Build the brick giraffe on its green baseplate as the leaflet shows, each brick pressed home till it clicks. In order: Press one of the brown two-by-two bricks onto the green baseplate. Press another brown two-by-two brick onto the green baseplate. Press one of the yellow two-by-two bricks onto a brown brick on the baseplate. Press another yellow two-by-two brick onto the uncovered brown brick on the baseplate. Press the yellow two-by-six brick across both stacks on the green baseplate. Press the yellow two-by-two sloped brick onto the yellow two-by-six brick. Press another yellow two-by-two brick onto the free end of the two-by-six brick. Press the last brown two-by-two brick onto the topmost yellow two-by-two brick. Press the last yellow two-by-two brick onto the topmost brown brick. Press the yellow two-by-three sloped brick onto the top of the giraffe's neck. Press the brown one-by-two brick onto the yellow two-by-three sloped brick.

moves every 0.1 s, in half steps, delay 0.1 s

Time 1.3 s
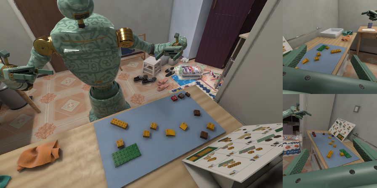C545 R388588371599507492496457410110e304637415 L534599420440507420425530559110e522627511

hold
R499494502e493490503 L499494502
R501482503e485472507 L501482503e499492497
R499466504498500499500e480452511 L499468504498500499500e502480497
R499454504e479440510 L499456504e504470498
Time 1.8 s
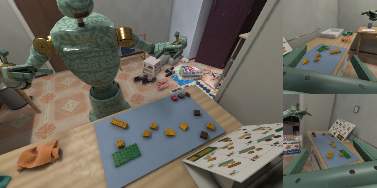C545 R388584371599507492496457410110e302631415 L534595420440506420425530559110e522625510

R498446503e481432504 L499446502e508464498
R499450502e485438504 L500450500e507464500
R500458500e491446506 L500458500e504464501
R500462500e494450508 L499462502e503464502
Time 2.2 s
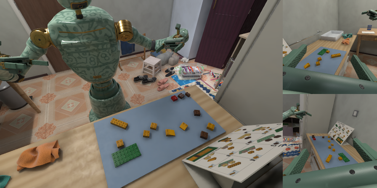C545 R388573372599507492496457410110e298618417 L534585420440506420425531559110e523617510

R500460500e494450508 L499460502e502462504
R499458502e493446507 L500458500e503462502
R500462500e493448507 L500462500e503462502
R499462497e493448507 L500462500e503462502
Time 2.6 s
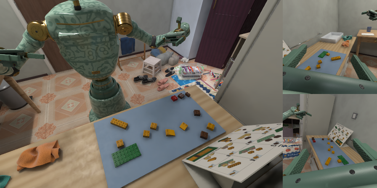C545 R388565371599507492496457410110e297607418 L534576421440506420425531559110e524609511

R498462499e493448507 L501462498e503460502
R500466500e493448510 L501466498e502460504
R501478498502500501500e494456513 L501476498502500501500e498466506
R499492497e494472508
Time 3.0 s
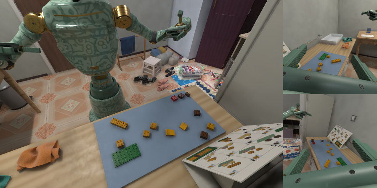C545 R388558371599507493496457410110e296596420 L534569420440506420425530559110e525601511

hold
hold
L500498500
hold
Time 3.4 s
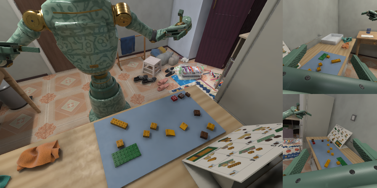C545 R388558371599507493496458410110e295595421 L534569420440507420425530559110e525600511

hold
B502500502
B507501504
B512502508
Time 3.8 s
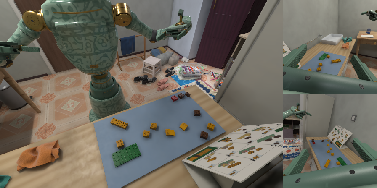C545 R389558370600507493497457410110e296595419 L534569420441507420425530558110e525600511

B516503511
B520504514
B524505516
B527505518
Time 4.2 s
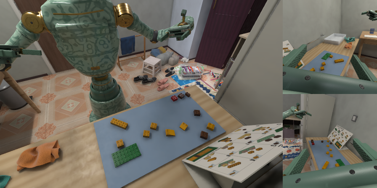C545 R397558361600507497500457410110e302595406 L540569417444507418422530555110e527600508

B530506519
B531506521
B532507522
B533507522
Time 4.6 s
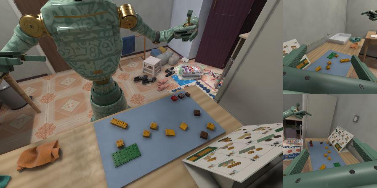C545 R410558348600507503506457410110e312595387 L550569413449507414419530550110e531600502

B533506521
B531506521
B529506520
B527505518
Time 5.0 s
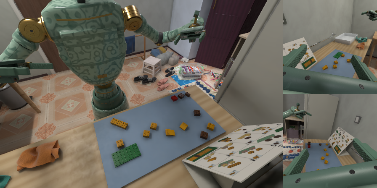C545 R424558335599507510512457410110e324595369 L559569409455507411416530545110e535600497

B524504516
B520504514
B516503511
B512502508
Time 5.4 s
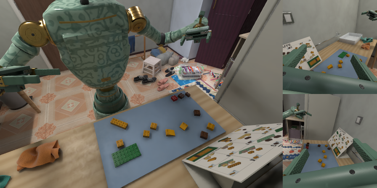C545 R434558328599507514516457411110e332595357 L566569407458507409414530542110e538600494

B507501504
hold
hold
hold
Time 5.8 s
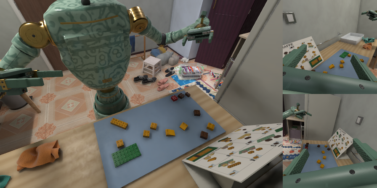C545 R436558326599507515516457411110e334595354 L567569406459507409414530541110e538600493

hold
hold
hold
hold
hold
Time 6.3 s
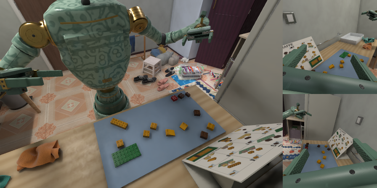C545 R436558326599507515516457411110e334595355 L567569406459507409414530541110e538600493

L503498494499498501500
L508496488493496504500
L514496479488494505500e502508490
L520494471486492508500e503508489
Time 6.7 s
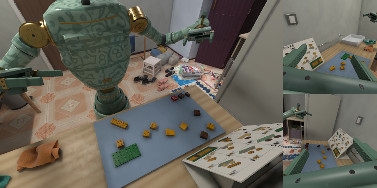C545 R436558326599507515516457411110e334595355 L569569404461502408412530537110e538601492

L523492463483490511500e504512483
L529490457481488515500e502518476
L535490452478484517500e501520472
L542492445476480522500e501522469
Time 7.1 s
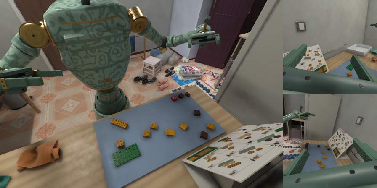C545 R436558326599507515516457411110e334595355 L575567394470485406406525526110e539604487

L546494438476478527500e503522465
L551498434477476532500e503524459
L555504430477474534500e505524455
L560514426481474539500e505522452
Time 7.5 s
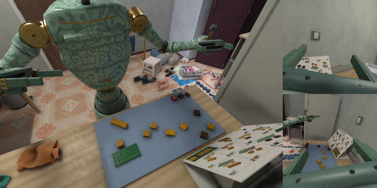C545 R436558326599507515516457411110e334595355 L586567380492465407400505507110e540609478

L560526420485472543500e505520449
L556538416491470546500e504518445
L550554413498470548500e504518442
L542568407504472548500e505514441
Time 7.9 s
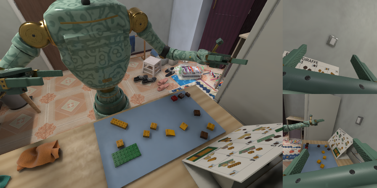C545 R436558326599507514516457411110e334595355 L598575362524461411405472487110e542613466

L529582405511474550500
L515594407518474549500
L499602411525476545500e507502439
L484606414529478541500e505500438
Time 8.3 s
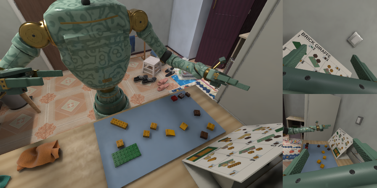C545 R436558326599507514516457411110e334595355 L601594341550484415424445466110e543615453

L469610422537480537500
L460606436541482530500
L452600451544486524500e508488447
L451592464545488519500e511484449
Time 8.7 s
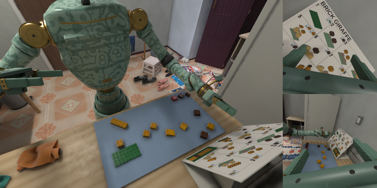C545 R436558326599507514516457411110e334595355 L593617327561520423443444440110e543614440

L451580477545488513500e509482451
L454570488545490508500e508482452
L460558498545492502500e506482456
L470546506543492499500e504482461
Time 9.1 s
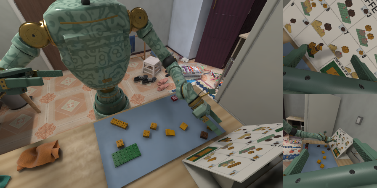C545 R436558326599507515516457411110e334595355 L584633324565546439451464420110e545610430

L477536510538492497500e504484463
L480526513536494494500e504486469
L487520515531496493500e502486476
L491512514524496494500e501488480
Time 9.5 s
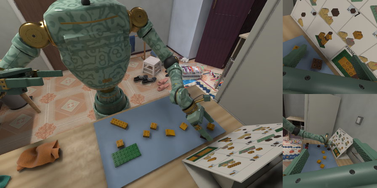C545 R436558326599507515516457411110e334595354 L579639326570557456454489412110e546607423

L494506511519496494500e502490485
L497504508513498496500e502494490
L498502504507500499500e500496494
Le500498497
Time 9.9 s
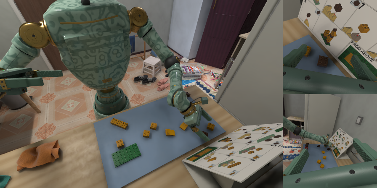C545 R436558326599507515516457411110e334595355 L579640328572559464455500411110e546606421

L499498501
hold
hold
L503516503501500499460
L506534503501500499460
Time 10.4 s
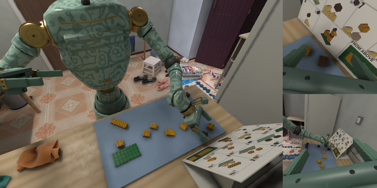C545 R436558326599507515516457411110e334595355 L579642328572559464455500411099e546606421

L507546505500500500460
L508550506499500499480
L507548505
L506540503500500500500
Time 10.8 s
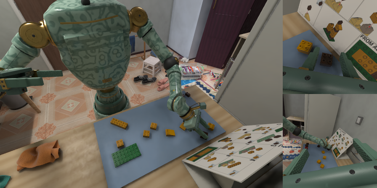C545 R436558326599507515516457411110e334595355 L581652329573558464455500411051e544607420

L504528504
L503518503
hold
hold
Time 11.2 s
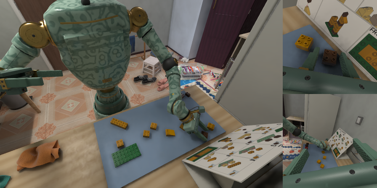C545 R436558326599507515516457411110e334595355 L581657330573558464455500411051e543608420

L500500503500500500460
L500500503500500500460
L500500500500500500469
hold
L497496500
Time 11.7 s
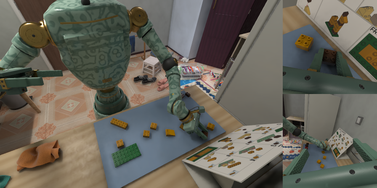C545 R436558326599507515516457411110e334595355 L581657330573558464455500411031e543608420

L476482495500504500500
L452466490500510500500
L423466484500516500500
L405474479500520500500
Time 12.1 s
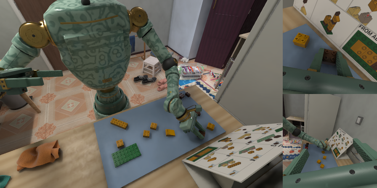C545 R436558326599507515516457411110e334595355 L571651328570559459449500414031e543609421

L395482477500522500500
L393486476500522500500
L393488476500524500500
L391492476500524500500
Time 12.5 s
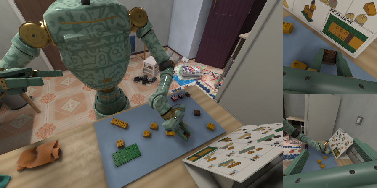C545 R436558326599507515516457411110e334595355 L548648322562559448435501424031e537612420

L391496476500524500500e473510479
L391498476500524500500e471508478
L392498477500524500500e467508476
L389500477500522500500e463508474
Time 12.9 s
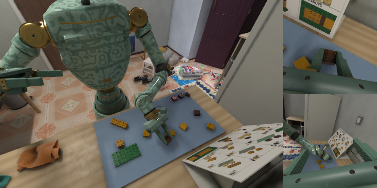C545 R436558326599507515516457411110e334595355 L525648317552559438423501436031e531615415

L389502477499522501500
L392504477499524501500
L396506479500524500500
L402510482500522500500
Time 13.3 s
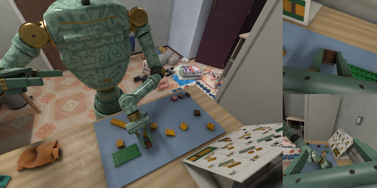C545 R436558326599507515516457411110e334595354 L501649312541558430413501450031e522616409

L421514485501516501500
L445516491501512501500
L473510495
L492504500
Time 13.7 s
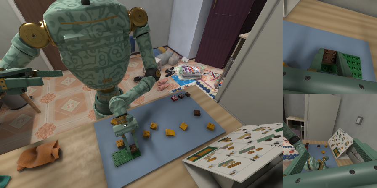C545 R436558326599507515516457411110e334595354 L489652310534559427409501459031e516616406

hold
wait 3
L500504497
L500508494497502500500
L500508497
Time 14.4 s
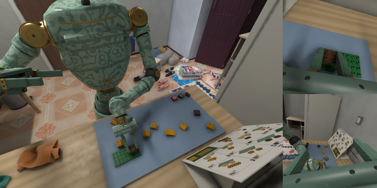C545 R436558326599507515516457411110e334595354 L488653309534559427409501459031e516616406

L501506501
L499504501
L499504501
L499506501503500500500
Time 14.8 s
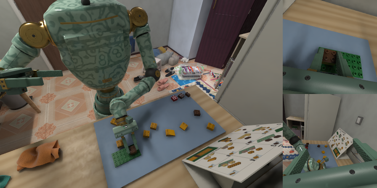C545 R436558326599507515516457411110e334595354 L488654309533558426409500459031e516616406

L501510501
L503518506503500500500
L502526509504500502500
L503522506
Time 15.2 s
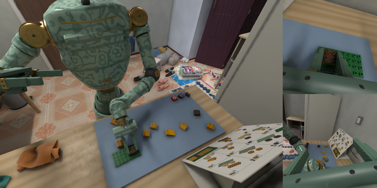C545 R436558326599507515516457411110e334595355 L488655309533558426409501459031e516616406

hold
L501516504
L501510501504500502500
hold
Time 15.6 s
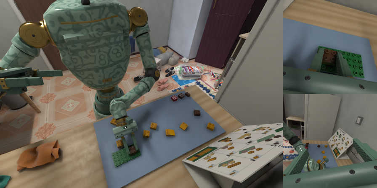C545 R436558326599507515516457411110e334595355 L488655309533558426409501459031e516616406

hold
L500500500500500500500
hold
hold
hold
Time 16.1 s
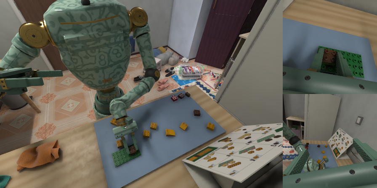C545 R436558326599507515516457411110e334595354 L488655309533558426409501459031e516616406

L500500500500500500513
hold
hold
hold
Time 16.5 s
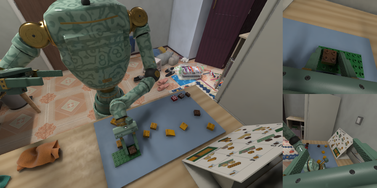C545 R436558326599507515516457411110e334595354 L488655309533558426409501459044e516616406

L504490504501498501500
L511466509503496500500
L530452518501492501508
L564458537500482500500
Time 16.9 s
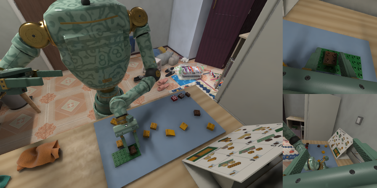C545 R436558326599507515516457411110e334595354 L491649311535559428410500457044e518616407

L591472552500472500500
L601484559500468500500
L604492562500468500500
L605496561500468500500
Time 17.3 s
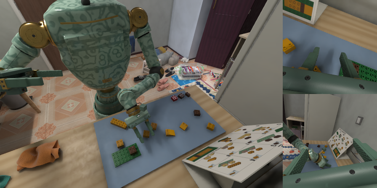C545 R436558326599507515516457411110e334595355 L512645323549560437421500439052e525619418

L606498562500466500500
L605500564501466499500
L602500564501466499500
L602502564500466500500e528498542
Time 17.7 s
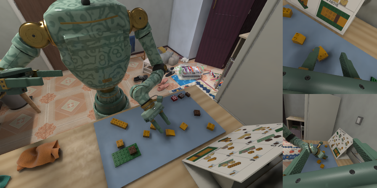C545 R436558326599507515516457411110e334595354 L534645336563560451438500422052e530621429

L602504564499468499500
L602506564499468499500
L602506564500468500500
L601506562500468500500
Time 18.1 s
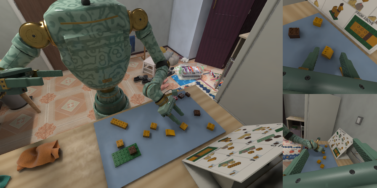C545 R436558326599507515516457411110e334595354 L556646350573560466458500409052e536619438

L598508562500468500500
L594512561500468500500
L584512556501472499500
L565512544501478499500
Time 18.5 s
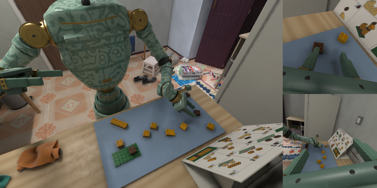C545 R436558326599507515516457411110e334595354 L577648363578560483480500402052e540617444

L543510529500486500500
L521504514
L506500503500498500500
hold
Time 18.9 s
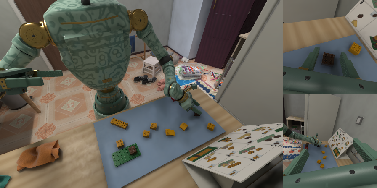C545 R436558326599507515516457411110e334595354 L583650366579560489486500401052e542616445

hold
hold
L500512500
L503524500
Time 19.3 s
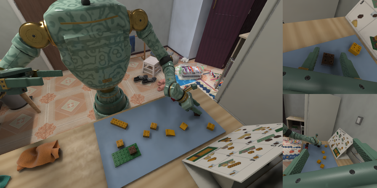C545 R436558326599507515516457411110e334595354 L582651366579560489486500401052e541616445

L503528500
L503526500
L500520500
L500512500
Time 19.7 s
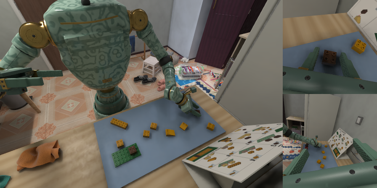C545 R436558326599507515516457411110e334595354 L583656366579560489486500401052e541616444

hold
hold
L500500500500500500460
L500500500500500500460
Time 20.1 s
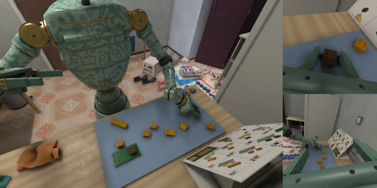C545 R436558326599507515516457411110e334595354 L583657366579560489486500401041e541617444

L500498500500500500460
hold
L496496498500502500500
L479482489500506500500
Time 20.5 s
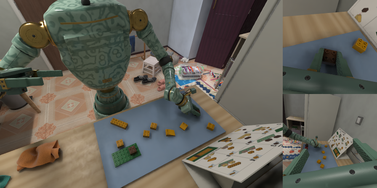C545 R436558326599507515516457411110e334595354 L583657366579560488486500401031e541616444

L459466476500510500500
L435462462500516500500
L420464451500522500500e484508477
L410470447500524500500e483508472
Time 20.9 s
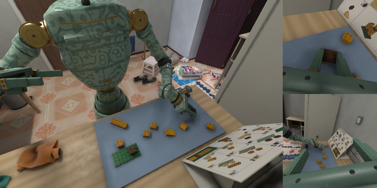C545 R436558326599507515516457411110e334595354 L570650358577560479474500403031e538618441

L409474445500526500500
L407480444500526500500
L406482445500524500500
L405482444500524500500
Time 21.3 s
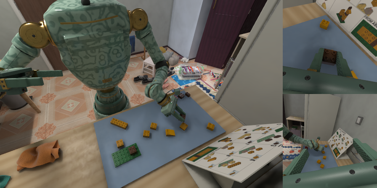C545 R436558326599507515516457411110e334595354 L550645346572560465457500410031e532621434

L405484444500526500500
L406488445499526501500
L406490445499526501500
L405490444500526500500
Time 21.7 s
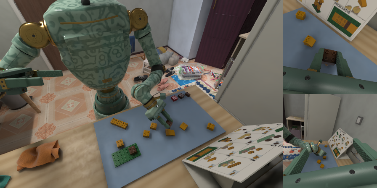C545 R436558326599507515516457411110e334595354 L529642334564560452440500420031e525622424

L403492445500526500500
L403494445500526500500
L403496445499526501500
L403500445499528501500e474484451
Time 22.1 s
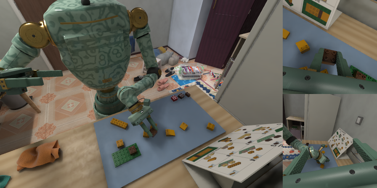C545 R436558326599507515516457411110e334595354 L508641322554560441426500433031e517620414

L402504446500528503500e474480451
L402508446501526501500e468478451
L403514448500526500500
L410526452499524501500
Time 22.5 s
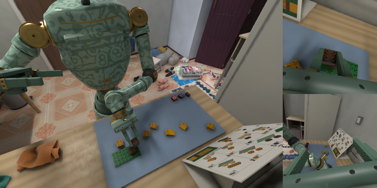C545 R436558326599507514516457411110e334595354 L487643310542560432415501448031e510616403

L420534457500522503500
L445540469501516501500
L469540485500510500500
L489528497
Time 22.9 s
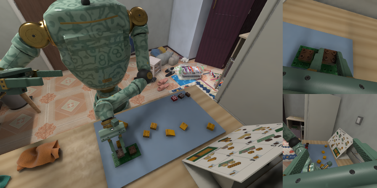C545 R436558326599507515516457411110e334595354 L474651303534560427409501458031e504613397

hold
hold
L500500500
hold
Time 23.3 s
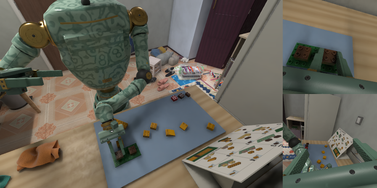C545 R436558326599507515516457411110e334595354 L474652303533560427409500459031e503613397

hold
L500504500
L500508500
L500508500
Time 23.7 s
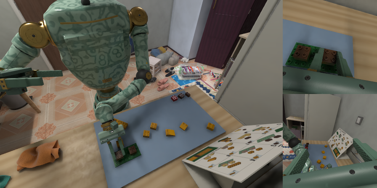C545 R436558326599507515516457411110e334595355 L474653303533560427409500459031e503613397

L500506500
L501504501
L501504501
L501506501
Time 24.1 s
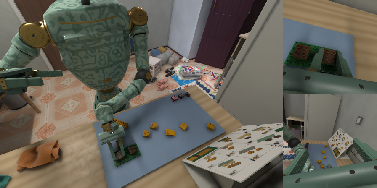C545 R436558326599507515516457411110e334595355 L474654303533560427409501459031e503613397

L500510503
L500520506503500500500
L502528509506500500500
L502524509
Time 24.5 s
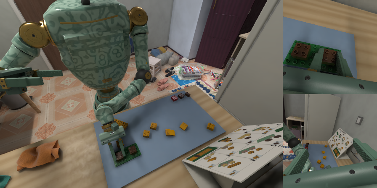C545 R436558327599507515516457411110e334595355 L474655303533559427409501459031e503613397

hold
L501516504504500502500
L500510503
L500508503503500503500
hold
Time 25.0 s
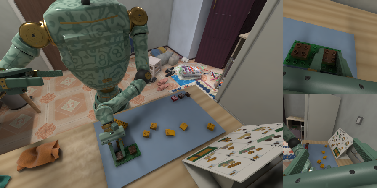C545 R436558326599507515516457411110e334595354 L474655303534559427409501459031e503613397

hold
L500500500500500500500
hold
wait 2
L501500501500500500512
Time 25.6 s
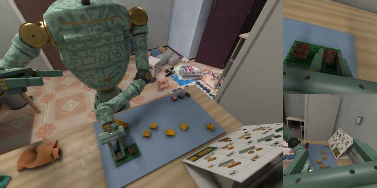C545 R436558326599507515516457411110e334595354 L474655303533559427409501459031e503613397

hold
hold
hold
L498490507501500501500
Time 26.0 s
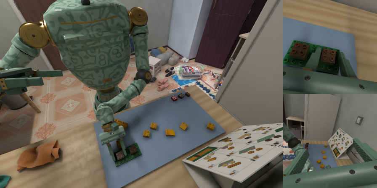C545 R436558326599507515516457411110e334595354 L474656303533559427409501459043e503613397

L498470518503502503500
L496458537
L493464563501506501500
L491480576501508501508
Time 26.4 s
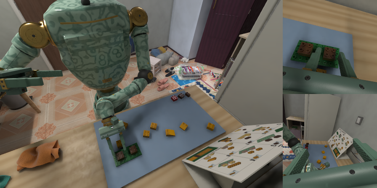C545 R436558326599507515516457411110e334595355 L473649311530561427408500462043e507616403

L493500563
L495512542500502500500
L496510520
hold
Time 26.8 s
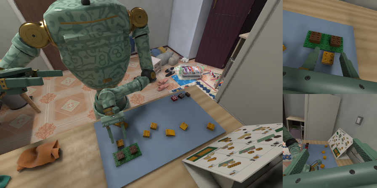C545 R436558326599507515516457411110e334595354 L472650321528562426407499464051e510620410

hold
hold
hold
L502510496
L502524493
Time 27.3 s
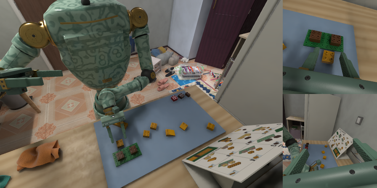C545 R436558326599507515516457411110e334595354 L472651320528562426407499464051e510620410

L503528492501502499500
L503524494
L502518496
L500512497
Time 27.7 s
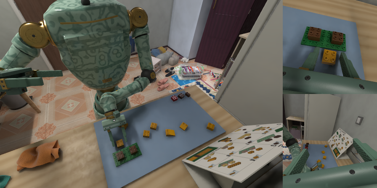C545 R436558326599507515516457411110e334595354 L473656319528562427406500465051e510620409

hold
L500502500
L500500500499500501460
L500498500500500500460
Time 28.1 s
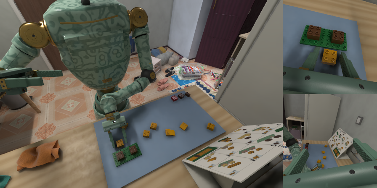C545 R436558326599507515516457411110e334595354 L472657318528562426406500465043e510620409

L501498501500500500460
L500500500500500500490
L500496500500500500490
L500470492500500500490
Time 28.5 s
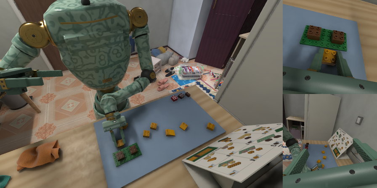C545 R436558326599507515516457411110e334595354 L472657318528562426406500465031e510620409

L504446478500498500500
L505442452500494500500
L507452434500492500500
L505482438500492500500
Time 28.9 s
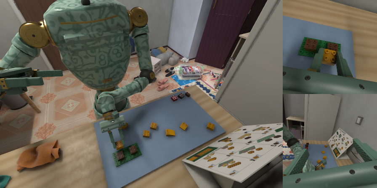C545 R436558326599507515516457411110e334595355 L474646309530562428408500461031e506615401

L505508458
L504512480497498500500
hold
L499500501500500500500
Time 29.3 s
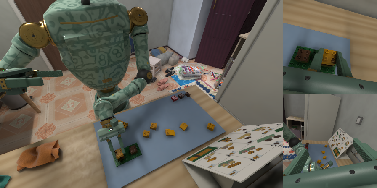C545 R436558326599507515516457411110e334595354 L474647303532561428409500459031e504613397

hold
L500500500
L503504500
L504508502
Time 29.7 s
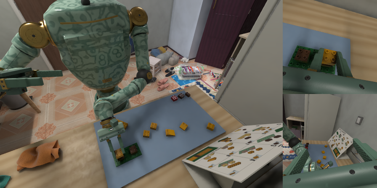C545 R436558326599507515516457411110e334595354 L474648303532562428409500459031e504613397

L504508502
L501506501
L500504503
L499504501
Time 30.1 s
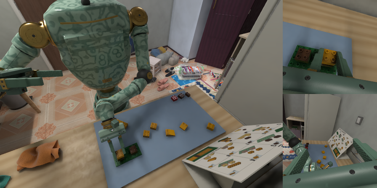C545 R436558326599507515516457411110e334595354 L475649303532562428409500459031e504613398

L500506503
L500510503
L503520506503500500500
L504528507507500502500
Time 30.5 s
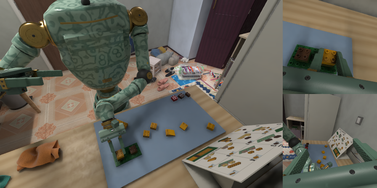C545 R436558326599507515516457411110e334595355 L475650303532561428409500459031e504613398

L503524506
hold
L501518504504500502500
L501510501503500500500
hold
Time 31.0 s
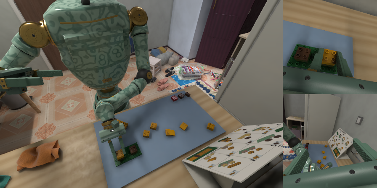C545 R436558326599507515516457411110e334595355 L475650303532561428409500459031e504613398

hold
L500500500500500500500
hold
hold
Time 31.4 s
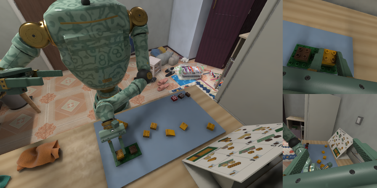C545 R436558326599507515516457411110e334595354 L475650303532561428409500459031e504613398

hold
L500500500500500500513
hold
L500498500
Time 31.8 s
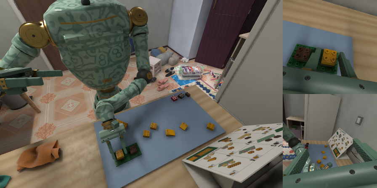C545 R436558326599507515516457411110e334595354 L475651303532561428409500459044e504613398

L501478504503500500500
L507456507503502500508
L527454524500514500500
L549466544499526501500
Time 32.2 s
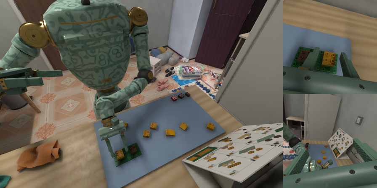C545 R435558326599507515516457411110e334595355 L477644305529562427407501463052e509614400

L561484558499532501500
L565498562499536499500
L563508562499536499500
L563514562500536500500
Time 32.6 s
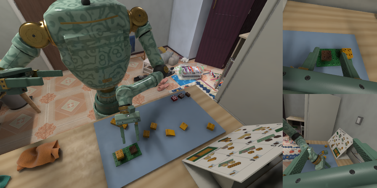C545 R436558326599507515516457411110e334595355 L490643318510562422401500488052e535611414

L563520562500536500500
L560524559500534500500
L549526547500526500500
L534524534500520500500
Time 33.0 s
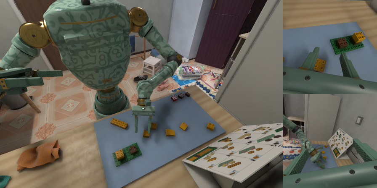C545 R436558326599507515516457411110e334595355 L502648330492562422401500511052e553602428

L519516521500512500500
hold
L501502501
hold
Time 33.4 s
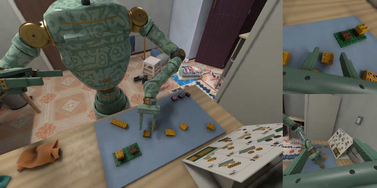C545 R436558326599507515516457411110e334595355 L505650333487562422401500516052e555600431

hold
L499510499
L499524496
L499530496
L499528496
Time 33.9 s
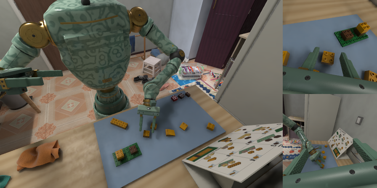C545 R436558326599507515516457411110e334595354 L505653332487562422401500516052e554601431

L500522497
L500514497
hold
hold
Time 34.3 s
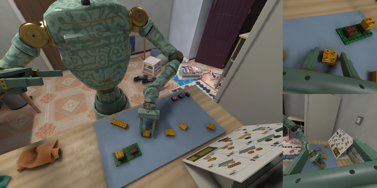C545 R436558326599507515516457411110e334595354 L505658331487562422401500516052e552603430

L499500501500500500460
L499500501500500500460
L500500500500500500466
hold
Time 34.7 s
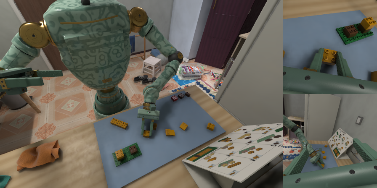C545 R436558326599507515516457411110e334595354 L505658331487562422401500516031e552603430

L500498500
L495480494500494500500
L489460485500488500500
L481454474500480500500
L475458464500472500500
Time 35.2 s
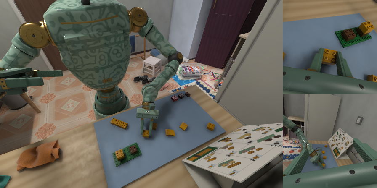C545 R436558326599507515516457411110e334595354 L503652329492562422401500510031e550604427

L472468461500468500500
L471476459500466500500
L471484459500466500500
L471488459500466500500
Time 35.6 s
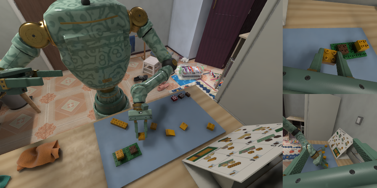C545 R436558326599507515516457411110e334595354 L497646320510562422401500487031e536612416

L472494461500468500500
L473500465500470500500
L477508472499476499500
L484516482499484499500
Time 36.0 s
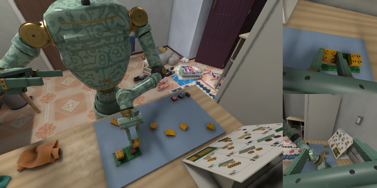C545 R436558326599507515516457411110e334595354 L491645312528562427407500464031e520616407

L492512491500492500500
L496504498
hold
hold
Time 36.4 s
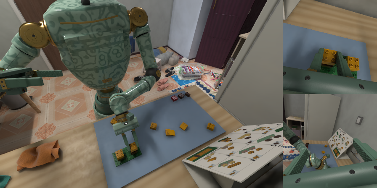C545 R436558326599507515516457411110e334595354 L489647310532562428409500459031e517616406

L500506500499500499500
L499512501
L499510501
L499506501
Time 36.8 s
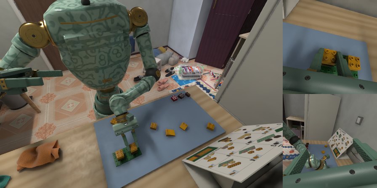C545 R436558326599507515516457411110e334595354 L489649310533561428409501459031e516616406

L500504500
L500504500
L500506503
L500510503
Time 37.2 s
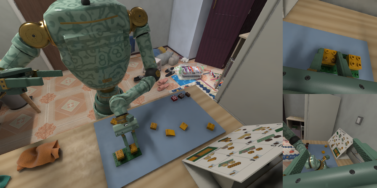C545 R436558326599507515516457411110e334595355 L489650310533561428409501459031e516616406

L500520506503500500500
L501528507507500502500
L501524507
hold
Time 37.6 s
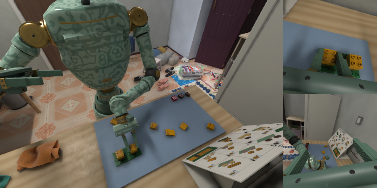C545 R435558327599507515516457411110e334595355 L489651310533561428409501459031e516616406

L501518504504500502500
L500512503503500500500
L500510503
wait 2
L500500500500500500500
hold
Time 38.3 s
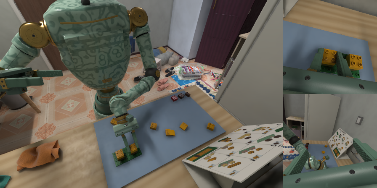C545 R436558326599507515516457411110e334595354 L489651310533561428409501459031e516616407

hold
hold
L500500500500500500512
hold
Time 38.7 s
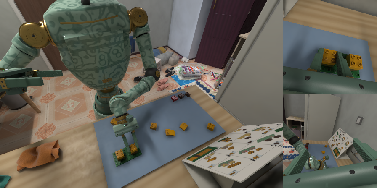C545 R436558326599507515516457411110e334595354 L489651310533561428409501459031e516616406

hold
hold
L498494507501504501500
L489480521501512501500
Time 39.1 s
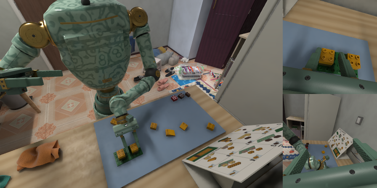C545 R436558326599507515516457411110e334595354 L489651310532561428408501460043e517616407

L482472536501522501500
L474478548501530501500
L469484555500536500500
L466490558500538500500
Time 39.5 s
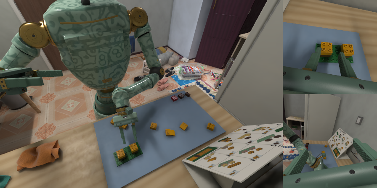C545 R436558326599507515516457411110e334595355 L484646320516562423402500480043e526616414

L465496559500538500500
L465500559500538500500
L464504561501538499500
L464506561503538500500
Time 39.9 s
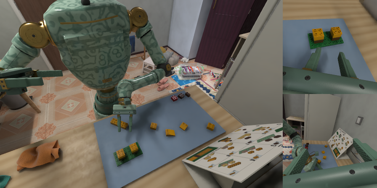C545 R436558326599507515516457411110e334595355 L476646333495562422400501508043e536614420

L465508559501538501500
L468512560500538500500
L471514554500534500540
L477516543501526501540
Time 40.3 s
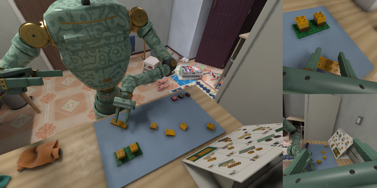C545 R436558326599507515516457411110e334595354 L469648345474563427406501534050e544609425

L483514529501518501540
L492508515500510500529
hold
hold
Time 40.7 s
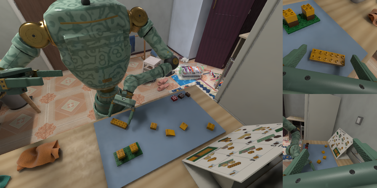C545 R436558326599507515516457411110e334595354 L467650349468563429409500542110e546608427

hold
L500500500
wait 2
L499512499
L497524494
L497528494
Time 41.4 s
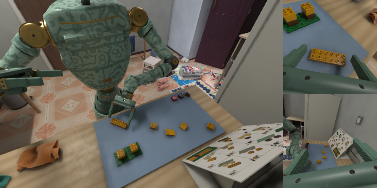C545 R436558326599507515516457411110e334595354 L467653349468563429409500542110e545609426

L496524496
L497518497
L499512499
hold
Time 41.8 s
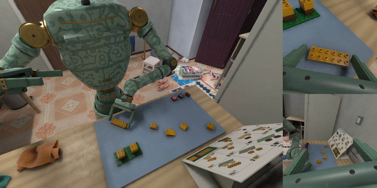C545 R436558326599507515516457411110e334595354 L467657348468563429409500542110e544610426

L500500500
L500498500500500500460
L500500500500500500460
L500500500500500500460
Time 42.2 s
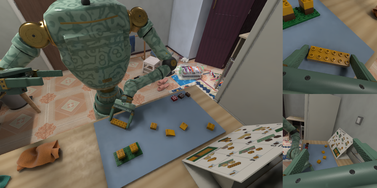C545 R436558326599507515516457411110e334595354 L467657348468563429409500542095e544610426

L500500500500500500490
L501496499500498500490
L506476486500490500490
L510454469500482500500
L516450453500472500500
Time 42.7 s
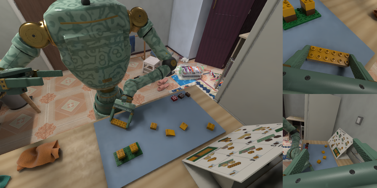C545 R436558326599507515516457411110e334595355 L468654346471563428407500537095e543611425

L524458440500466500500
L525466436500462500500
L525472436500462500500
L524478437500460500500
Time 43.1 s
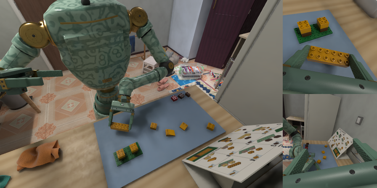C545 R436558326599507515516457411110e334595354 L472646333490563423401500513095e534614417

L524480437500460500500
L524484437500462500500
L524488440499462499500
L524492443499462499500
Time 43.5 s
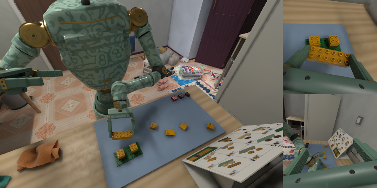C545 R436558326599507515516457411110e334595354 L477642319512563424401500484095e522616409

L521496446500464500500
L517504457500472500500
L513512469499480499500
L508510485
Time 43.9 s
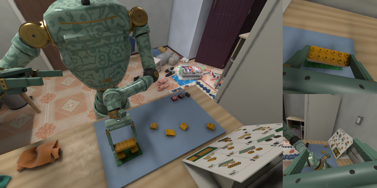C545 R436558326599507515516457411110e334595354 L482642308530563429408500461095e511615402

hold
hold
L503502503500498500500
L506508503
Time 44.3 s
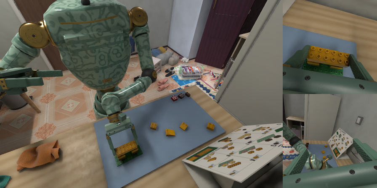C545 R436558326599507515516457411110e334595354 L482643307532563429409500459095e511615401

L506508503499498499500
L503506503
hold
L499504501
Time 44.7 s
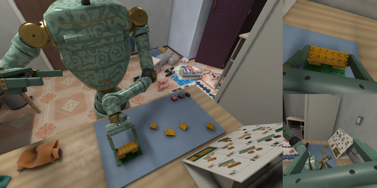C545 R436558326599507515516457411110e334595354 L483644307534562429409501458095e511615402

L500508503503500500500
L500514503
L503526506506500500500
L502538509507500502500
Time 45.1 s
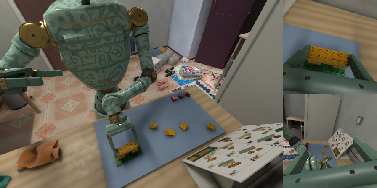C545 R436558327599507515516457411110e334595355 L483645307534562429409501458095e511615402

L502538509
hold
L501522504
L501510501506500503500
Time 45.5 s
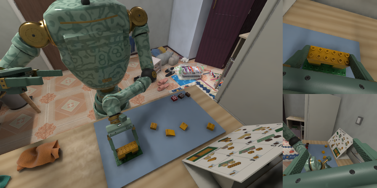C545 R435558327599507515516457411110e334595355 L483646307534562429409501458095e511615402

L501508501
hold
hold
hold
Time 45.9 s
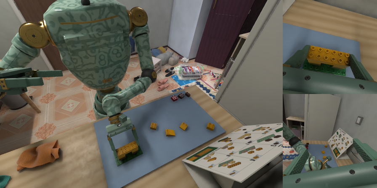C545 R436558326599507515516457411110e334595354 L483646307534562430409501458095e511615402

L500500500500500500500
hold
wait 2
L500500500500500500512
hold
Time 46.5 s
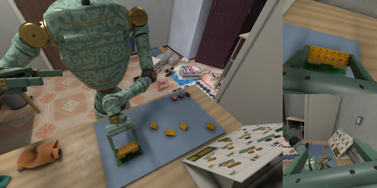C545 R436558326599507515516457411110e334595354 L483646307534562430409501458096e511615402

hold
hold
hold
L500486503501500501500
L500470506
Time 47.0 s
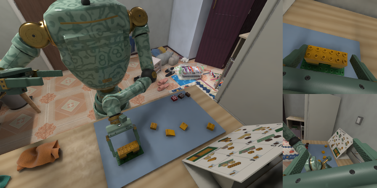C545 R436558326599507515516457411110e334595354 L483645307534563430409501458107e511615402

L497454508
L494444514
L492446518
L491456519499500499500
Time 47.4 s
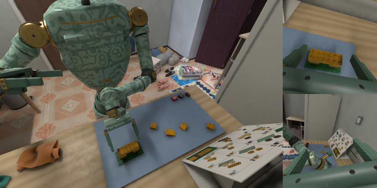C545 R436558326599507515516457411110e334595354 L482634310533563430409501458107e510615402

L494472514
hold
hold
hold
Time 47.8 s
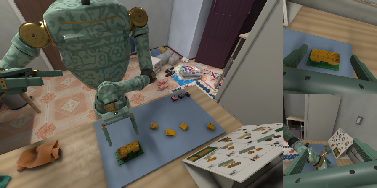C545 R436558326599507515516457411110e334595354 L481631312534563430409501458107e509616403

hold
L501500499
L504500496497500500500
L512502492493500501500
L519504485491500502500e515500505
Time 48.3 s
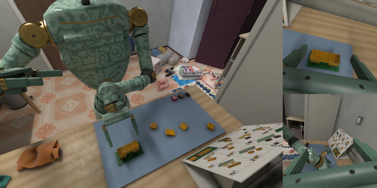C545 R436558326599507515516457411110e334595354 L482631311534561428409500458107e510616403

L525504480489500502500e517500506
L532502476486502502500e525498510
L539502472483504502500e534496510
L545500466479506501500e538496511
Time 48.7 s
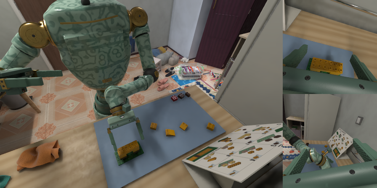C545 R436558326599507515516457411110e334595355 L489632305531554422409494459107e516615405

L550496465476508498500e540494514
L554492464476512498500e545492516
L557488467475516496500e547490519
L559488470473518495500e550488522
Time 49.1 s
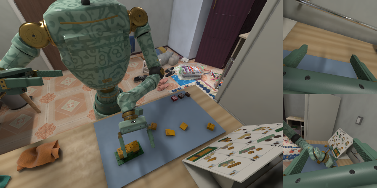C545 R436558326599507515516457411110e334595354 L500631297525539411406489469107e525614408

L561486474473522492500e553486522
L559486481477528486500e554484526
L556486490479532484500e554480529
L554490499482534484500e554478529
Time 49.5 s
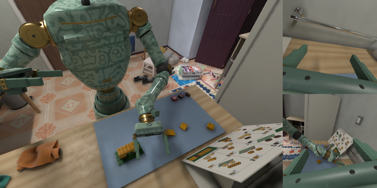C545 R436558326599507515516457411110e334595354 L513628293509521403401494489107e536610413

L551498511488538484500e553476530
L547504522494540481500
L547510533498540480500
L548520546505542482500
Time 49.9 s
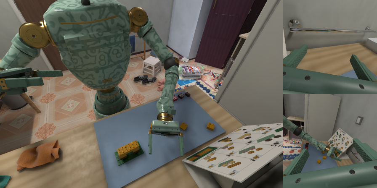C545 R436558326599507515516457411110e334595354 L524630297484516403402508518107e547605420

L549526556511540482500
L550530566515538484500e540468534
L551532573520536487500e534470534
L552534577525532488500e531470531
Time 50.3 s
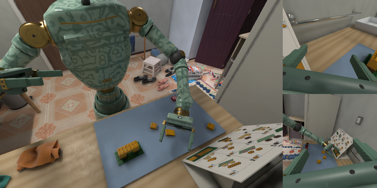C545 R436558326599507515516457411110e334595354 L535636311460530413413516546107e556598428

L552530580526528490500e529470528
L550528581526524493500e526472528
L549524580524520494500e522474526
L544518574524518497500e517478522
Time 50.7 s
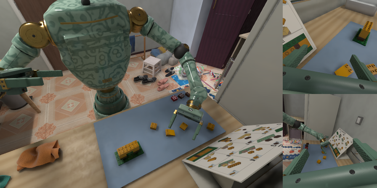C545 R436558326599507515516457411110e334595354 L547643328449548429423511563107e561592434

L540512567523514498500e513480518
L533510557520510498500e511482515
L525506545516508499500e508486512
L518504535511506500500e507490510
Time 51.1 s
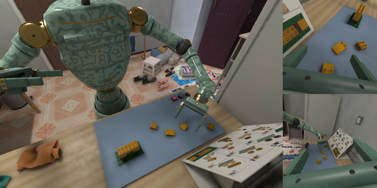C545 R436558326599507515516457411110e334595355 L555645341444558441429502570107e564588438

L510502523508504500500e504494507
L504500510
L500498503500500500500
hold
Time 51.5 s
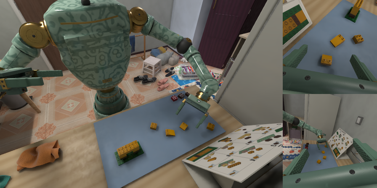C545 R436558326599507515516457411110e334595354 L556645344443560444430500571107e564587439

hold
L499502499500500500460
L497518497500500500460
L497536497500500500460
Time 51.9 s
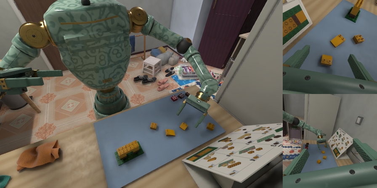C545 R436558326599507515516457411110e334595354 L556647343443560444430500571067e564588438

L496546496500500500484
L496544496
L496534498
L499522499
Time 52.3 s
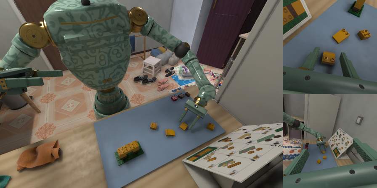C545 R436558326599507515516457411110e334595354 L555656343443560444430500571051e561593434

L500512500
hold
hold
L500498500500500500460
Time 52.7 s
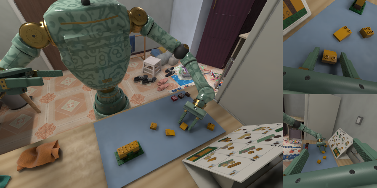C545 R436558326599507515516457411110e334595354 L555658343443560444430500571051e560594433

L500498500500500500460
L500498500500500500463
hold
L497496500
L483474494500502500500
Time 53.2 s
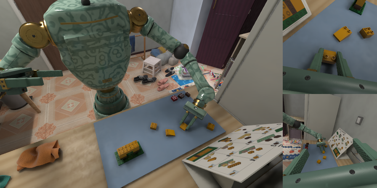C545 R436558326599507515516457411110e334595354 L555657342443560444430500571031e560593433

L465452486500504500500
L442444475500508500500
L421448464500510500500
L410458458500510500500
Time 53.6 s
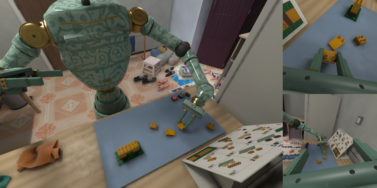C545 R436558326599507515516457411110e334595354 L546648338441560446433500574031e562590433

L406464456500512500500
L403470456500512500500
L400472456499512501500
L403478456499512501500
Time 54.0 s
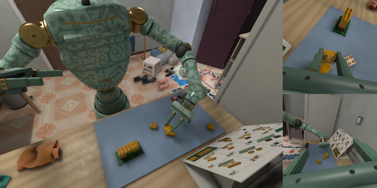C545 R436558326599507515516457411110e334595354 L525641329437561452439500580031e559590424

L403480456500512500500
L401484455500512500500
L401484455500510500500
L401486455500510500500
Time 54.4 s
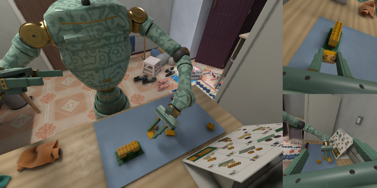C545 R436558326599507515516457411110e334595354 L504637319432560458447500585031e552591411

L403490456500512500500
L404496458500512500500
L410498461500510500500
L429506470500508500500
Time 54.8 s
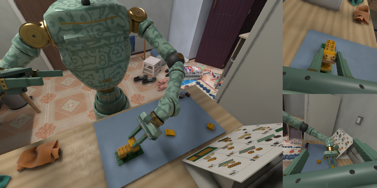C545 R436558326599507515516457411110e334595354 L483636309429560464455500589031e540591396

L451510480
L475508490500502500500
L492502497
hold
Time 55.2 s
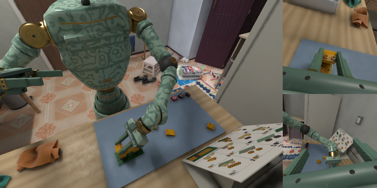C545 R436558326599507515516457411110e334595354 L474637305428560467458499591031e534591392

hold
L506506503499500499500
L510512505
L508512503
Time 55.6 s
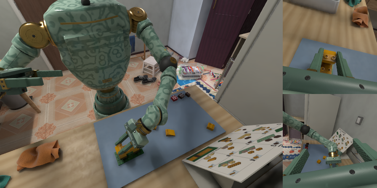C545 R436558326599507515516457411110e334595354 L475639305428561466458500591031e534592392

L504508502
L501504501
L500504500
L500504500
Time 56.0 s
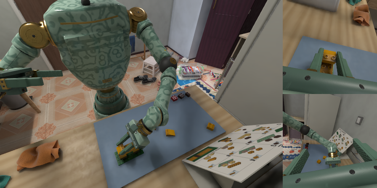C545 R436558326599507515516457411110e334595354 L475640305428561466458500591031e534593392

L499504501
L500506503
L498512504501498499500
L498522507503498497500
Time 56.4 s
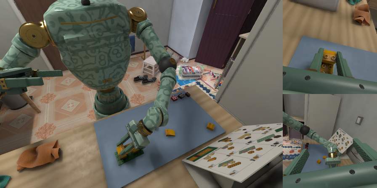C545 R436558326599507515516457411110e334595354 L475641305428560466457501590031e534593393

L498530507504500496500
L498526507
hold
L498518504
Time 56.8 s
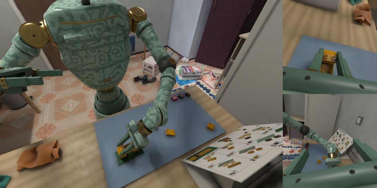C545 R436558327599507515516457411110e334595354 L475642306428560465457501590031e534593393

L500512503503502497500
hold
hold
L500500500500500500500
hold
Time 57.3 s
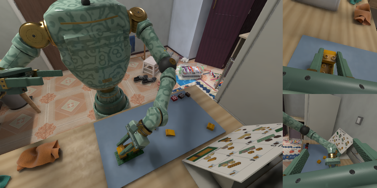C545 R436558326599507515516457411110e334595354 L475642306428561465457501590031e534593393

hold
hold
L500500500500500500512
hold
hold
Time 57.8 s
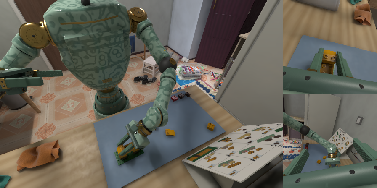C545 R436558326599507515516457411110e334595354 L475642305428561465457501590043e534593393

hold
hold
L500486503501500499500
L503472506
L508454506
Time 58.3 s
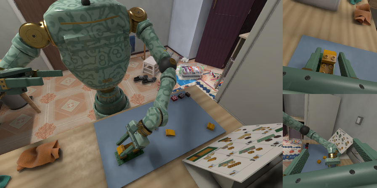C545 R436558326599507515516457411110e334595354 L475640306429561466457500590043e535592393

L514442506
L518444508
L519454509499500501500
L514472509
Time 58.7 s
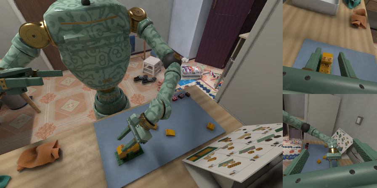C545 R436558326599507515516457411110e334595354 L478629307429561466457501590043e541587395

hold
hold
hold
hold
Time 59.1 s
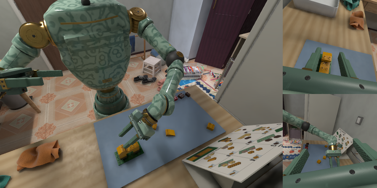C545 R436558326599507515516457411110e334595354 L480627308429561465457501590043e542586395

L499498501499500501500
L496494501496500504500
L494488503493500510500e505506509
L493482504487500515500e511508515
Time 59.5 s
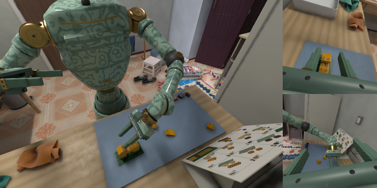C545 R436558326599507515516457411110e334595354 L479625308426557464457502590043e543587396

L491476505482498522500e513514523
L494468505478496526500e516518529
L501460504476492527500e518520535
L510460505475484529500e521522541
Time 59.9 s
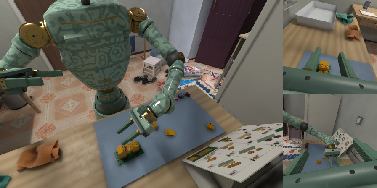C545 R436558326599507515516457411110e334595354 L478619309419537454453507588043e546591402

L522458504473478530500e522522548
L535462503476472527500e521522552
L551470502482464525500e522522556
L564484504486460521500e522520559
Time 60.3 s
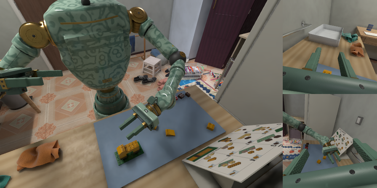C545 R436558326599507515516457411110e334595354 L485611309427512433434510574043e551595413

L572502510494456514500e522518562
L579518517502456509500e519514564
L578536526514458503500
L572552537523460498500
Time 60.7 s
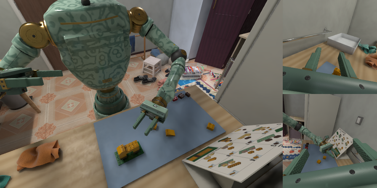C545 R436558326599507515516457411110e334595354 L501615313451510414413504550043e556597426

L563562545527466494500e514506560
L553570555532474490500e510504556
L538574565536482489500e511498550
L525568569536488489500e511494544
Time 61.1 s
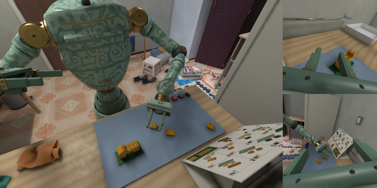C545 R436558326599507515516457411110e334595354 L513630325471533410405502532043e559597439

L516564570534494490500e510492537
L509554565533500491500e507492531
L503544560529502493500e506492524
L501534548523502495500e506492519
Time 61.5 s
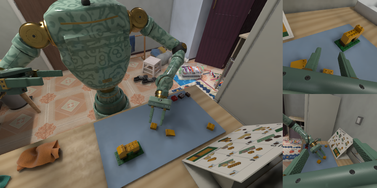C545 R436558326599507515516457411110e334595354 L516642339475555421405501530043e561596446

L499522534516504496500e504494513
L498510518
L498504507503500500500
hold
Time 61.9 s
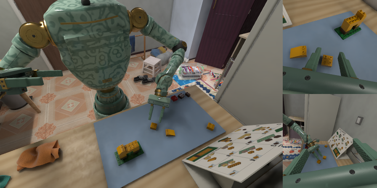C545 R436558326599507515516457411110e334595354 L515645344475561425405500532043e561595448

hold
hold
L499518499500500500508
L497538497
L497546497
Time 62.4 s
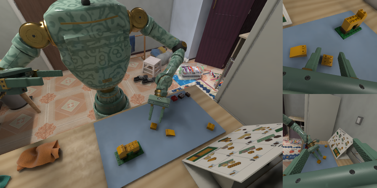C545 R436558326599507515516457411110e334595354 L515648344475562425405500532051e560597448

L497544497
L497534497
L499522499
L500512500
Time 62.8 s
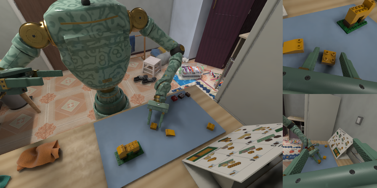C545 R436558326599507515516457411110e334595354 L515656343475562425405500532051e557600446

hold
hold
L500498500500500500460
L500498500500500500460
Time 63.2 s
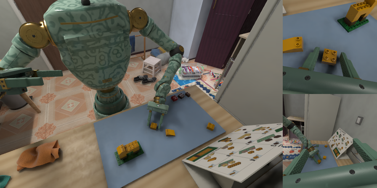C545 R436558326599507515516457411110e334595354 L515657343475562425405500532051e557601446

L500498500499500499460
L501498501499500499490
L500494500500500500490
L495472494500496500490
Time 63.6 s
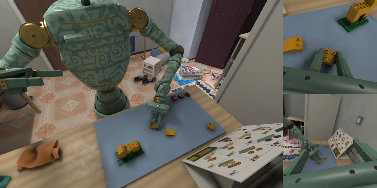C545 R436558326599507515516457411110e334595354 L515657343475561425405500532031e557601447

L488448484500490500500
L476438468500478500500
L466440455500468500500
L463450447500464500500
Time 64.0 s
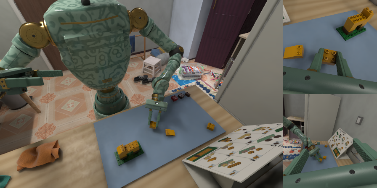C545 R436558326599507515516457411110e334595354 L511647338484562423402500521031e553606442

L463462447500464500500
L464470449500464500500e413560438
L462476450500462500500e405554435
L462482450500462500500e401542434
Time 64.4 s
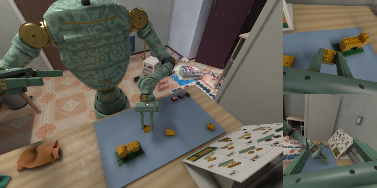C545 R436558326599507515516457411110e334595354 L503639326504562421400500494031e535618429

L462486450500464500500
L462492453500466500500
L465498456500468500500
L472506466500474500500
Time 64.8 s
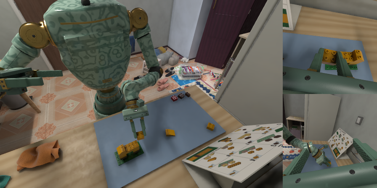C545 R436558326599507515516457411110e334595354 L495636315525562425405500468031e515622415

L480512478500482500500
L488510490
L494504497499498499500
L500500500
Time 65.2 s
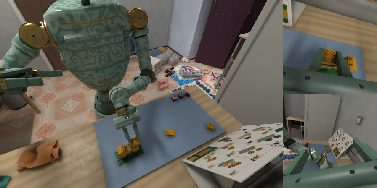C545 R436558326599507515516457411110e334595354 L492638311533561429409500458031e508622411

hold
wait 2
L499502501
L499506501
L499508501500502500500
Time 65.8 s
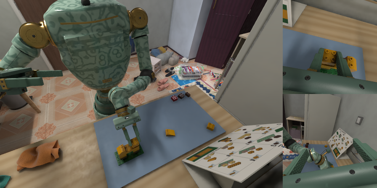C545 R436558326599507515516457411110e334595354 L491638311534561428409500458031e508622412

hold
L501504501
L500504500
L500506503
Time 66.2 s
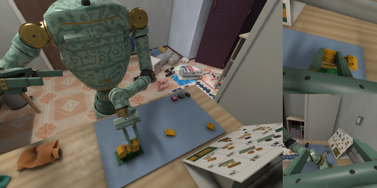C545 R436558326599507515516457411110e334595354 L491640311533561428409500458031e509622412

L500510503503500500500
L501518504
L500526506506500500500
L501524504
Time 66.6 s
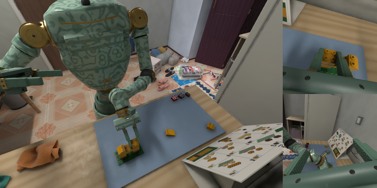C545 R436558326599507515516457411110e334595354 L491641311533561428409500458031e509622412

L501522504
L501516504504500502500
L500510503
hold
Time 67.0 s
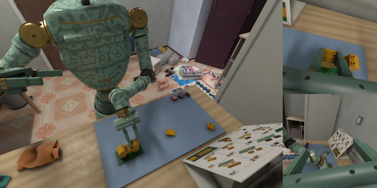C545 R436558326599507515516457411110e334595354 L491641311533561428409501458031e509622412

hold
L501508501
hold
L500500500500500500500
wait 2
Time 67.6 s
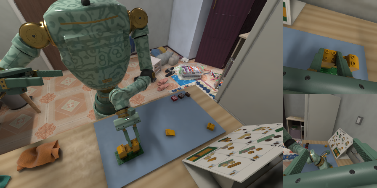C545 R436558326599507515516457411110e334595354 L491641311533561428409501458031e509622412

hold
L500500500500500500513
hold
hold
hold
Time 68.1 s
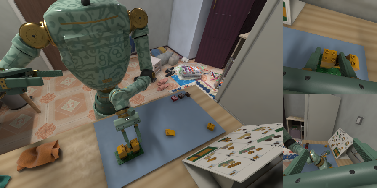C545 R436558326599507515516457411110e334595354 L491641311533561428409501458044e509622412

L501496501
L503478506501498501500
L508456512501494501508
L524440526503484500500
L542436546501474499500
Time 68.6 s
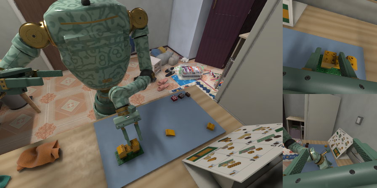C545 R436558326599507515516457411110e334595354 L493635313535562430410500455052e507623412

L551450556500466500500
L556468560500462500500
L557482562500462500500
L558492563500462497500
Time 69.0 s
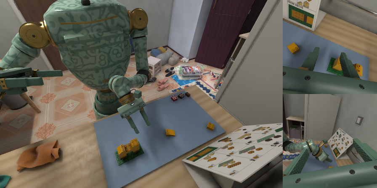C545 R436558326599507515516457411110e334595354 L504625325551562440424500435052e500626417

L557498565500462497500
L555502563500462500500
L555506563500462500500
L555510566501462499500
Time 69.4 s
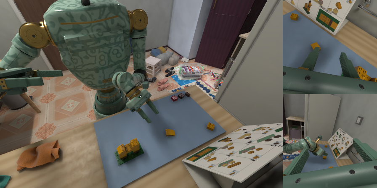C545 R436558326599507515516457411110e334595354 L516625338565562456444500417052e496628423

L555512566501462499500
L554514565500460500500
L552516566500460500500
L552518566501462499500
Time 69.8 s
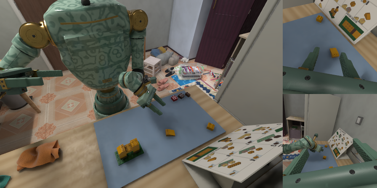C545 R436558326599507515516457411110e334595354 L528627352574562476469500405052e492630428

L552518566500464497500
L550520566501464499500
L550522566500462500500
L548524564500462500500
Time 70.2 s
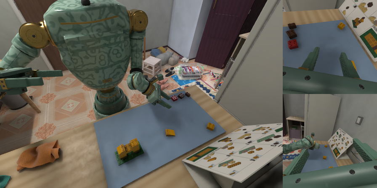C545 R436558326599507515516457411110e334595354 L539632366578562497496501400052e490631432

L548524564501464499500
L548524564501464499500
L548524564500464500500
L548526564500464500500e508502503
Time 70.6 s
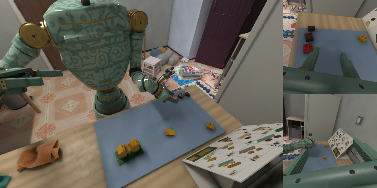C545 R436558326599507515516457411110e334595354 L550637379577562519523500403052e489631434

L547528563500464500500e511502503
L547530563500464500500
L543530561499464499500
L540532558499466499500
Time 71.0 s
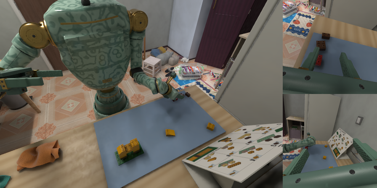C545 R436558326599507515516457411110e334595354 L560644393569562538549500413052e491631434

L532528547500472500500
L524524535500480500500
L515514519500490500500
L507504507
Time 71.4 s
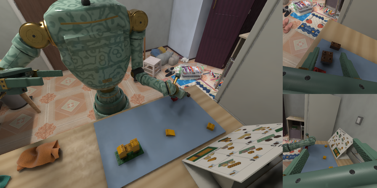C545 R436558326599507515516457411110e334595354 L567650402560562551564500423052e493631433

hold
L497500500500500500500
hold
L501514501
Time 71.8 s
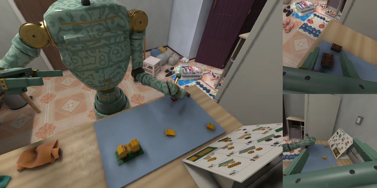C545 R436558326599507515516457411110e334595354 L567650402560562551565500424052e493631433

L503530503
L500532503
L499524501
L499514501
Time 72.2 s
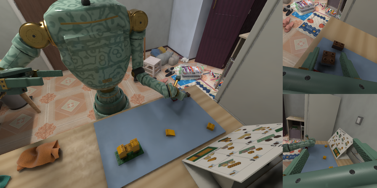C545 R436558326599507515516457411110e334595354 L567655403560562551565500424052e494631435

hold
hold
L500498500500500500460
L500498500500500500460
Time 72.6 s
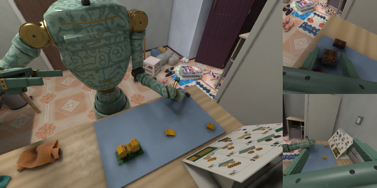C545 R436558326599507515516457411110e334595354 L567657403560562551565500424049e494631435

L500500500500500500466
hold
L500498500
L495476491500506500500
L484450480500512500500
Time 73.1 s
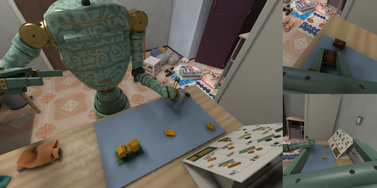C545 R436558326599507515516457411110e334595354 L567656403560562551564500423031e494631435

L470440462500522500500
L460442445500532500500
L453454437501536499500
L452464436500538500500e497500506
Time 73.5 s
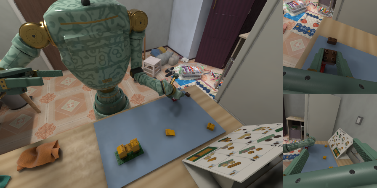C545 R436558326599507515516457411110e334595354 L560644393569562538548500412031e490631434

L452472433500538500500
L452476433500538500500
L449478433500538500500
L449480433500538500500
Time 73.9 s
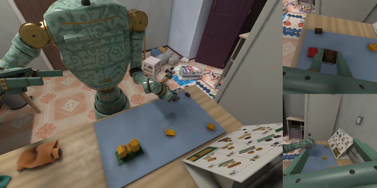C545 R436558326599507515516457411110e334595354 L549638378577561517522500402031e490631434

L450484434499538501500
L449486433499538501500
L448486434500538500500
L446488433500540500500
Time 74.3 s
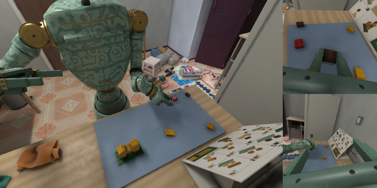C545 R436558326599507515516457411110e334595354 L537634364579562495493500400031e491631432

L446490433499540501500
L448490434499538501500
L448492434500538500500e525496480
L445492434499538501500e528494477
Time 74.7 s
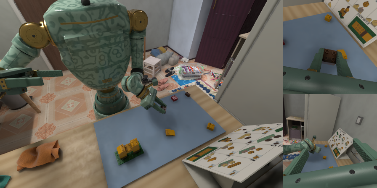C545 R436558326599507515516457411110e334595354 L526632350574562473465500406031e495630428

L443494433499540501500
L445494434499540501500
L443494435499538501500
L443496435500538500500
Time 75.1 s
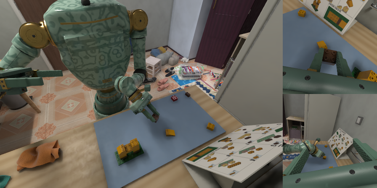C545 R436558326599507515516457411110e334595354 L513631335563561453440500420031e499628423

L442498434500538500500
L443498435499540501500
L445500437499538501500
L446504441500536503500
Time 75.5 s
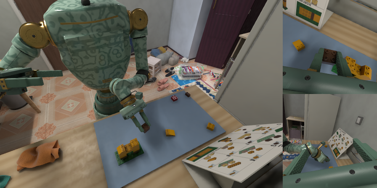C545 R436558326599507515516457411110e334595354 L501631321548561437420501440031e504624415

L454508450500530503500
L466512463499524501500
L481508479499514501500
hold
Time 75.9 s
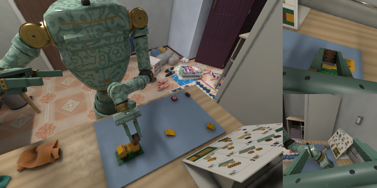C545 R436558326599507515516457411110e334595354 L492633312534562429410500457031e508622411

hold
hold
L503504500501500499500
L501510499
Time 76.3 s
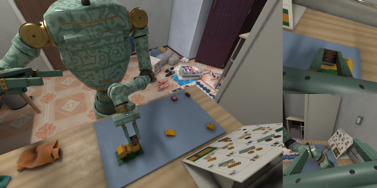C545 R436558326599507515516457411110e334595354 L492633311533562429409500458031e508621411

L500508500
L499504501
L500504503
L501504501
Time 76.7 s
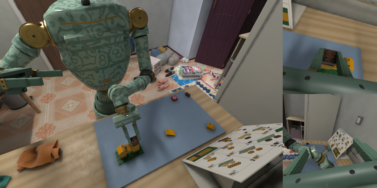C545 R436558326599507515516457411110e334595354 L491635311533562429409501458031e508622411

L501506501
L500510503
L500518503504500502500
L501526504
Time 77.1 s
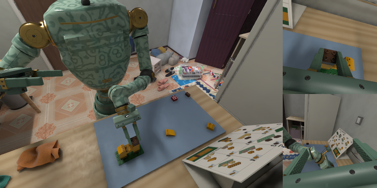C545 R436558326599507515516457411110e334595354 L492636311533562429409501458031e508622411

L501524504
L501522504
L500516503
L501510501504500502500
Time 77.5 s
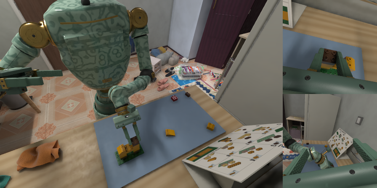C545 R436558326599507515516457411110e334595354 L492636311533561428409500458031e508622411

hold
hold
L500500500500500500500
hold
hold
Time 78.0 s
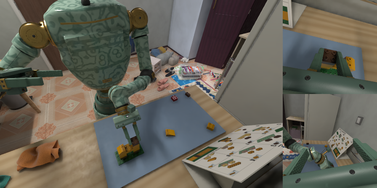C545 R436558326599507515516457411110e334595354 L492636311533561428409500458031e508622411

hold
L500500500500500500513
hold
hold
hold
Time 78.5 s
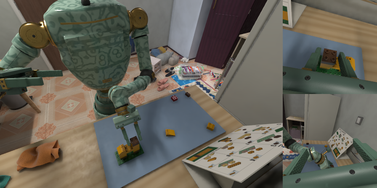C545 R436558326599507515516457411110e334595354 L492636311533562428409501458044e508622411

L501488501501500501500
L501466501503500500500
L514448506503498500508
L547448516500492500500
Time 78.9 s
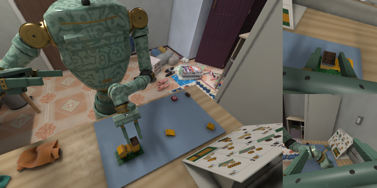C545 R436558326599507515516457411110e334595354 L493630312533563430409501458052e508621410

L578462526499488499500
L596486531499486499500
L604502530499484499500
L605512531499482499500
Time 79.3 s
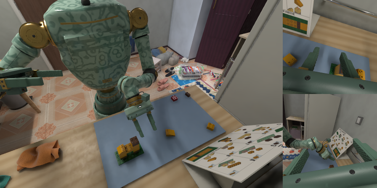C545 R436558326599507515516457411110e334595354 L512626318540562433414501449052e516622415

L603516533499482499500
L603520533499484499500
L602522531497484500500
L602524531497484500500
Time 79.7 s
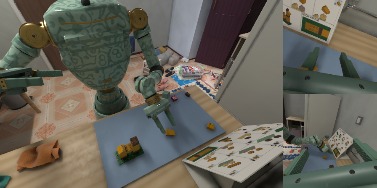C545 R436558326599507515516457411110e334595354 L535630324549561437421500439052e527621424

L599524531499484499500
L599526531500484500500
L601528532500484500500
L601530532499484499500
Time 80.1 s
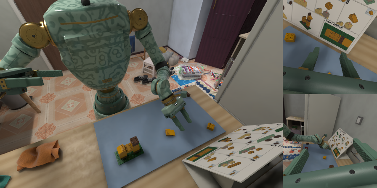C545 R436558326599507515516457411110e334595354 L557636331556561443429500430052e536618432

L598530532499484499500
L598530532499484499500
L596532531500484497500e519488518
L592534529499486499500e516490512
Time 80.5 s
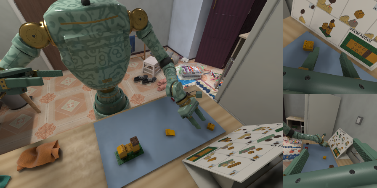C545 R436558326599507515516457411110e334595354 L578643337563559450438500422052e542615437

L580532527499488499500
L561528522500490500500
L539520513500494500500
L518510505
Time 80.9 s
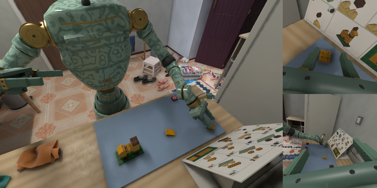C545 R436558326599507515516457411110e334595354 L592650342567559454444500417052e545613439

hold
L499498501
L499498501
L501504501
L503516500
L504524499
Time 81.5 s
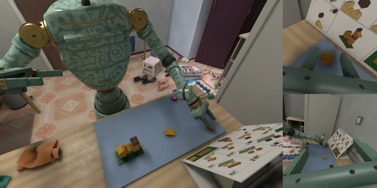C545 R436558326599507515516457411110e334595354 L593651342567559455444500417052e545613438

L506526497
L503522497
L501516499
L500510500
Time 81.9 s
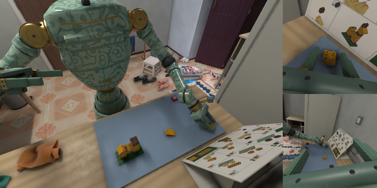C545 R436558326599507515516457411110e334595354 L594656341567559455444500417052e544614437

L500504500
hold
hold
L501498501500500500460
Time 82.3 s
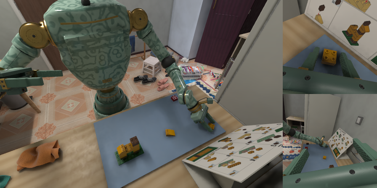C545 R436558326599507515516457411110e334595354 L594657341567559455444500417052e544614437

L501498501500500500460
L499498501500500500463
hold
L492492497
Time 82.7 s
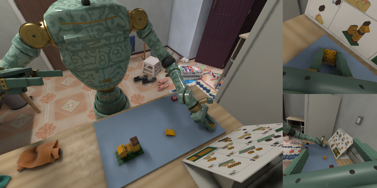C545 R436558326599507515516457411110e334595354 L594657342567559455444500417031e544614437

L473472492500504500500
L448456485500508500500
L425452477500512500500
L408456471500514500500
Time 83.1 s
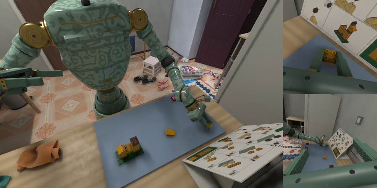C545 R436558326599507515516457411110e334595354 L583649338564559451439500421031e543615438

L402460468500516500500
L399464468500516500500
L399466468500516500500
L398468466500516500500
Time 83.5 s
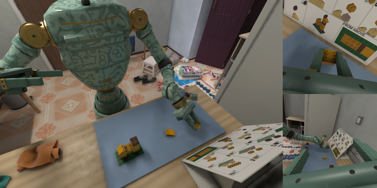C545 R436558326599507515516457411110e334595354 L562641331558559444430500428031e537618434

L395470466500516500500
L397470467500516500500e456516467
L397472467500516500500e453514467
L397474467500516500500e456510464
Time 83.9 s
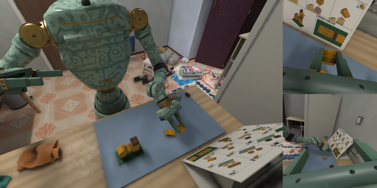C545 R436558326599507515516457411110e334595354 L539635324551559437422501437031e528621427

L395474466499516501500e456508461
L395476466499518501500e453506461
L395478469500518500500e453502461
L395480469500516500500
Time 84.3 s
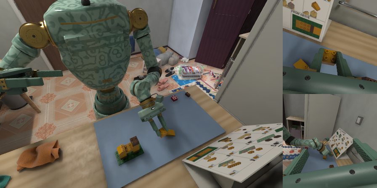C545 R436558326599507515516457411110e334595354 L516630317543559431415500448031e518622418

L398484469500516500500
L409490472500516500500
L430500480500512500500
L452504487499508501500
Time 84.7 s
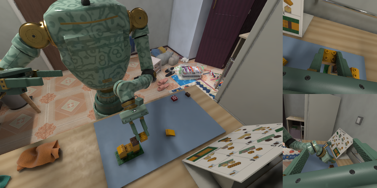C545 R436558326599507515516457411110e334595354 L497628311535559427410501457031e509621411

L478504493
hold
hold
hold
hold
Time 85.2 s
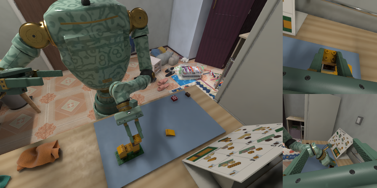C545 R436558326599507515516457411110e334595354 L494628310534559426409500458031e508621410

L491500505
L481502509501500499500
L484504506
L493504504
L499504501
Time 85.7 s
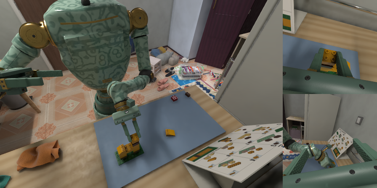C545 R436558326599507515516457411110e334595354 L492629311534559427409501458031e506622411

L501504501
L501504501
L499504501
L499506501
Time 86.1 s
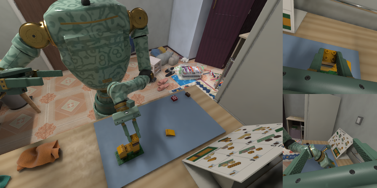C545 R436558326599507515516457411110e334595354 L492630311534559427409501458031e507622411

L500510503501500501500
L501518504504500502500
L501526504506500500500
L501522504
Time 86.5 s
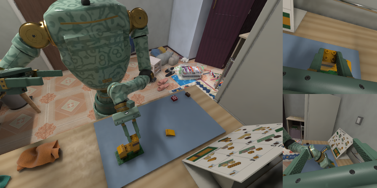C545 R436558326599507515516457411110e334595354 L492631312534559427409500458031e507622411

hold
L501516501
L501510501503500500500
hold
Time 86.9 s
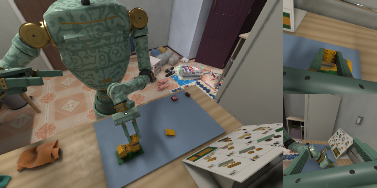C545 R436558326599507515516457411110e334595354 L491631312534558426409501458031e507622412

L501508501
hold
hold
L500500500500500500500
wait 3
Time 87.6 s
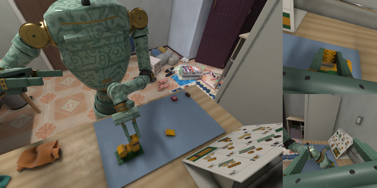C545 R436558326599507515516457411110e334595354 L491631312534558426409501458031e507622412

L500500500500500500513
hold
hold
hold
R510506502501500501460 L503488503501500501500
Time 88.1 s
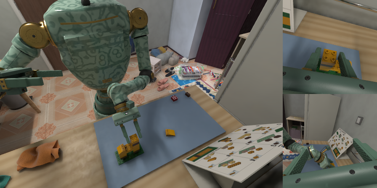C545 R436558326599507515516457411110e334595354 L491631311534558426409501458044e507622412

R537520504504504507460 L505462506
R565536506505506512460 L514438512503504500500
R583548508508508514480 L527422527501510499500
R592554508509508516500 L545424543500516500500
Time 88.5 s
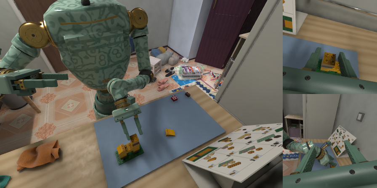C545 R445564327598513512516461409070e339595349 L494622313532560426408501461044e508622411

R594558508509508516500e564514460 L561442558499522501500
R596560507511510517500e575522463 L572466567497526500500
R597560508511510517500 L578486573499528499500
R594562508508510517500 L578500575499528499500
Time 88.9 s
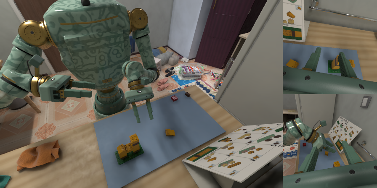C545 R466576328597524508515470406051e354599341 L507611326519559421403500477044e525622424

R592564508508510517500 L576512574499528499500e605470620
R592564508511510517500 L576522574500528500500e596454634
R592566508511508517500 L573526574499528501500e588436640
R590568509511508517500 L572530572499526501500e575422635
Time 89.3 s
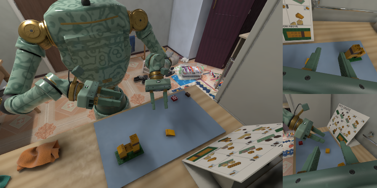C545 R486590330593535504512479403051e373603338 L523615342502558419400500497044e546612452

R589568508511510515500 L568532568499526499500e560410621
R587570506511510515500 L561530561499522499500e547406598
R585572509509508516500 L546526547499518501500e537414567
R583576508509508516500 L531518531499512501500e530430538
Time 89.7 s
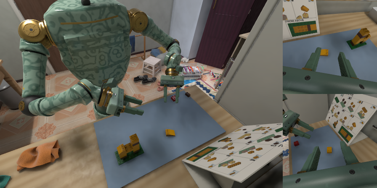C545 R505605332589546502508487401051e391606340 L538622356488558419401500515044e557593473

R582578506509508513500 L516508515
R578580507509508513500
R573584509509508513500
R566588507508508512500
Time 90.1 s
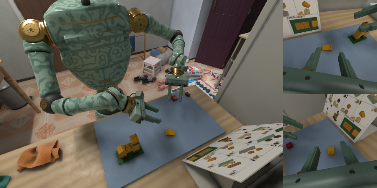C545 R523622333584554501504495400051e409607346 L541623359485557419402500518044e559588475

R556592505507506510500
R542588505505506509500
R525572504
R511552503501502501500
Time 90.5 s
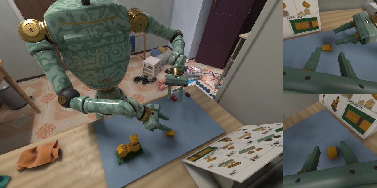C545 R534641335580560500501500400051e420607354 L541624359485557419402500518044e559589475

R501526501
hold
hold
hold
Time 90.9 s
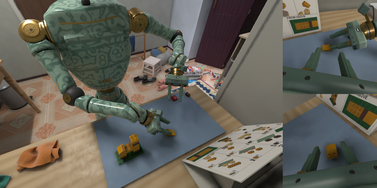C545 R535646335580560500500500400051e421607355 L541623359485557419402500518044e559589475

R503516500
R507534502500498500500
R508542503
R507538502
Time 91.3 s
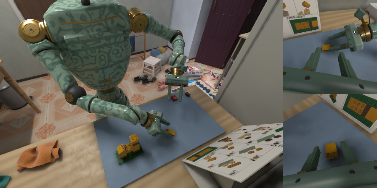C545 R536652335580560501501500400051e424607357 L541624359485557419402500518044e559589475

R504530502500498500500
R501520501
hold
R500502500
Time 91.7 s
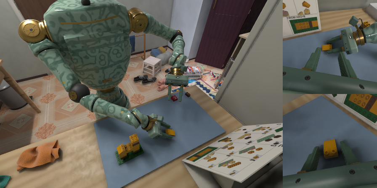C545 R537656335580560502502500400051e426606359 L541623359485557419402500518044e559589475

hold
R500498500500500500460
R500498500500500500460
R500498500500500500460
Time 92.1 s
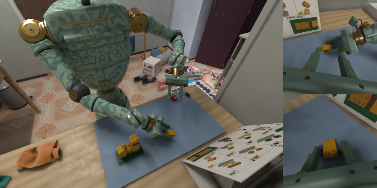C545 R537656335580560502502500400031e427606359 L541623359485557419402500518044e559589475

R499500501500500500490
R499494501500500500490
R500468500500500500490
R500434500e481502482
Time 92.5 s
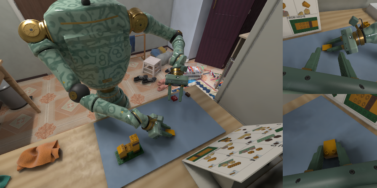C545 R537654335580560502502500400031e426606358 L541624359485557419402500518044e559589475

R493410498500498500500
R486398494500496500500
R468400483500490500500
R449412474500484500500
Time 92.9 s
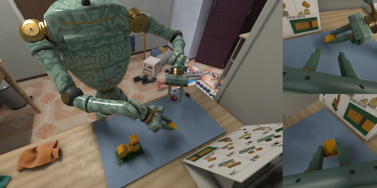C545 R533634333580560504505500400031e419604349 L541623359485557419402500518044e559589475

R432428465500480500500
R420442460500476500500
R410458455501472499500
R407470452501472499500
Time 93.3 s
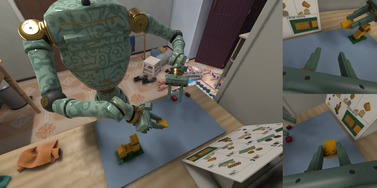C545 R517621325578560517521500402031e405598337 L541623359485557419402500518044e559589475

R409484451500472500500e443480471
R413494455500474500500
R429508465501478499500
R452516474500486500500
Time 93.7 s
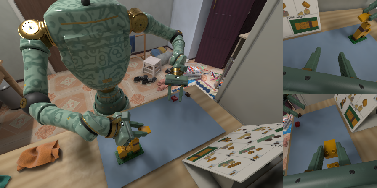C545 R499620316574560531539500408031e394595332 L540623359485557419402500518044e559589475

R477512486500492500500
hold
R499500501
hold
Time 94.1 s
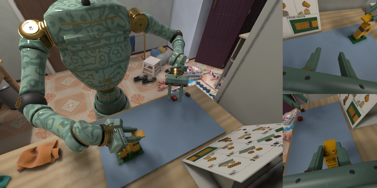C545 R496622314573560534542500409031e393594332 L541623359485557419402500518044e559589475

R497500500
R490506504
R483514508499498501500
R486514508
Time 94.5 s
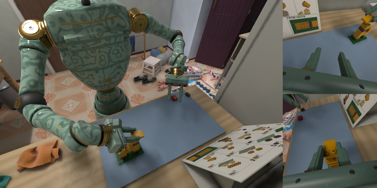C545 R494623315572560534542500409031e391595332 L541624359485557419402500518044e559589475

R493510504
R497506503501500501500
R499504501
R500502500
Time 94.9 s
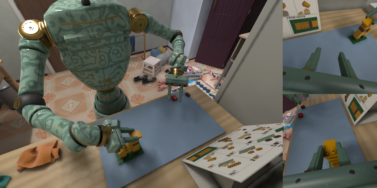C545 R493625315572561534543501410031e391596333 L541623359485557419402500518044e559589475

R500504500
R499506501
R497510503
R497520506500500503500
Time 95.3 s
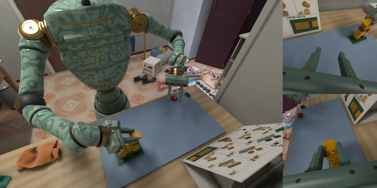C545 R493626315572560534543500410031e391596333 L540623359485557419402500518044e559589475

R497528506500500506500
R497524506
R498522504
R499518501501500504500
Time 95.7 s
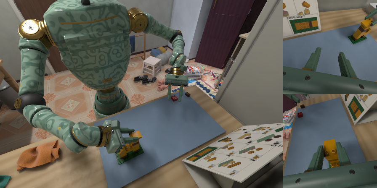C545 R493626315572561534543500410031e391596333 L540623359485557419402500518044e559589475

R500512500
R500510500
R499510501500500503500
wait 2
R500500500500500500500
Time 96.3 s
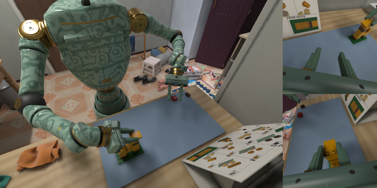C545 R493626315572561534543500410031e391596333 L540623359485557419402500518044e559589475

hold
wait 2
R500500500500500500512
hold
hold
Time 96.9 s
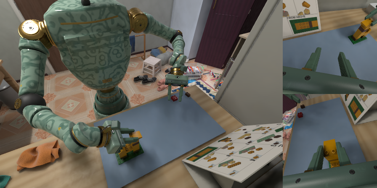C545 R493627315572561534543500410043e391596333 L540623359485557419402500518044e559589475

hold
R496490501
R489466502500502503500
R469452504500506503500
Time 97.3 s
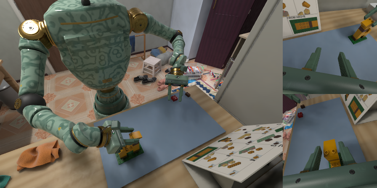C545 R492625315572561534543501410043e389595332 L541623359485557419402500518044e559589475

R432460506500510500500
R401480507500514497500
R389492507502516496500
R388500508502518496500
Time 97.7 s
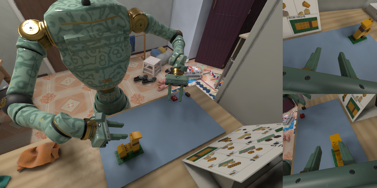C545 R477618316575561527534500406043e368596334 L540623359485557419402500518044e559589475

R389506510501518499500
R388510508501516499500
R388512508500516497500e391488559
R389514507500516497500
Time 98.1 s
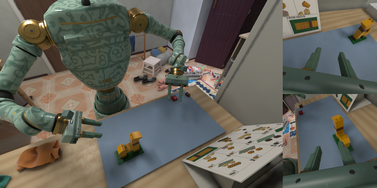C545 R453619318579559517521500402043e343595345 L540623359485557419402500518044e559589475

R392514507500516497500
R403514507500514497500
R423512505501512499500
R448510502500508500500
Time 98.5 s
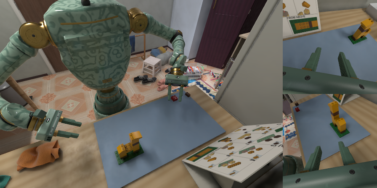C545 R431622319582557508510500400043e325586357 L540623359485557419402500518044e559589475

R476504500
hold
hold
hold
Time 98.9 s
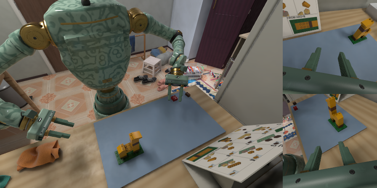C545 R426623319582557506507500400043e323584359 L541623359485557419402500518044e559589475

L501500501
L510506505500494500500
L522516512501486501500
L532526523503480506500
L544534533501474507500e480504535
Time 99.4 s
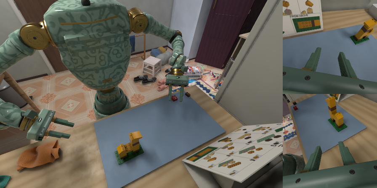C545 R426623319582557506507500400043e323584359 L544626361490558419401499512044e557590478

L555540545503466506500e476502544
L563544559504462504500e470502550
L568544571503460503500e464498555
L572542581503460500500e462492559
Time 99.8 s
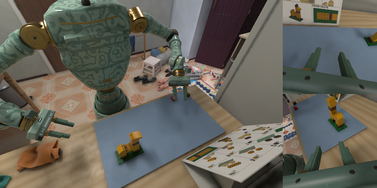C545 R426623319582557506507500400043e323584359 L556635372507559420401494486044e551589489

L570538591504462499500e462486556
L566532592504466499500e464480555
L557524589504470496500e467476550
L548516581505474493500e473476539
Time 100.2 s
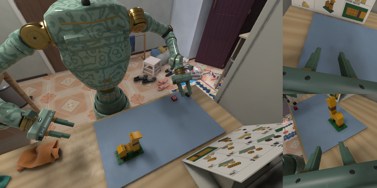C545 R426623319582557506507500400043e323584359 L570642390528561426408495461044e544585500

L538510568503480494500e477478532
L528506548502486496500e483484523
L516502529503492497500e490492512
L505500512e496498504
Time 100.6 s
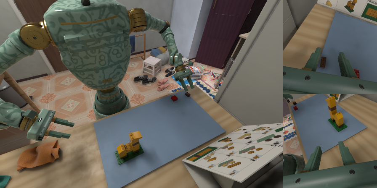C545 R426623319582557506507500400043e323584359 L578644403540561432414499449044e540581505

hold
L500500500
hold
L500502500500500500492
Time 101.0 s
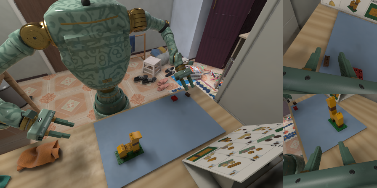C545 R426623319582557506507500400043e323584359 L578644404540562432414500449044e540581505

L500514500
L501526499
L501536499
L501540499499500499500
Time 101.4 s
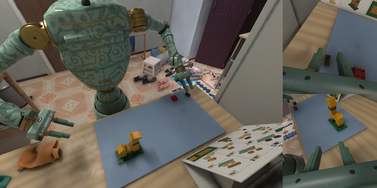C545 R426623319582558506507500400043e323584359 L578650404540562432414500449036e540584504

L501538499
L500530500500498500500
L500522500
L500514500
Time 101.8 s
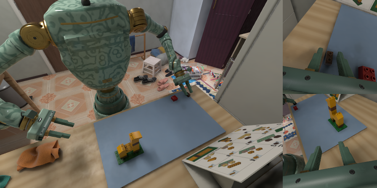C545 R426623319582558506507500400043e323584359 L578657404541561433414500448036e537590503

L500506500
hold
hold
L501500501500500500465
hold
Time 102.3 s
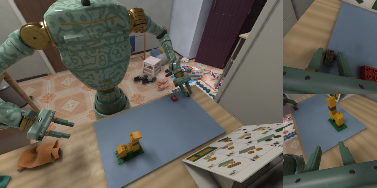C545 R426623319582558506507500400043e323584359 L579657403541561433414500448036e537591502

hold
hold
L496496498
L482478484
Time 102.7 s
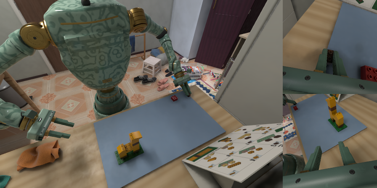C545 R426623319582557506507500400043e323584359 L578657403541561433414500448015e537591502

L466458466
L447452445500502500500
L435454432e505532473
L429456426500502500500e503546462
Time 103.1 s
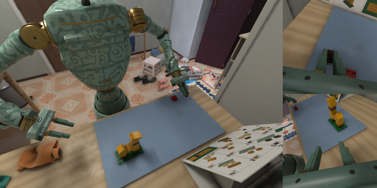C545 R426623319582558506507500400043e323584359 L568648393541561432414501449015e538594499

L427458423499504501500e501554450
L427462423e495562439
L425464425e489568429
L427466426500502500500e479572418
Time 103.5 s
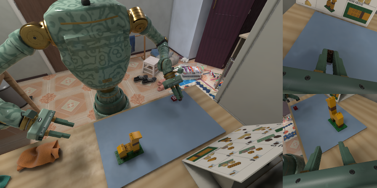C545 R426623319582558506507500400043e323584359 L552640376540561431413500450015e537607486

L427468423e468574410
L427468423500504500500e459570399
L425468422e451562396
L425470425e445552393
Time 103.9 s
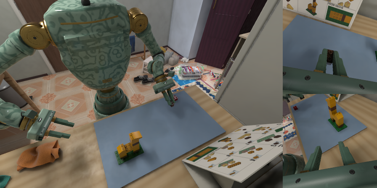C545 R426623319582558506507500400043e323584359 L536633359538561431412501452015e528623464

L424470423500502503500e441540391
L424472423e438528394
L425472422500504500500e438518397
L425474422
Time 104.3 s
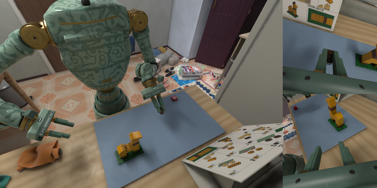C545 R426623319582558506507500400043e323584359 L519626342537562430411500454015e515629441

L424474423
L424474423499502501500
L424476423499504501500
L425480425
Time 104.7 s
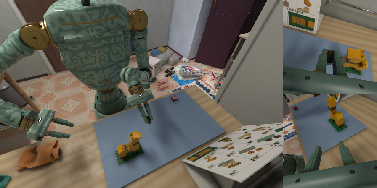C545 R426623319582558506507500400043e323584359 L503621325536561430411500455015e503627421

L431486428500504500500
L444494442
L461500460
L478504479
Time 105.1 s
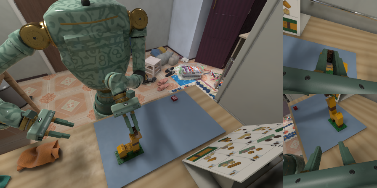C545 R426623319582558506507500400043e323584359 L491619312535561429410501456015e495622409

hold
hold
hold
hold
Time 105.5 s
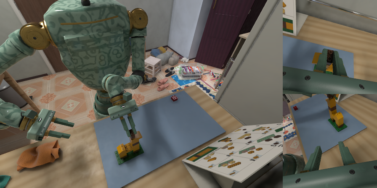C545 R426623319582557506507500400043e323584359 L490619311535561429410501456015e495622408

hold
L500502500500504500500
L500504500499506499500
L500504500
L499504501
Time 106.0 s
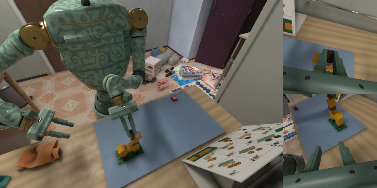C545 R426623319582557506507500400043e323584359 L490620311533561428409501459015e497622409

L499506501
L501508501501500501500
L501516501
L503522503504500502500
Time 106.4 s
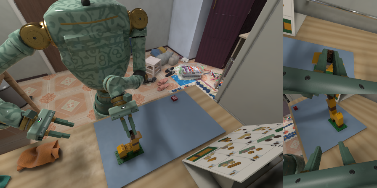C545 R426623319582557506507500400043e323584359 L490621311533561428409500459015e497622409

L501518504
hold
L501514501
L503510500504500502500
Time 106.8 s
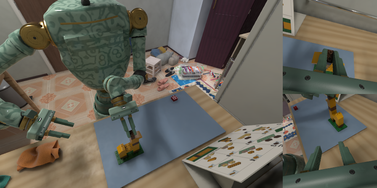C545 R426623319582557506507500400043e323584359 L489621311533560427409500459015e497623410

hold
hold
L500500500500500500500
hold
hold
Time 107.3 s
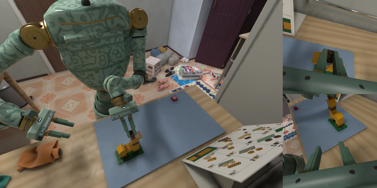C545 R426623319582557506507500400043e323584359 L489622311533560427409500459015e497623410

hold
L500500500500500500512
hold
hold
hold
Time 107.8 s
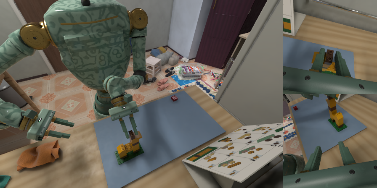C545 R426623319582557506507500400043e323584359 L489622311533560427409500459027e497622409

L500492506
L498474513503500500500
L490458525
L480446543500500500500
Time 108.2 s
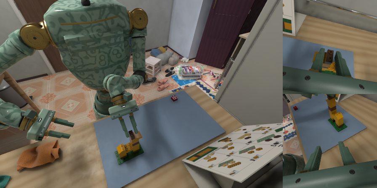C545 R426623319582557506507500400043e323584359 L489618313533561428409501459027e495622409

L478450547e470504509
L488472528e507498496
L495492507e543492485
L500498503500500500521e555488480
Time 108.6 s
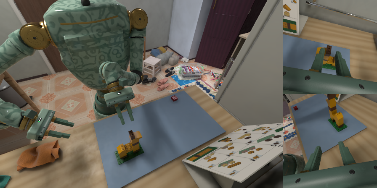C545 R426623319582557506507500400043e323584359 L486610320533561428409501459027e495622409

L489486526e529494493
L477470551e485506511
L474470557e464512517
L480478546500498500500e465512518
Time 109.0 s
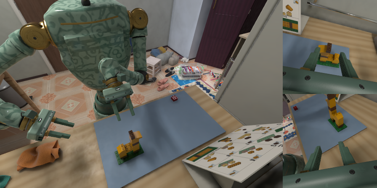C545 R426623319582557506507500400043e323584359 L482606327532561427409500460048e496623410

R500500500 L489490526e478506512
L495496510e491502505
L499500501500500500500e499502501
Le499502501
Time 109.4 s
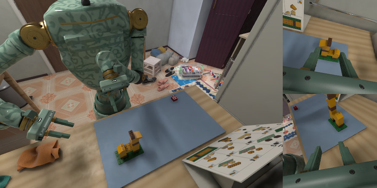C545 R426623319582557506507500400043e323584359 L480604332533560427409500459048e493623411

hold
hold
hold
hold
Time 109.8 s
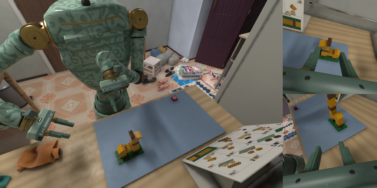C545 R426623319582557506507500400043e323584359 L480604332533560427409500459048e493623411

hold
hold
hold
hold
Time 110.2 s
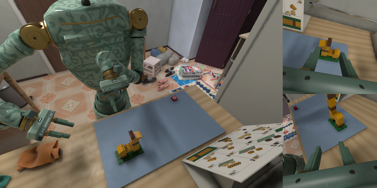C545 R426623319582557506507500400043e323584359 L480604332533560427409500459048e493623411

done
